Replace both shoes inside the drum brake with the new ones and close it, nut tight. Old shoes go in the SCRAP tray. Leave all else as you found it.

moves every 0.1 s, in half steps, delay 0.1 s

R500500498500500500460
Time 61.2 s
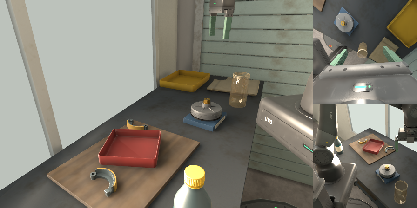C524 R557524457500600500482500598110e579409387

R499504494500510500460
R497510488500524500460
R492522479500548500500
R486536467500576500500
R484546460500594500500
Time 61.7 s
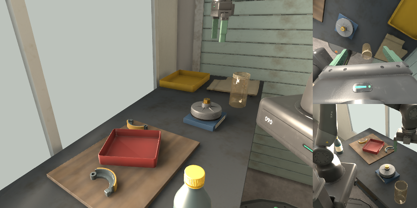C524 R555528454500600500509500600110e578409387

R481548458500602500500
R481548456500606500500
R481550456500608500460
R483550456500608500465
R481550456500608500500
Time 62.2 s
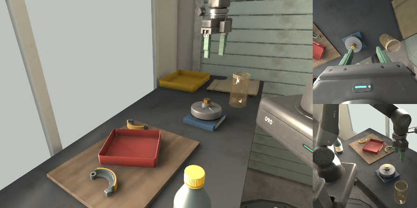C524 R550542443500600500587500549070e572411388

R481550456500608500500
R483550456500608500500
R483550456500608502500
R481550456502608502500
R483548458500606500500
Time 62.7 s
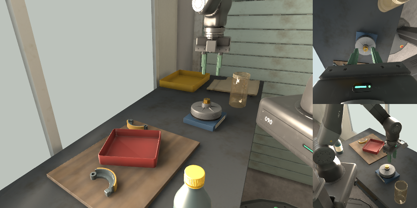C524 R545556431500600500588500452038e563415390

R484546460500602500500
R486538467500582500500
R491524475500556500500
R497512486500532502500
hold
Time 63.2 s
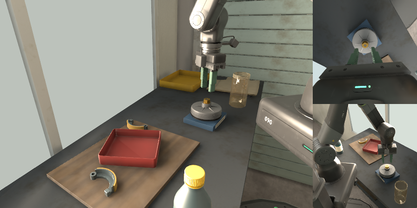C524 R542565423500600500536500407038e553420392

R502500498500502500500
R500498500
hold
R500506500500496500500
R502518500500492500500
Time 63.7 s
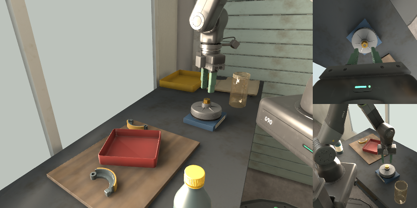C524 R541566423500600500531500405038e552420392

R502532500500490500500
R502542500500490500500
R500540500502492502500
R502530498502496502462
R502516498500498500500
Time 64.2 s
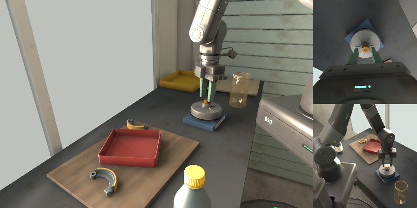C524 R542575423500600500538500408038e546427398

hold
hold
hold
hold
hold
R500500500500490500500
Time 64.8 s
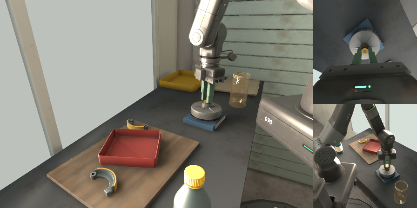C524 R542577423500600500539500408020e544429399

R500504500500476500500
R500504500500444500500
R500504500500410500500
R500504500500390502500
R500504500500382502500
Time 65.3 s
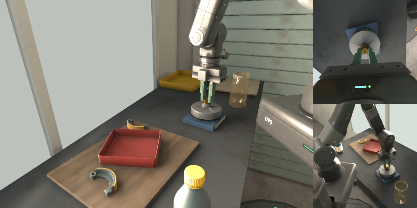C524 R542577423500600500579500438020e544429399

R500504500500382500500
R500504500500382500500
R500504500500380500500
R498502500500380500500
R498502500500382500500
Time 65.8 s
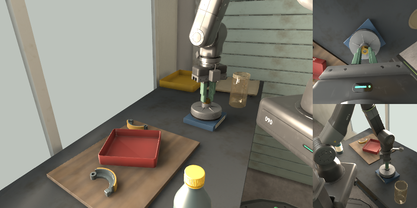C524 R542577423500600500591500542020e544429399

R498502500500382500500
R498502500500380500500
R498502500500380500500
R498502500500382500500
R498500498500382500500
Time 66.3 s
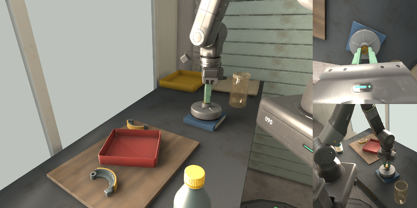C524 R542577423500600500505500600020e545429399

R498500498500382500500
R498500498500380500500
R498500498500380500500
R498500498500382500500
R498500498500382500500
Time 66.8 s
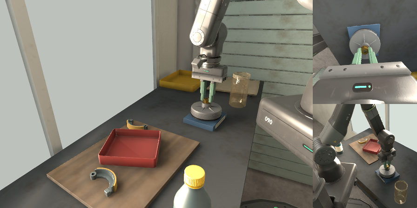C524 R542577423500600500414500550020e545429399

R498500498500380500500
R500498498500380500500
R500498498500382500500
R500498498500412500500
R500498498500460500500
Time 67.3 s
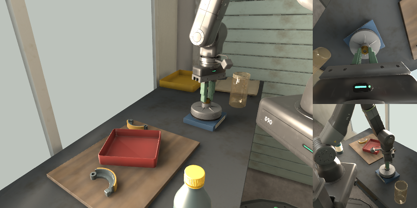C524 R542576423500600500415500448020e545428399

hold
hold
R500498498500500500518
hold
hold
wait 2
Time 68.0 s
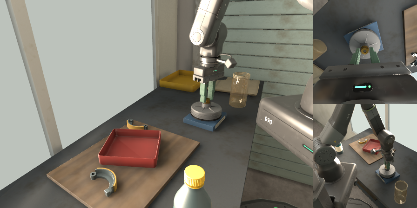C524 R542576423500600500420500440038e545428399

hold
R502500498500512500500
R502500498500554500500
R502500498500594500500
R500500498500612500500
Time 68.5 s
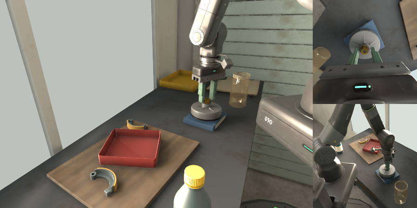C524 R542576423500600500411500454038e545428399

R500498498500616500500
R502498500500618500500
R502498500500618500500
R500500498500616500500
R500500498500616500500
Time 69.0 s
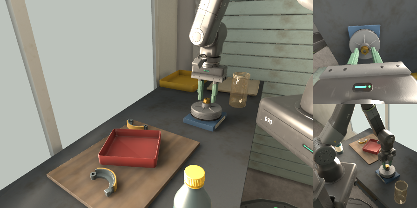C524 R542576423500600500424500565038e545428399

R502500498500618500500
R502498500500618500500
R502498500500616500500
R500500498500616500500
R500500498500618500500
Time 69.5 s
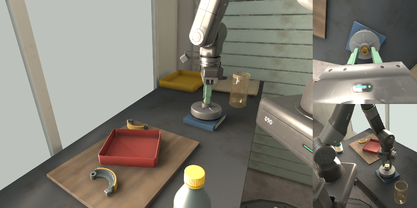C524 R542576423500600500523500597038e545428399

R500498498500618500500
R502498500500616500500
R502500498500616500500
R502500498500616500500
R500498498500616500500
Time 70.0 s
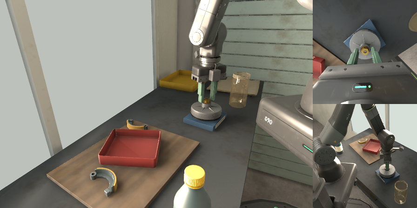C524 R542577423500600500594500535038e545428399

R500498500500618500500
R502500500500618500500
R502500498500616500500
R500498498500616500500
R500498498502618500500
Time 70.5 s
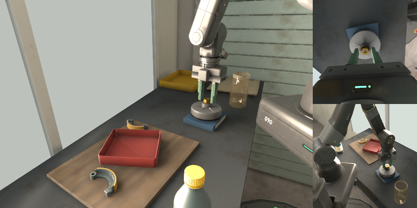C524 R542577423500600500567500426038e545429399

R502500500502606500462
R502500498500564500500
hold
hold
hold
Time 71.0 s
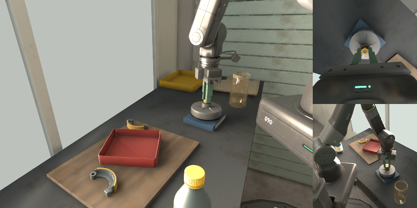C524 R542577423500600500512500401021e545429399

hold
R500498500500490500500
R500498500500448500500
R500498500500404500500
R500498500500386500500
R500498500500382500500
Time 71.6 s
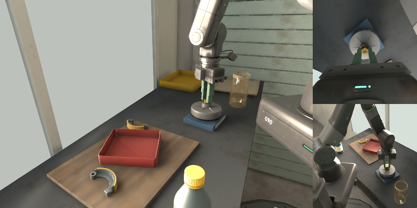C524 R542577423500600500547500412020e544429399

R500496500500382500500
R500496500500382500500
R500496500500380500500
R500496500500380500500
R500496500500382500500
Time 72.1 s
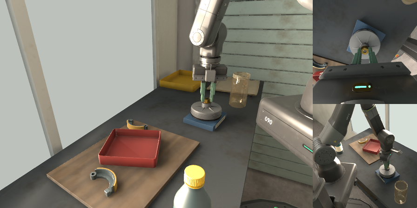C524 R542577423500600500599500489020e545428399

R498496500500382500500
R498496500500382500500
R498494500500382500500
R498494500500382500500
R498494500500380500500
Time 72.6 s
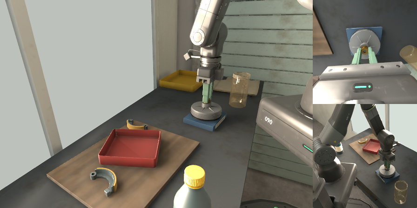C524 R542576423500600500556500583020e545428399

R498494500500380500500
R498494498500382500500
R498494498500382500500
R498494498500382500500
R498492498500382500500
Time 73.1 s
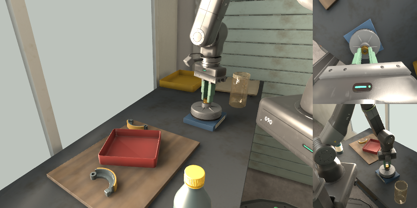C524 R542576423500600500452500588020e545428399

R498492498500382500500
R498492498500382500500
R498492498500382500500
R500492498500380500500
R500492498500392500500
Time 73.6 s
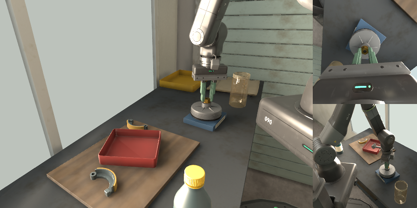C524 R542576423500600500401500487020e545428399

R500492498500436500500
R500492498500478500500
hold
hold
R500492498500500500518
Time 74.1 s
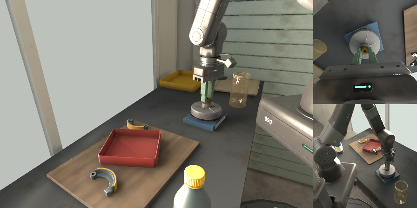C524 R542576423500600500420500440020e545428399

hold
hold
hold
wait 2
R502500498500512500500
R502500498500554500500
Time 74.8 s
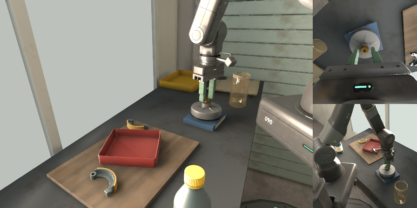C524 R542575423500600500420500440038e545428399

R502500498500596500500
R500500498500614500500
R500498498500616500500
R502498500500616500500
R502500500500616500500
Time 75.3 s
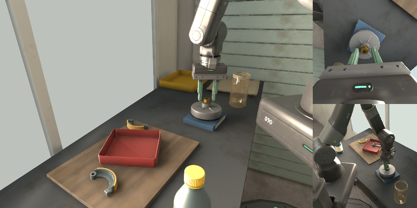C524 R542576423500600500401500516038e545428399

R502500498500616500500
R500500498500618500500
R500500498500618500500
R500500500500616498500
R502498500500616500500
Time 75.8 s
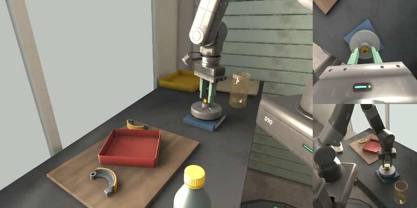C524 R542576423499600500469500595038e545428399

R502498498500618500500
R502500498500618500500
R500500498500616500500
R500500498500616500500
R502500498500616500500
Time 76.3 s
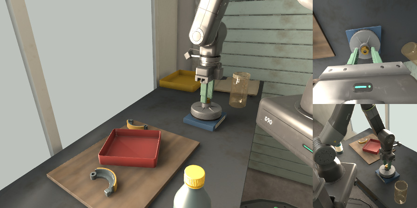C524 R542576423500600500562500579038e545428399

R502500500500618500500
R502500500500618500500
R500500498500616500500
R500498498500616500500
R502498498500618500500
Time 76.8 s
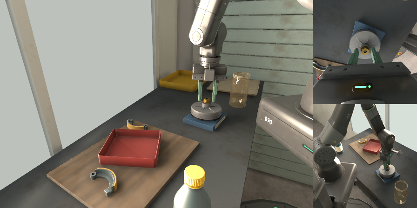C524 R542576423500600500596500471038e545428399

R502500500500618500500
R500500498502616500500
R500500498502604500462
R502498498500564500500
hold
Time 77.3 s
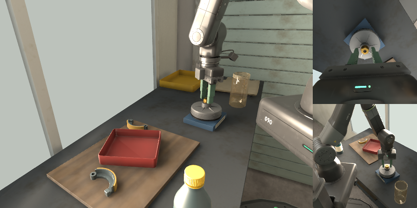C524 R542576423500600500522500402038e545428399

hold
R500500498
hold
R500500498500490500500
R500500498500448500500
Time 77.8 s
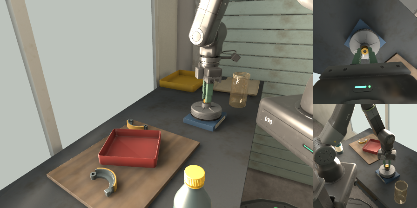C524 R542576423500600500512500401020e545428399

R500498500500404500500
R500498500500386500500
R500498500500384502500
R500498500500384502500
R500498500500384500500
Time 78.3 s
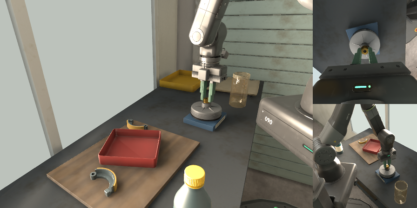C524 R542576423500600500580500440020e545428399

R500498500500382500500
R500498500500382500500
R500496500500384500500
R498496500500384500500
R498496500500382500500
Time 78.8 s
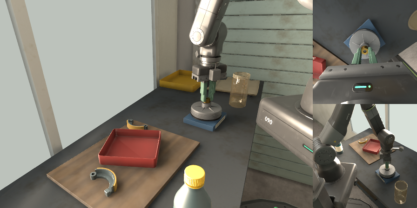C524 R542576423500600500590500543020e545428399

R498496500500382500500
R498496500500384500500
R498496500500384500500
R498496498500382500500
R498494498500382500500
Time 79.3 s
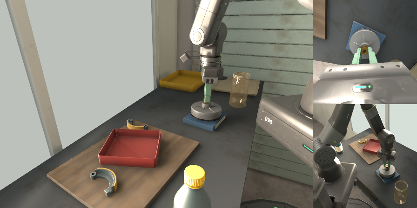C524 R542576423500600500504500600020e545428399

R498494498500382500500
R498494498500382500500
R498494498498384500500
R498494498498384500500
R498494498500382500500
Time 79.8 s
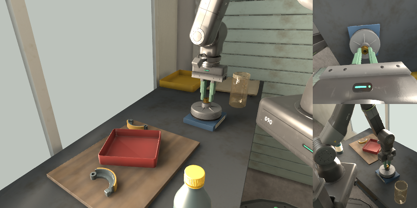C524 R542576423500600500413500549020e545428399

R500494498500382500500
R500492498500384500500
R500492498500394500500
R500492498500436500500
R500492498500478500500
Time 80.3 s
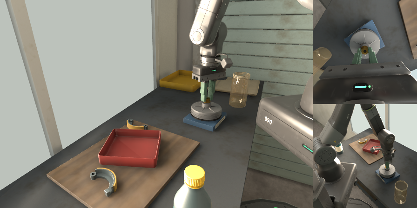C524 R542576423500600500414500448020e545428399

hold
hold
R500492498500500500518
hold
hold
R500494498
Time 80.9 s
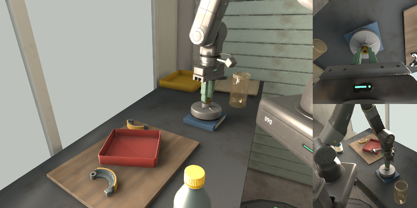C524 R542576423500600500420500439027e545428399

R502500498500512500500
R502500498500554500500
R502500498500596500500
R500500500500614500500
R500500500500616500500
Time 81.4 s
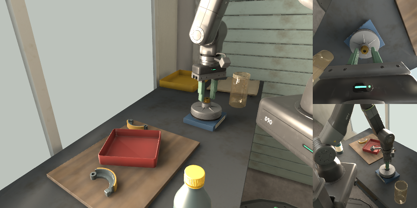C524 R542575423500600500407500463038e545427398

R502498498500618500500
R502498498500618500500
R502500498500616500500
R500500500500616500500
R500500500500616500500
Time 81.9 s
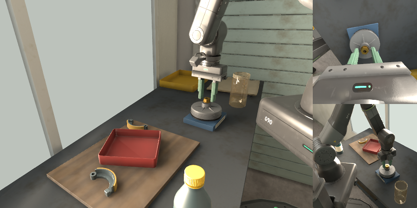C524 R542575423500600500432500573038e545428398

R502500498500618500500
R502500498500618500500
R500500498500616500500
R500500498500616500500
R502498498500616500500
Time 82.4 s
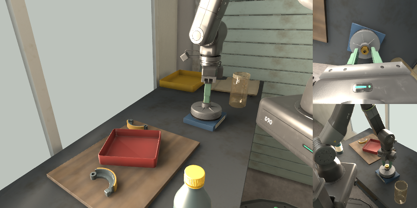C524 R542576423500600500533500594038e545428399

R502498500500618500500
R500500500500618500500
R500500498500616500500
R502500498500616500500
R502500498500618500500
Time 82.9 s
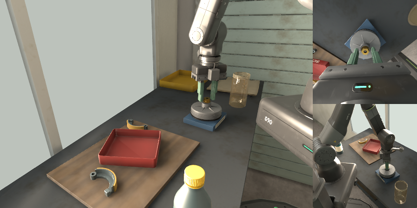C524 R542576423500600500599500514038e545428399

R502500498500618500500
R500500498500616500500
R500500500500616500500
R500498500500616500500
R502498498500606500462
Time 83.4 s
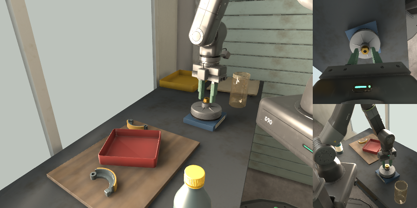C524 R542576423500600500558500419038e545428399

R502500498502564500500
R502500498502522500500
hold
hold
hold
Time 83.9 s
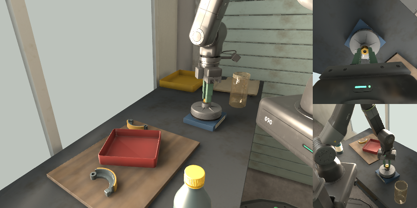C524 R542576423500600500512500401020e545428399

R500498500500488500500
R500498500500446500500
R500496500500406500500
R500496500500386500500
R500494500500384500500
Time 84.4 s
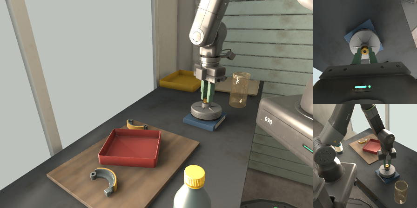C524 R542576423500600500556500417020e545428399

R500494500500384500500
R500492500500382500500
R500492500500382500500
R500492500500394500500
R500492500500436500500
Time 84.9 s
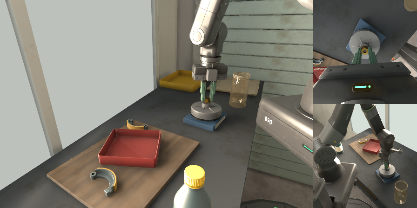C524 R542576423500600500599500511020e545428399

R498492500500478500500
hold
R498492500500500500500
R498492500500490500500
R498492500500448500500
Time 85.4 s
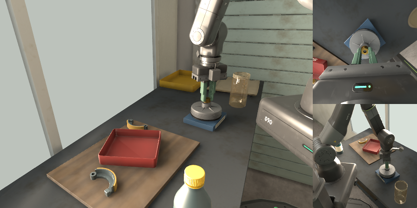C524 R542576423500600500595500530020e545428399

R498490500500406500500
R498490500500386500500
R498490500500382500500
R498490500500382500500
R498490500500382500500
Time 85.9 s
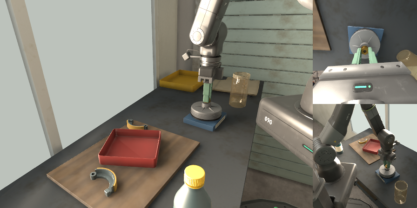C524 R542576423500600500535500594020e545428399

R498490500500382500500
R498490498500394502500
R498492498500436502500
R498496498500478500500
hold
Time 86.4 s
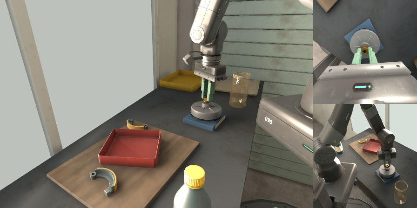C524 R542575423500600500455500589020e546427398

hold
R498484498
R498470502500504502500
R496468515500518502500
R495478533500536500500
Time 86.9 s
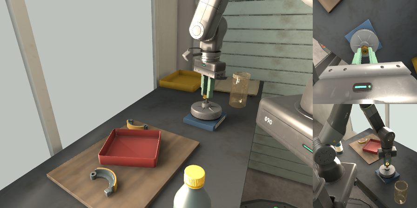C524 R542571424500600500456500590020e548425396

R492502557500562500500
R490528577500584500500
R487544590500596500500
R486548592500600500500
R487556588502596500500
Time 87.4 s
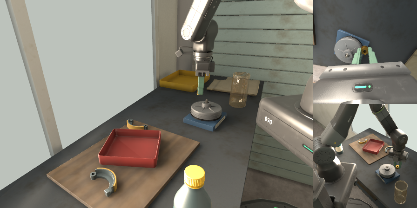C524 R539577443500600499524501597020e548431407

R490562577502584500500
R492566555502560500500
R495562533502536500500
R498548514502518502500
R500530502
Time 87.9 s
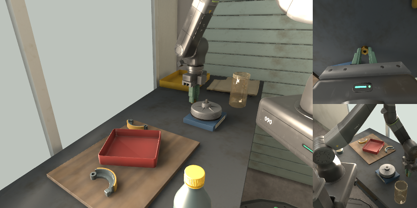C524 R536593459500600500574500568020e544448422

R502512498500500500500
R502504498
hold
hold
R502504498500500500518
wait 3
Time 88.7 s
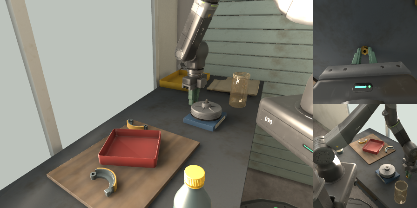C524 R536596459500600500575500566020e543451424

hold
hold
R500490498
R500474498
R502454486500502500500
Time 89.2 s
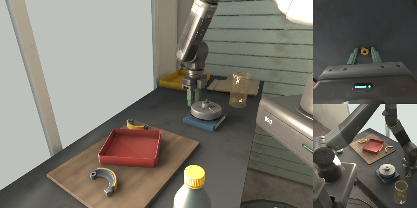C524 R536596459500600500575500567038e543451424

R507436467500508500500
R510430443500514500518
R512434424500518500500
R513440414500520500500
R513444412500522500500
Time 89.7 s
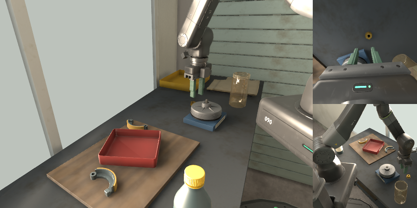C524 R538580448500600500580500559038e547436413

R515450412498522500500
R515460414498520500500
R511478430500516500500
R507500457500510500500
R504510479498506500500
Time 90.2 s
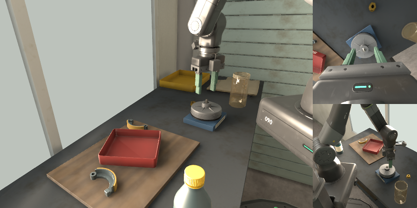C524 R541569426500600501590500543056e550423396

hold
hold
R502500498
hold
R502506498
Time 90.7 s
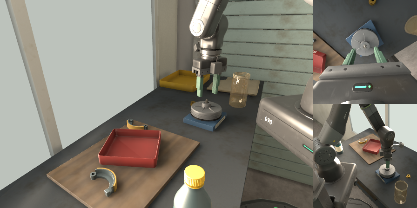C524 R542570423500600500591501541056e549424395

R500518498
R500530498
R500538500
R502538500
R502530498
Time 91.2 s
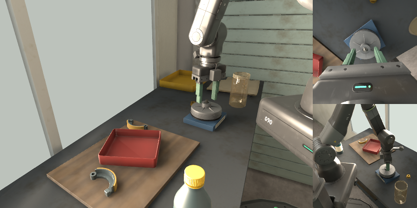C524 R542578423500600500591500541056e545428399

R500518498502500500500
hold
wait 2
R502498498500500500460
R502498498500500500460
R502500500500500500460
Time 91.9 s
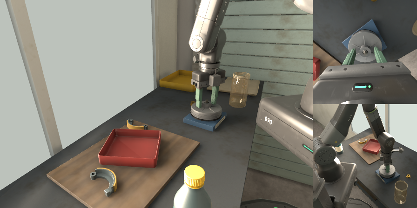C524 R542581423500600500591500541056e541432402

R502500500
R502498498500500500460
R500498498500500500490
R500498498500500500490
R500496498500500500490
R500488498
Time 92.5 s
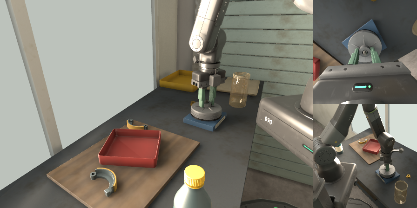C524 R542581423500600500591500541034e541432402

R500474498
R500458498
R500446498
R500440498
R502434500
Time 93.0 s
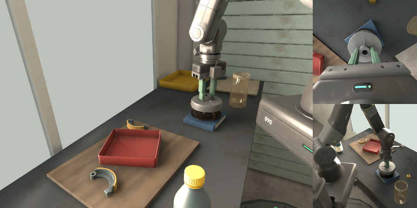C524 R542572423500600500591500541034e546426397

R483442512
R449460536
R423484552
R416502557
R419520555
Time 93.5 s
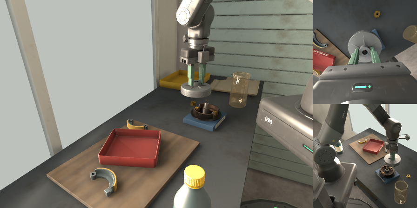C524 R530563431500600500591500541034e551421393

R425536552
R436554543
R451572533
R470580521
R485574510
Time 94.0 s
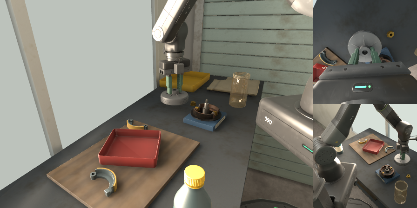C524 R513578443500600500591500541034e537436403

R496554500
R502534498
R502516498
R504504498
hold
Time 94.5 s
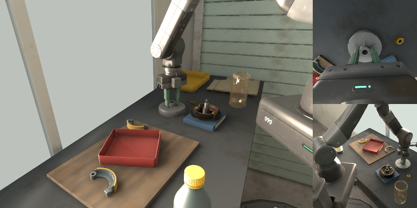C524 R511589444500600500591500541034e530447408

hold
R502504500500500500522
hold
hold
hold
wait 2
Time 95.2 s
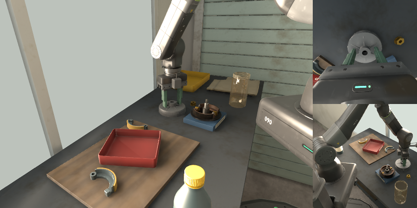C524 R511590444500600500591500541056e530448408

R502494498
R502482498
R506468497500498500472
R521454492500492500500
R543446485500484500500
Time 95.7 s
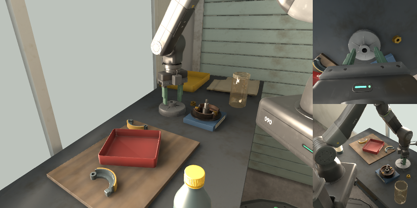C524 R512585444500600500591500542056e531445407

R568450479500474500500
R588460473500466500500
R595468468500464500500
R595472468500464500500
R591480470500464498500
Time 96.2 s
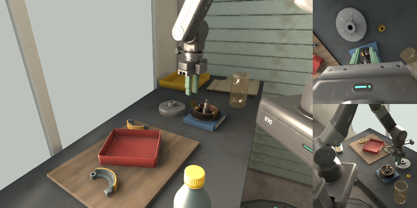C524 R533574437499600500576500566028e544431403

R584492473500466498500
R558508480500476500500
R533516488500488500500
R513514495
hold
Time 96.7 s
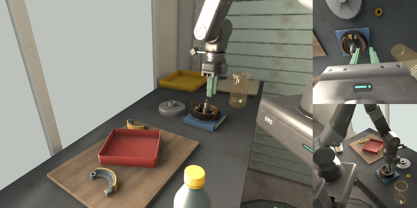C524 R548574432500600500560500580028e552427405

hold
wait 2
R500512498
R500528498
R500542500500498500500
R500546500
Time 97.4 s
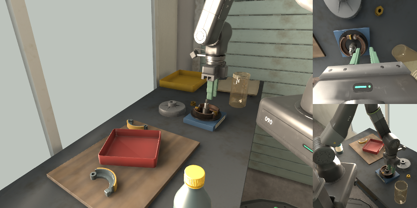C524 R549578432500600500560500580028e549430407

R502540498
R502526498
R502512498
hold
hold
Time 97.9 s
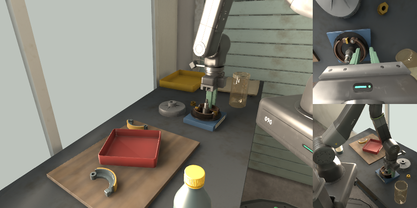C524 R549587432500600500559500581028e544438413

R500500498500500500472
hold
hold
R502498500
hold
hold
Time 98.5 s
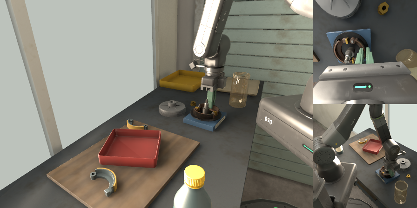C524 R549587432500600500559500581007e544438413

R500496498
R500484498
R500470498
R502454500
R500442498
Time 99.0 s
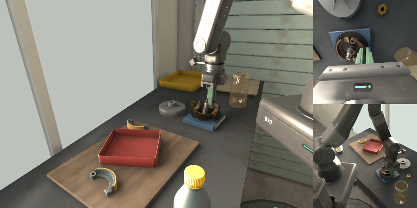C524 R549583432500600500559500581007e546435411

R495432494500502500500
R487430487500506500500
R463448470500516500500
R436472450500526500500
R421494438500530500500
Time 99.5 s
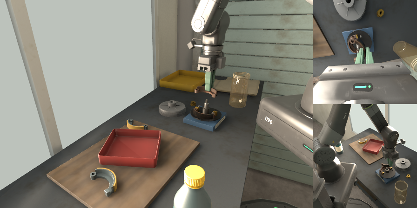C524 R543567428500600500566500575007e553423398

R419506434500532500500
R419512434498534500500
R417514435498534502500
R417514435500534502500
R416514433500534502500
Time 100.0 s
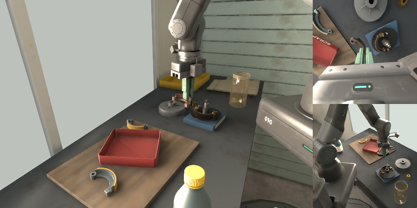C524 R523569412501600500584500555007e541424384

R416514433500534500500
R419514434500534500500
R419514434500534502500
R419514434498534502500
R417514435498532502500
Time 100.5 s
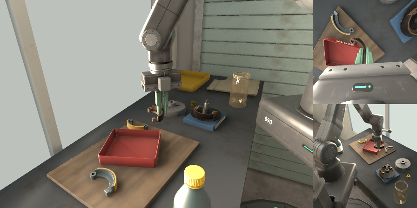C524 R498574393501600501597499522007e528430370

R419512436500532502500
R421512436500532502500
R427510441500530500500
R445508456498524500500
R465504472498516502500
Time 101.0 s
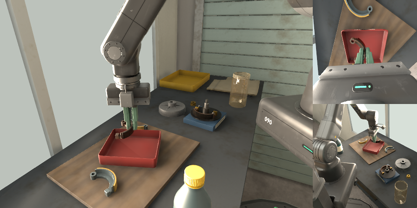C524 R476577376501600500600499494007e519438358

R485502488
hold
R502498500
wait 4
R504496500
hold
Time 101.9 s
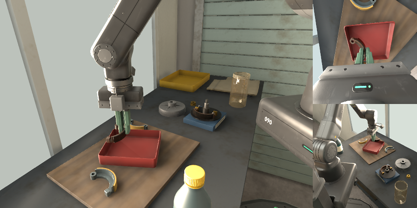C524 R473578374500600500599500489007e517440356

hold
hold
R502516500
R504534502
R502548502
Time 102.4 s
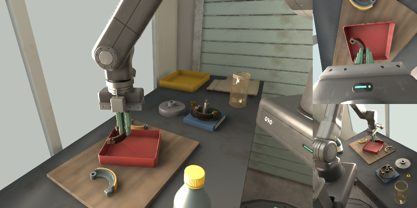C524 R473580374500600500599500489007e516440356

R502550502
R502542500
R502528500
R502514500
hold
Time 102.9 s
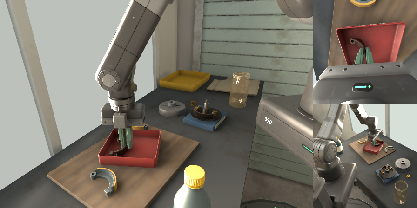C524 R474591374500600500599500489007e510449356

hold
R502502498
R502506498
hold
hold
R502506500500500500521
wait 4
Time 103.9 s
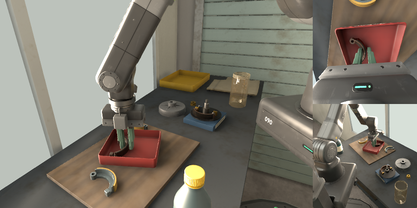C524 R474592374500600500599500489015e509450357

hold
R502494500
R502480500
R499462488500492500500
R497452470500476500500
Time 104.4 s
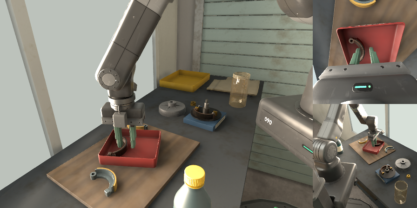C524 R473589374500600500599500489028e510448356

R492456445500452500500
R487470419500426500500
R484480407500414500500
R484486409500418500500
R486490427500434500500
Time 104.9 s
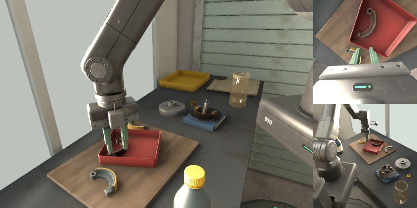C524 R471581358500600500592500539028e515442345

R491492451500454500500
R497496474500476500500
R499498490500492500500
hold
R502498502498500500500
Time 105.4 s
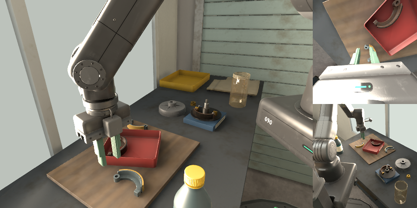C524 R468580346500600501571499570028e516442338

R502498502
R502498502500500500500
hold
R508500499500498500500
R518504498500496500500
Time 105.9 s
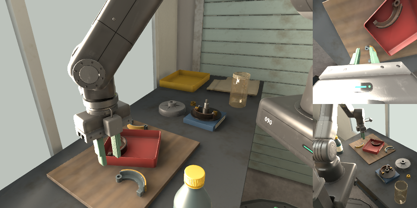C524 R468580346500600500571500570028e516442338

R538508498500490500500
R562512495500484500500
R568516497500482500500
R556520498500486500500
R536526498500490500500
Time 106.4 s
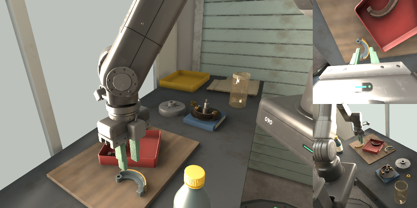C524 R481583345500600500562500578028e518440336

R516534498
R504534500
R502528500
R502518500
hold
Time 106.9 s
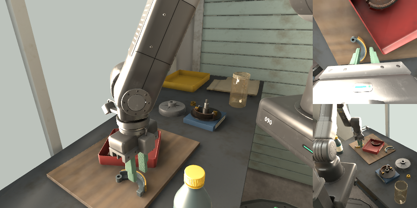C524 R484591345500600500560499580028e514445335

hold
R502498502500500500472
hold
hold
hold
hold
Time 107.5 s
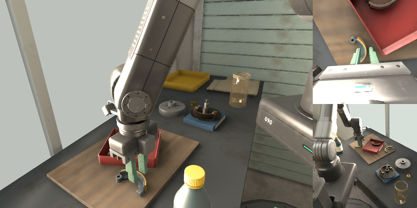C524 R484592345500600500560499580026e514446335

hold
R500496500
R500482500
R502464502
R509442509
R518430522
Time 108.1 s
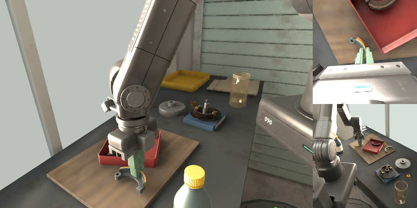C524 R484588345500600500560500580007e516443335

R535438547
R554456571
R563472584500498500500
R565480586
R565484586
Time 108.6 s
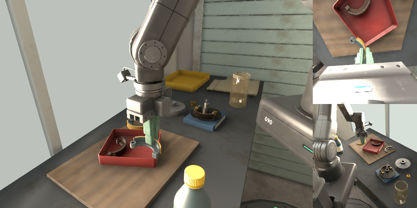C524 R493575357500600500560500580007e527430346

R565484586
R563484586500498500500
R565484586
R565484586
R565484586502498500500
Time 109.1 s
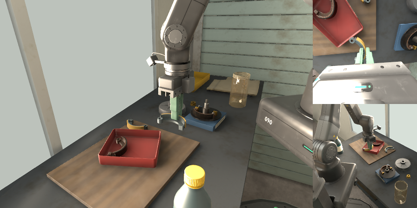C524 R512570383500600499558501581007e534424363

R566486588
R566486588
R565484586
R565484586502498500500
R565486586
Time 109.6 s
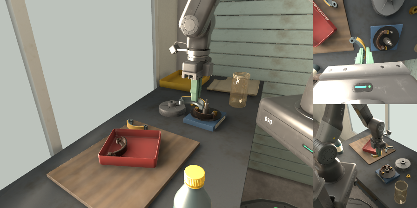C524 R529567406500600500558500582007e545420380

R563488586
R561498584500498498500
R557514578
R540542552
R519560526502500500500
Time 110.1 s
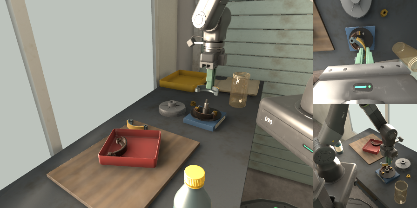C524 R546566429500600499556501583007e555421397

R505558508
R500544500
R500522498
R500506500
hold
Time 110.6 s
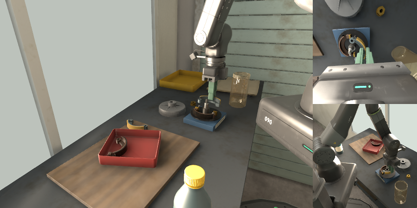C524 R549578432500600500556500583007e549431407

hold
R500498498
hold
hold
R498498496
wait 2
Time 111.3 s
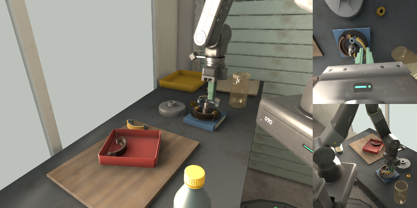C524 R548578432500600500556500583007e549431407

hold
R502510500500502500500
R504518502500506500500
R502520502
R500518500
R500518498500502500500
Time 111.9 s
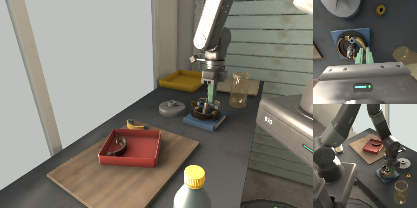C524 R549582432500600500559500581007e547433409

R500518496500504500500
R500522496500506500500
R500518496500506502500
R500510496
hold
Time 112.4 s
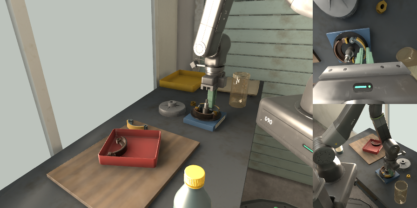C524 R549587432500600500562500579007e545438413

hold
R500506496500500500521
hold
hold
hold
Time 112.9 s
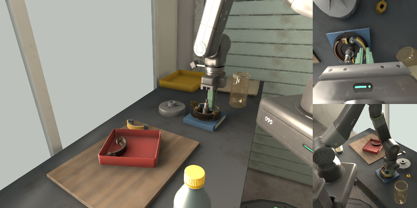C524 R549587432500600500562500578007e544438412

hold
hold
R500492500
R500478500
R500456498
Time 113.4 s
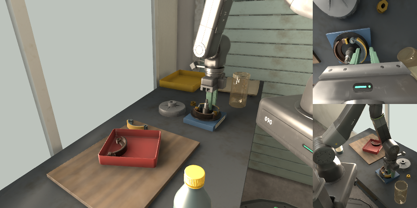C524 R549587432500600500562500579028e544438412

R500430496
R493416487
R483416474
R471436457500498500500
R455468440500496500500
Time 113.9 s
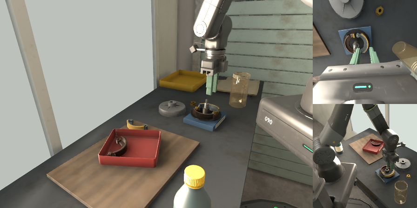C524 R547569429500600500562500578028e553423399

R451504435500496500500
R455534440500496500500
R469546457
R486540477
R497526492
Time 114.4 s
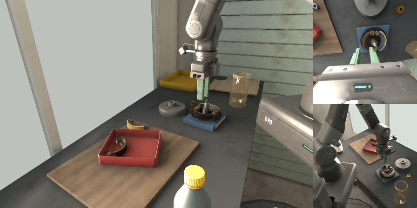C524 R536570415500600500559499580028e544424389

hold
hold
hold
hold
R500514498
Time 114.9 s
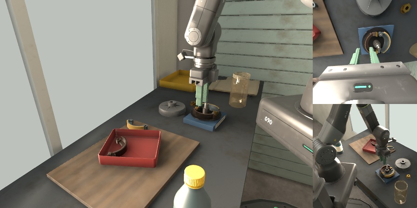C524 R535575414500600500559500580028e541427391

R500528498
R502542500
R502546500
R502540498
R502526498
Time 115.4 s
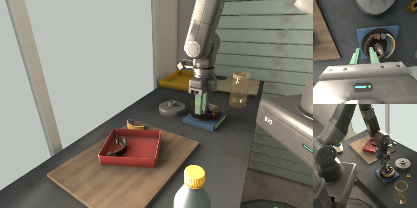C524 R535584414500600500560500580028e534434395

R502512498
hold
hold
R502500500500500500472
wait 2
R500498498
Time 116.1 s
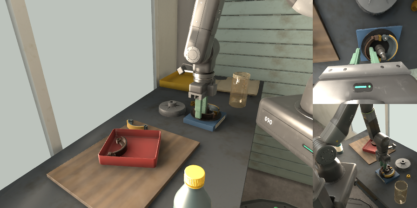C524 R535587414500600500559500580028e531437397

hold
hold
R502496498
R502484498
R500470498
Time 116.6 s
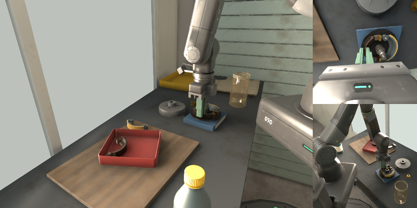C524 R535587414500600500559500580007e532437396

R500458500
R495454494
R466462467500510500500
R433476439500520500500
R418490426500522500500
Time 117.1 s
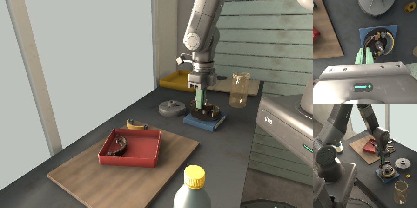C524 R532577411500600500562500579007e537429389

R420498428500522500500
R420502430500522502500
R420504430498522502500
R420504428498522500500
R420504428500522500500
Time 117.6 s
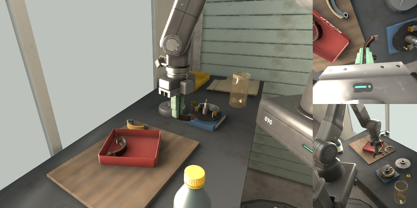C524 R510577392500600500577500564007e528430371

R422504430500522502500
R422502430500522502500
R424502432500520500500
R429502437498518500500
R447500451498516502500
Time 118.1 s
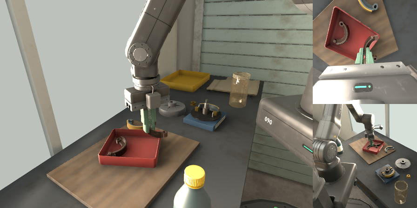C524 R488578373501600501588499547007e521435355

R467500469500510502500
R484498486
hold
hold
hold
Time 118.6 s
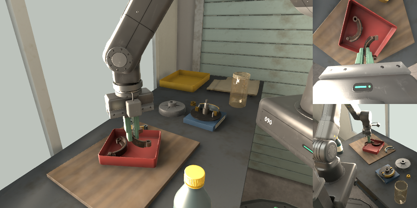C524 R480578366500600500592500540007e519437350

hold
hold
R504500502
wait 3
R502514500
R500532500500502500500
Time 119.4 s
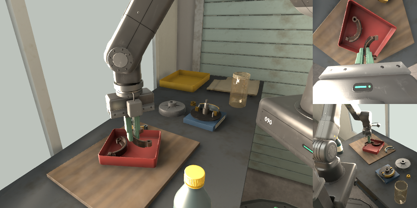C524 R480578366500600500592500540007e519437351

R500548500
R502552500
R504544500
R502528500
R502514500
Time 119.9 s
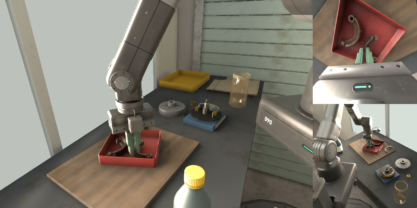C524 R480590366500600500592500539007e512446350

hold
hold
R502506500500500500521
hold
hold
hold
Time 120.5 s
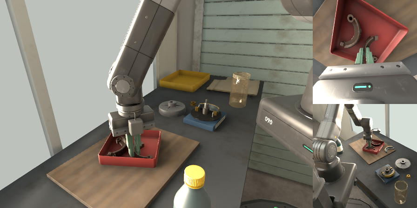C524 R480591366500600500592500539011e511447350

hold
hold
R502494500
R502480500
R499464508500496500500
R499456524500490500500
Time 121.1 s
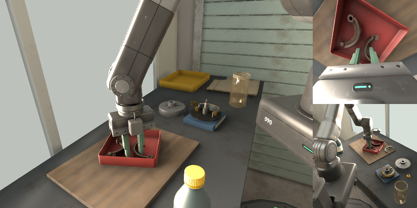C524 R480590366500600500592500539028e512446350

R495458549500480500500
R490470574500468500500
R486480590500462500500
R486488596500462500500
R488490594500462500500
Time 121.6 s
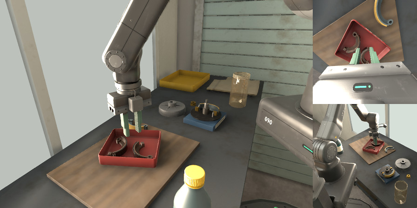C524 R478582378500600500583500556028e516441361

R489492588500462500500
R492492571500468500500
R495494549502480500500
R497498526502490500500
hold
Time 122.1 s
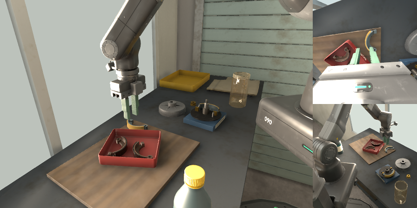C524 R474580402500600500560500580028e517443374

hold
hold
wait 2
R502496498
hold
R502498498
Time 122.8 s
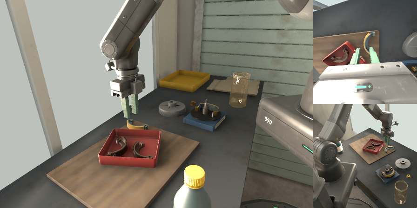C524 R474580403500600500559500581028e516443375

hold
hold
R502512498
R502528498
R502542498
R502546500
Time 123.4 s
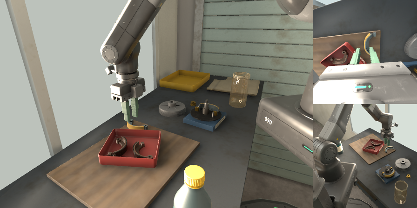C524 R474584403500600500559500581028e515446375

R502538500
R502526500
R500512498500500502500
hold
hold
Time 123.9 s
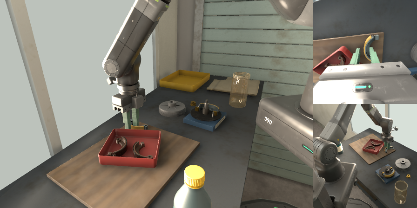C524 R474592403500600500559500581028e511452376

R502498500500500500472
R502498500
hold
hold
hold
hold
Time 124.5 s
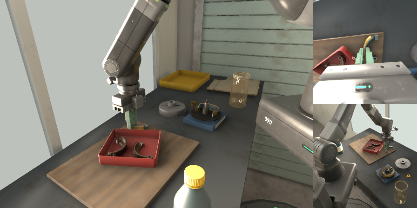C524 R474592403500600500559500581007e511452377

R502494500
R502480500
R508464499
R541454506
R578454512
R602462517
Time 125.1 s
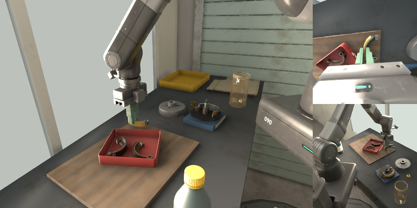C524 R477586404500600500559500581007e515446376

R611472518500498500500
R613478518
R613478518
R613478518500498500500
R613480518
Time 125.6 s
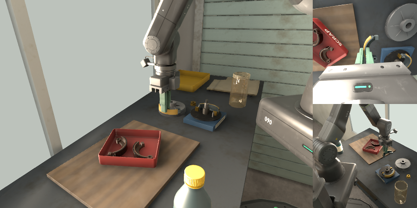C524 R506578409500600500558501581007e528433382

R611488518502498498500
R604496517502498498500
R576510512
R543520505
R516516500
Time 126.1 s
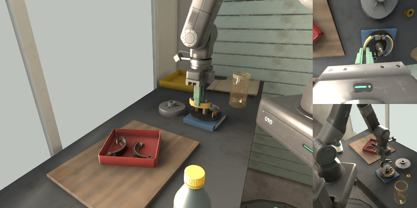C524 R533576414500600500557500582007e539428391

R504504500
hold
hold
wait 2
R500500500
hold
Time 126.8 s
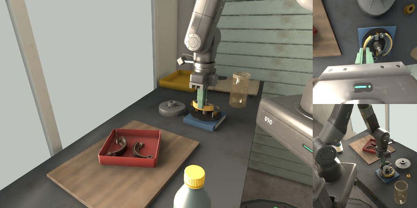C524 R535579414500600500557500582007e538430393

hold
hold
R502508496500498500500
R501516494500496500500
R502520496
R502518498
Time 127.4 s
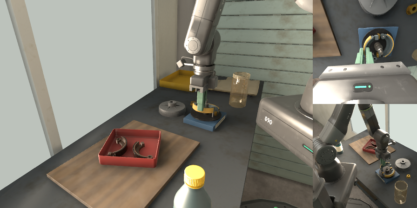C524 R535581414500600500556500583007e536432394

R502518500500502502500
R502518500500504502500
R500518502500506500500
R500518502500506500500
R500510500
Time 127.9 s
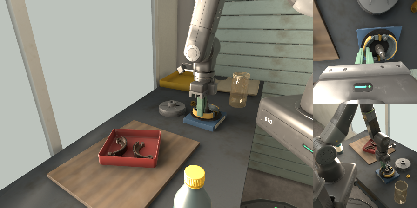C524 R535586414500600500558500582007e532437396

hold
hold
R500506500500500500521
hold
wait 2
R502502498
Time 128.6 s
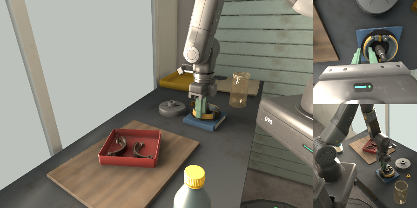C524 R535588414500600499559500581028e532438397

hold
R502492498
R502476498
R490462501502496500500
R471456509502490500500
R446464520500480500500
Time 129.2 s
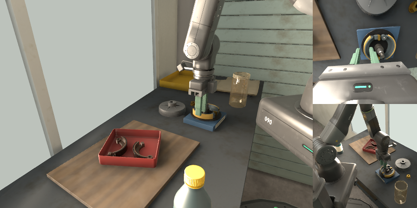C524 R534583414500600500558500581028e534434395

R423480532500470500500
R419494549500464500528
R433500570500462500500
R453502586500462500500
R470502592500464502500
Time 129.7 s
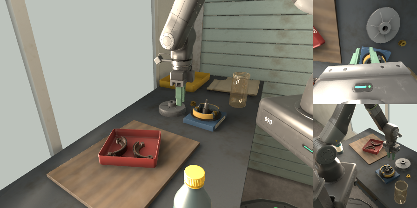C524 R516579426500600500534500594028e534434395

R484500578500470502500
R494500555500478500500
R497500530500488500500
hold
hold
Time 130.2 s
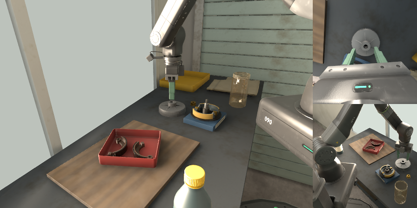C524 R511579444500600499510501600056e535440405

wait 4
R502498498
hold
hold
R502510498
R502522500
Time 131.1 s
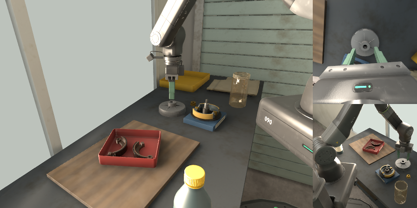C524 R511579444500600500510500599056e535440405

R500534500
R500536500
R502532498
R502522498
R502512498
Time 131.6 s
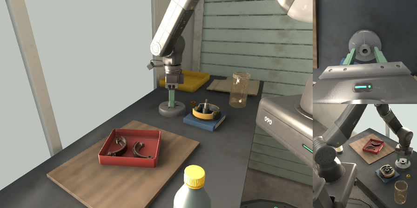C524 R511587444500600499510501599056e531446408

hold
hold
R502496500502500500460
R502498500502500500460
R500498498500500500460
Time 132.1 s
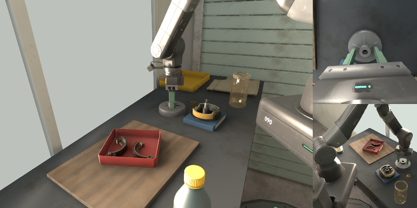C524 R512589444500600500510500599056e530447408

R500498498500500500460
R502498500500500500490
R502498500500500500490
R502498500500500500490
R500496498
R500492498
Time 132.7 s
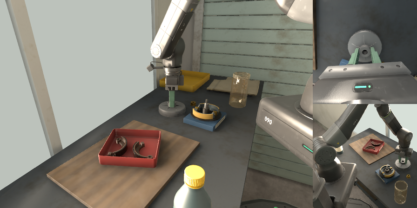C524 R511589444500600500510500599034e530447408

R502478498
R504458498
R513430493
R526408483
R547406469
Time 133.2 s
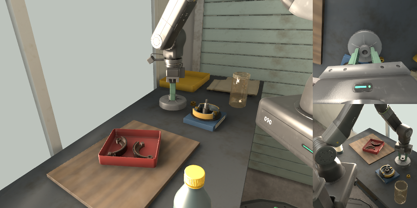C524 R513579443500600500510500599034e534441405

R564420457
R575438448
R582450443
R584464443
R581476445
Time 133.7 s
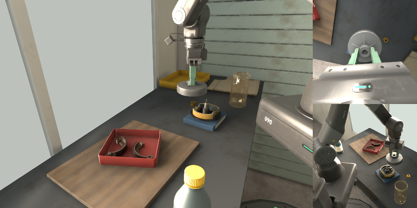C524 R531561430500600500510500599034e550422393

R558496460
R532512476
R511512491
hold
hold
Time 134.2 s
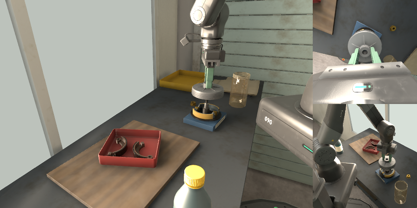C524 R542562423500600500510500599034e556418390

hold
R502514498
R502532498
R502542500
R502538500
R502534498
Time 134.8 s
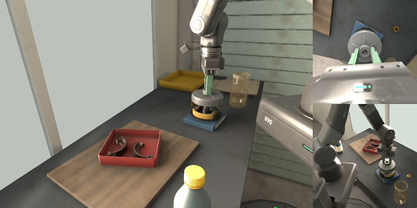C524 R542568423500600500510500599034e551422394

R502530498
R502530498
R500528498
R500526498
R502522498
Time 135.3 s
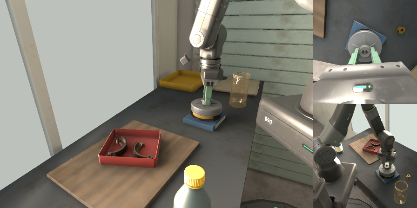C524 R542578423500600500510500599034e544430400

R502512498
hold
hold
R502502498500500502522
hold
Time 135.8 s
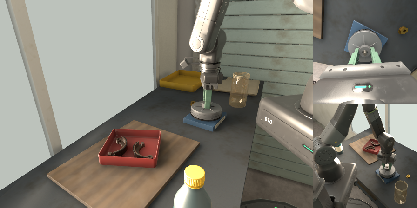C524 R542581423500600500510500599034e541432402

R502502498500500500500
hold
hold
hold
R502490500
R502476500
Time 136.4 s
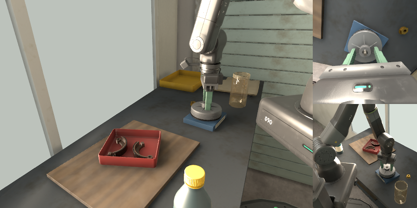C524 R542582423500600500510500600056e541433402

R502458498
R500442498
R498446516500480500488
R493468549500446500500
R488496576500418500500
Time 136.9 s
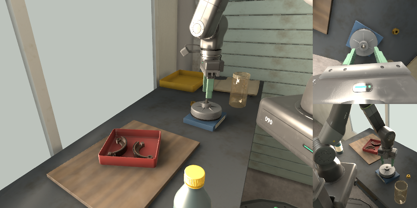C524 R542571424500600500504500600056e549424396

R485518586500406500500
R485528588500402500500
R485532588500402500500
R487536582502408500500
R490542572502420500500
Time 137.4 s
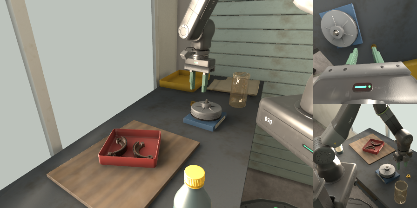C524 R538576449500600499423500563044e549432410

R493542551502442502500
R497536528502468502500
R499522510502486500500
R500508500500496500500
R500500498
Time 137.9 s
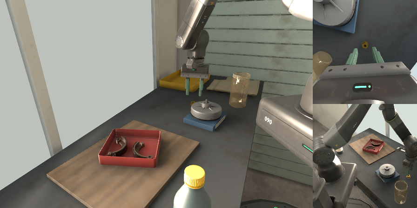C524 R536585459500600500405500531044e546443420

hold
hold
R500512498
R500524498500498500500
R500536500
R500540500
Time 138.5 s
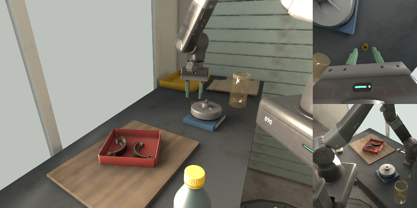C524 R536589459500600500405500530044e545445421

R502534498
R502522498
R502510498
hold
R500500500
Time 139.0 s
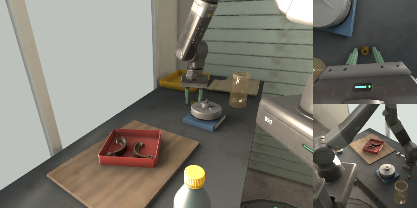C524 R536595459500600500405500530044e543451424

R500500500502500500460
R502500498500500500460
R502498498500500500460
R500498500500500500463
R500498498
hold
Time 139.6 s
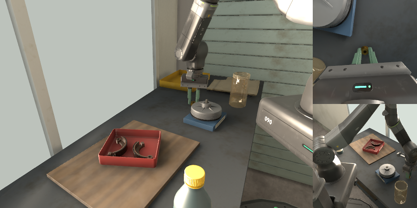C524 R536596459500600500405500530020e543451424

R502490498
R502476500
R502456486
R506438459
R511432436
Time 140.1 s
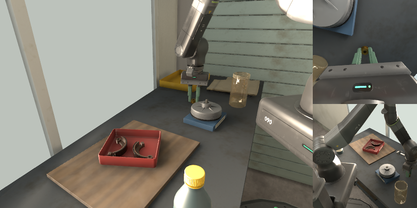C524 R536591458500600500405500530020e544447422

R514434422
R515440416
R515444412
R515450414
R513460416
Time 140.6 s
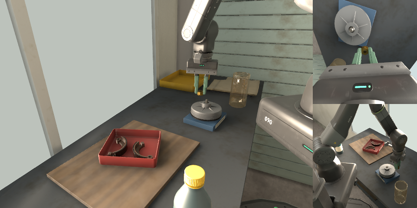C524 R540574438500600500405500530020e549429405

R511478432
R508500459
R504510481
R501506492
hold
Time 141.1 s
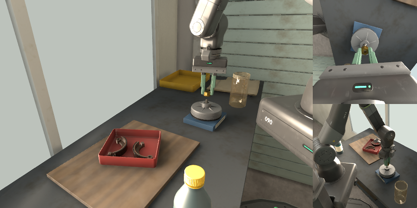C524 R542570423500600500405500530020e549423395

hold
hold
R502510500
R502520500
R500520500
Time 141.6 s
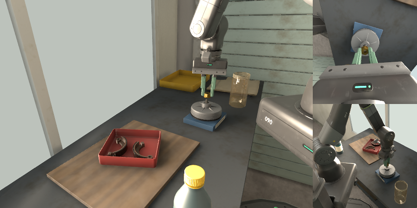C524 R542571423500600500405500530020e549424396

R500514498
R500508498
hold
hold
hold
R502504498
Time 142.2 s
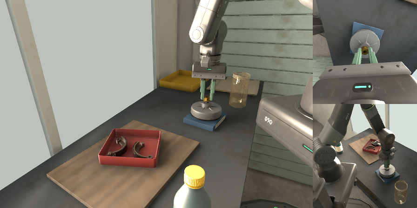C524 R542575423500600500405500530020e546427398

R502510498500508500500
R500510498500548500500
R500504498500594500500
R500502498500614500500
R500502498500620500500
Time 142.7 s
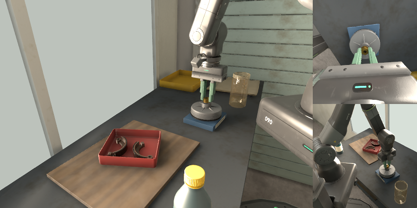C524 R542576423500600500428500569020e545428399

R502502498500620500500
R502502498500620500500
R500502498500620500500
R500502498500620500500
R500502498500620500500
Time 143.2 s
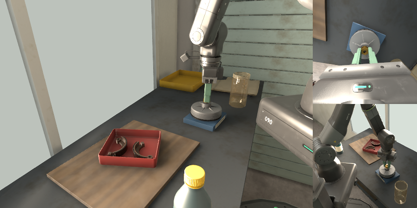C524 R542576423500600500530500596020e545428399

R500502498500620500500
R500502498500620500500
R500502498500620500500
R500502498500620500500
R500502498500620500500
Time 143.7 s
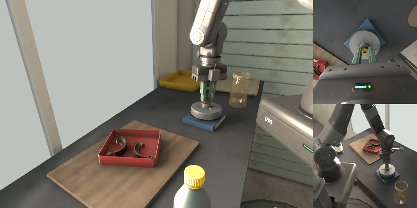C524 R542576423500600500596500527020e545428399

R500502498500620500500
R500502498500620500500
R500502498500620500500
R500502498500620500500
R500502498500620500500
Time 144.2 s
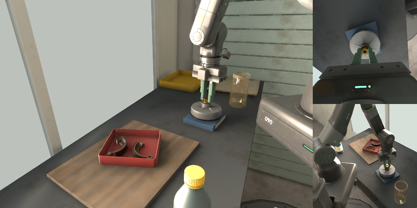C524 R542576423500600500558500419020e545428399

R500502498500620500500
R500502498500620500500
R500502498500612500500
R500502498500572500500
hold
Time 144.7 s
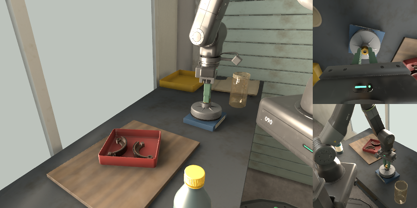C524 R542576423500600500459500409020e545428399

hold
hold
R500504498500500500518
hold
hold
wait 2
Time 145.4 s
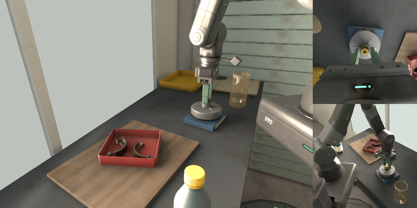C524 R542577423500600500454500411038e545428399

hold
R502498500500474502500
R502498500500428502500
R502498498500396500500
R500498498500384500500
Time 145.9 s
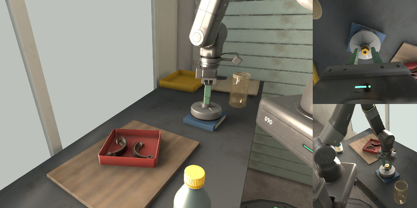C524 R542577423500600500488500401038e545429399

R500498498500382500500
R502498500500384500500
R502498498500384500500
R500498498500384500500
R500498498500382500500
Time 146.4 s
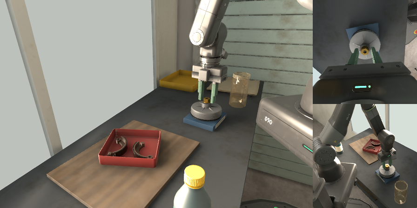C524 R542577423500600500582500443038e545428399

R502500500500382500500
R502500500500384500500
R502498498500384500500
R500498498500382500500
R500498498500382500500
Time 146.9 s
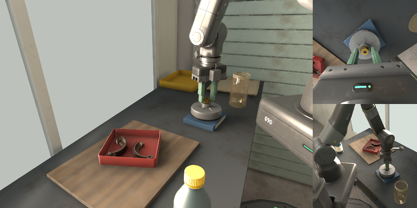C524 R542576423500600500593500537038e545428399

R502498500500384500500
R502498500500384500500
R502500498500384500500
R500500498500382500500
R500498498500382500500
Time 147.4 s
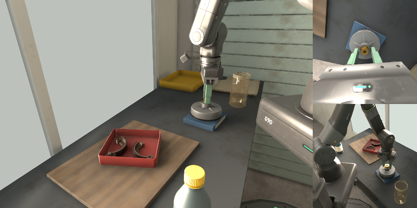C524 R542576423500600500500500600038e545428399

R502498498500384500500
R502498498500384500500
R502498500500384500500
R500498500500382500500
R500500500500382502500
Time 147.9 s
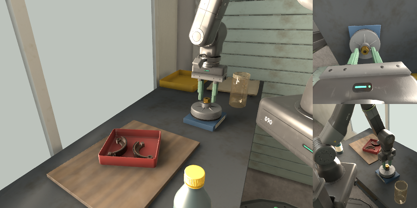C524 R542576423500600500411500546038e545428399

R502500498500410502462
R502498498500456500500
hold
hold
hold
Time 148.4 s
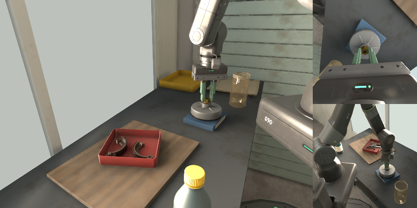C524 R542576423500600500400500495020e545428399

hold
R500500498500526500500
R500500498500572500500
R500500498500606500500
R500500500500616500500
R502500500500616500500
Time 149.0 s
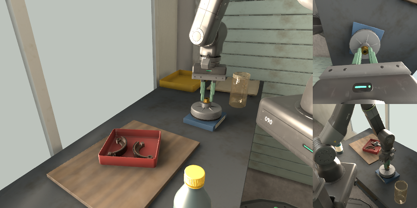C524 R542576423500600500408500540020e545428399

R502500498500616500500
R502500498500616500500
R502500498500618500500
R502500498500618500500
R502500498500616500500
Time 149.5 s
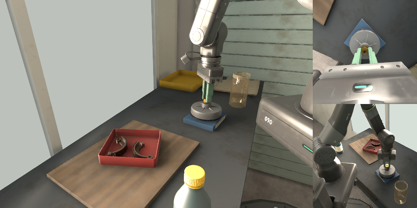C524 R542576423499600500493500600020e545428399

R502500498500616500500
R502500498500618500500
R502500498500618500500
R502500498500616500500
R502500498500616500500
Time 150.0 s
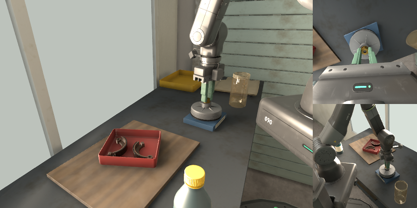C524 R542576423500600500585500552020e545428399

R500500498500618500500
R500500498500618500500
R500500498500616500500
R500500498500616500500
R500500498500618500500
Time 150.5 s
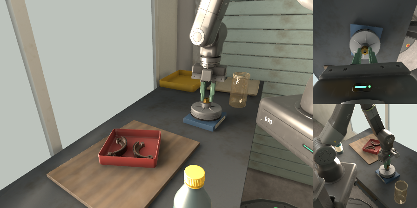C524 R542576423500600501586500449020e545428399

R500500498500618500500
R500500498500616500500
R500500498500616500500
R500500498500618502500
R500500498500592502500
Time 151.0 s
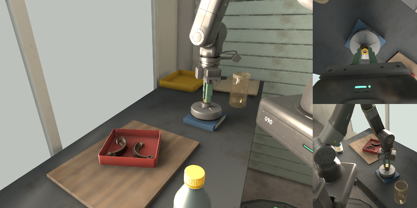C524 R542576423500600500494500400020e545428399

R500500498500544500500
hold
hold
R500500498500500500518
hold
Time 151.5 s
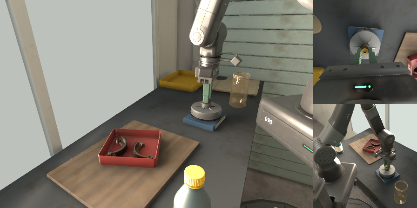C524 R542576423500600500454500411020e545428399

hold
hold
hold
hold
R502498500500492500500
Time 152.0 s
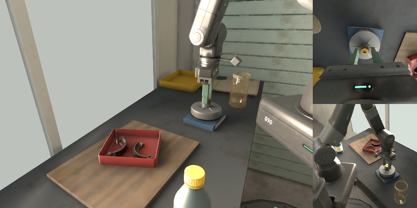C524 R542576423500600500454500411038e545428399

R502498500500450500500
R500498500500408502500
R500500498500388502500
R502500498500384500500
R502498498500382500500
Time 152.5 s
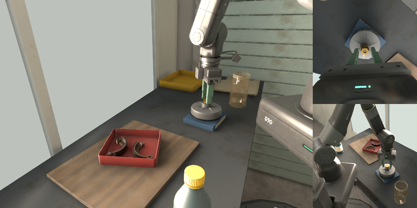C524 R542576423500600500520500402038e545428399

R500498500500382500500
R500500500500384500500
R502500498500384500500
R502498498500384500500
R502498498500382500500
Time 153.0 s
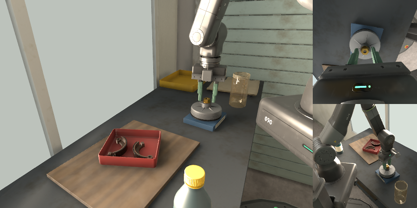C524 R542576423500600500596500472038e545428399

R500500498500382500500
R500500498500384500500
R500498500500384500500
R502498500500382500500
R502500500500382500500
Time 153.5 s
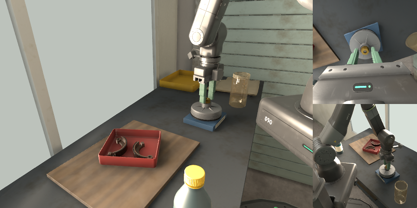C524 R542576423500600500569500573038e545428399

R502500498500384500500
R500498498500384500500
R500498498500384500500
R502498498500382500500
R502500500500382500500
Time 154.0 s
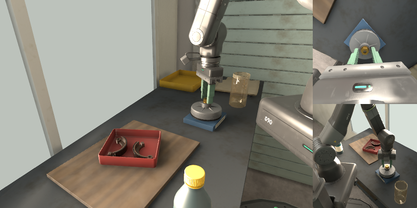C524 R542576423500600500468500595038e545428399

R502500500500384502500
R500500498500384502500
R500498498500384500500
R500498498502390500462
R502498500500430500500
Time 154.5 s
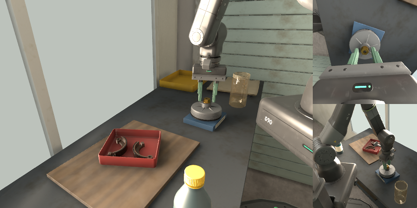C524 R542576423500600500401500516038e545428399

hold
hold
hold
hold
R500500498502508500500
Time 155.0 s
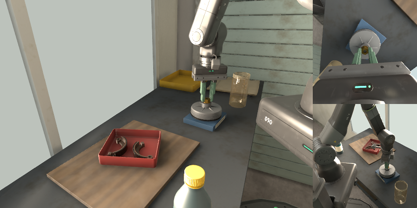C524 R542576423500600500400500495020e545428399

R500500498502548500500
R500500498500592500500
R500500498500614500500
R500500498500616500500
R500500498500616500500
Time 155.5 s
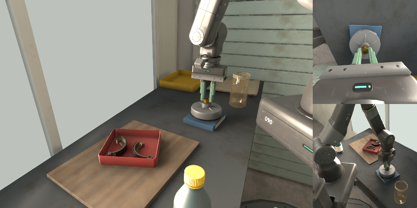C524 R542576423500600500419500559020e545428399

R500500498500618500500
R500500498500618500500
R500500498500616500500
R500500498500616500500
R500500498500618500500
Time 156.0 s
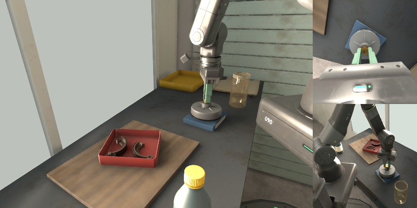C524 R542576423500600500514500599020e545428399

R500500498500618500500
R500500498500616500500
R500500498500616500500
R500500500500618500500
R500500500500618500500
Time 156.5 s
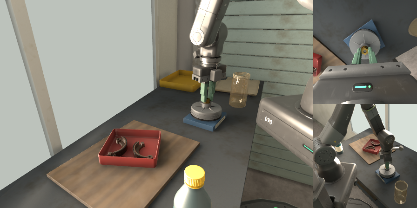C524 R542576423500600500594500533020e545428399

R500500500500616500500
R500500500500616500500
R500500500500618500500
R500500500500618500500
R502500498500616500500
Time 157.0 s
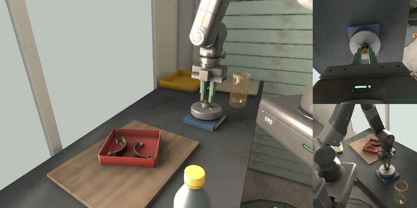C524 R542577423500600500573500431020e545428399

R502500498500616500500
R502500498500618500500
R502500498500618500500
R502500498500608500500
R502500498500568500500
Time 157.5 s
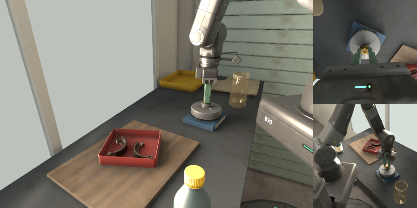C524 R542577423500600500473500404020e544429399

R502500498500526500500
hold
hold
R502500498500498500518
hold
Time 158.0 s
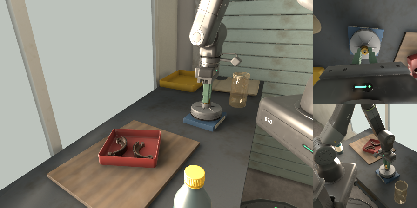C524 R542577423500600500454500411020e544429399

hold
hold
hold
R500498500
R500498500500494500500
R500498500500454500500
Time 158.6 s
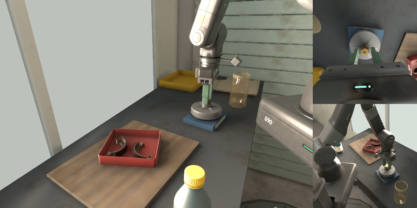C524 R542577423500600500455500411038e544429399

R500500498500412500500
R500500498500392502500
R502498498500388502500
R502498500500388500500
R502498500500388500500
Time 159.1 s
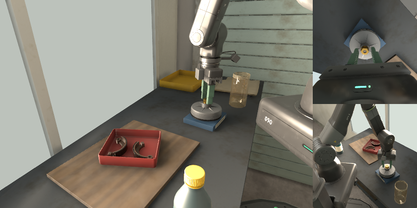C524 R542577423500600500528500404038e545429399

R500500498500388500500
R500500498500388500500
R502500498500388500500
R502498500500388500500
R502498500500388500500
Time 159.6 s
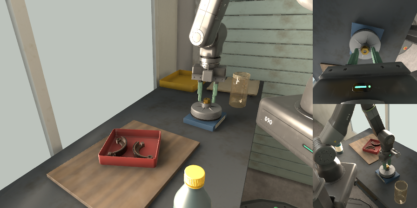C524 R542577423500600500594500466038e545429399

R500498498500388500500
R500500498500388500500
R500500498500388500500
R502500500500388500500
R502498500500388500500
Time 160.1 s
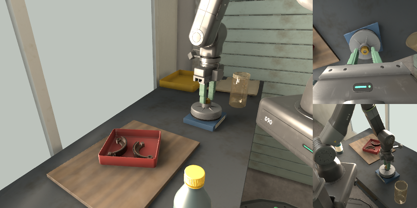C524 R542577423500600500577500564038e544429399

R502498498500388500500
R500498498500388500500
R500500498500388500500
R500500498500394502462
R502498498500434502500
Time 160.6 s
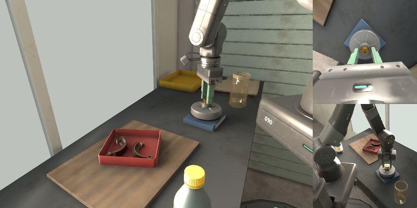C524 R542577423500600500473500596038e544429399

R502498500502476500500
hold
R500500498500500500500
hold
R500500498500508500500
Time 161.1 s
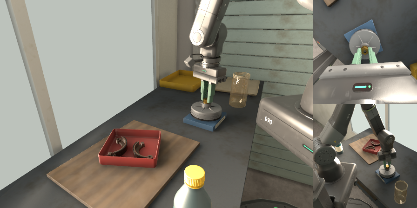C524 R542577423500600500446500584020e544429399

R500500498500548500500
R500500498500592500500
R500500498500612500500
R500502498500616500500
R500502498500616500500
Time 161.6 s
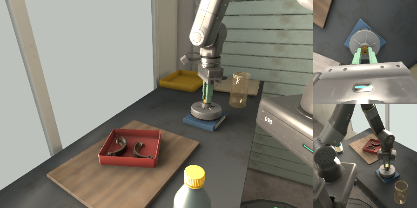C524 R542577423500600500499500600020e544429399

R500502498500618500500
R500502498500618500500
R500504498500616500500
R500504498500616500500
R500504498500614500500
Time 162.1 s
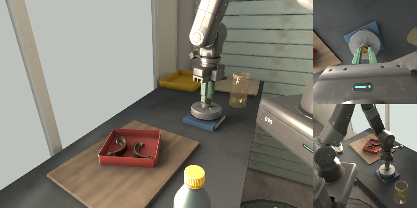C524 R542577423500600500588500548020e544429399

R500504498500600500500
R500504498500580500500
R500504498500546500500
R500504498500516500500
hold
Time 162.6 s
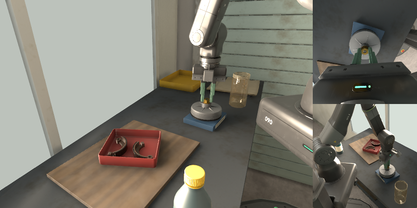C524 R542577423500600500596500473020e544429399

hold
R500504498500530500500
R500504498500562500500
R500504498500574500500
R500504498500570500500
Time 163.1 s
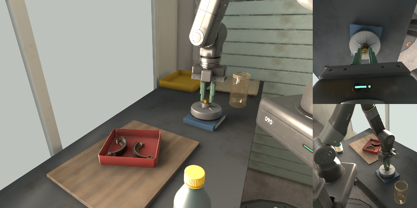C524 R542577423500600500587500450020e544429399

R500504498500544500500
R500504498500516500500
hold
hold
R500504498500530500500
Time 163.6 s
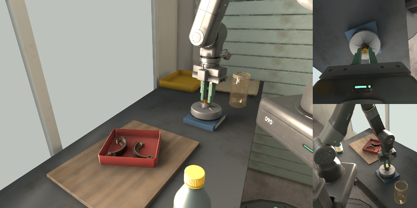C524 R542577423500600500565500424020e544429399

R500504498500562500500
R500504498500574500500
R500504498500570500500
R500504498500544500500
R500504498500518500500
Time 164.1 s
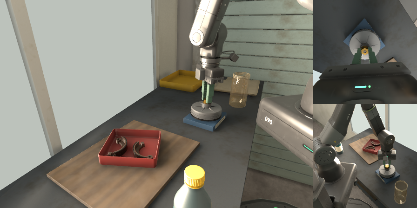C524 R542577423500600500523500403020e544429399

hold
hold
R500504498500520500500
R500504498500532500500
R500504498500526500500
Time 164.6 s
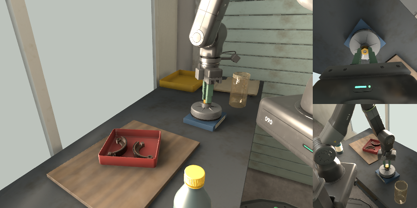C524 R542577423500600500516500401020e544429399

hold
hold
R502504498500506500526
hold
hold
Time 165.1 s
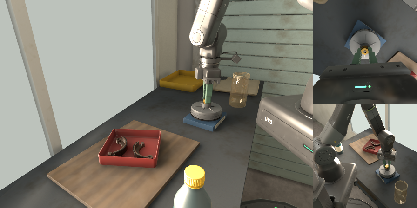C524 R542577423500600500504500400020e544429399

hold
R500496500
R500480500
R502458498
R502428498
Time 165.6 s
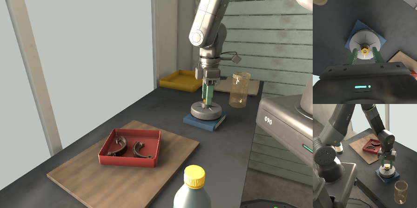C524 R542576423500600500501500400046e545428399

R502408498
R502420498
R502446498
R500474500
hold
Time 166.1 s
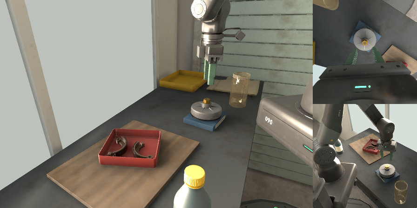C524 R542557423500600500501500400046e559415387

hold
R500500498
hold
hold
hold
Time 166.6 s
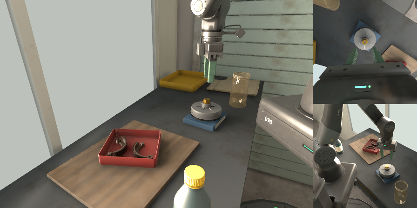C524 R542556423500600500501500400046e560415386

hold
hold
hold
hold
hold
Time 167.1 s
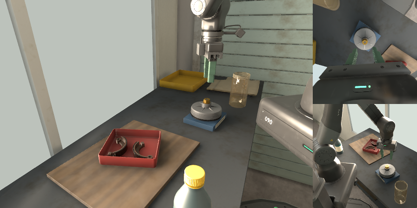C524 R542556423500600500501500400046e560415386

done
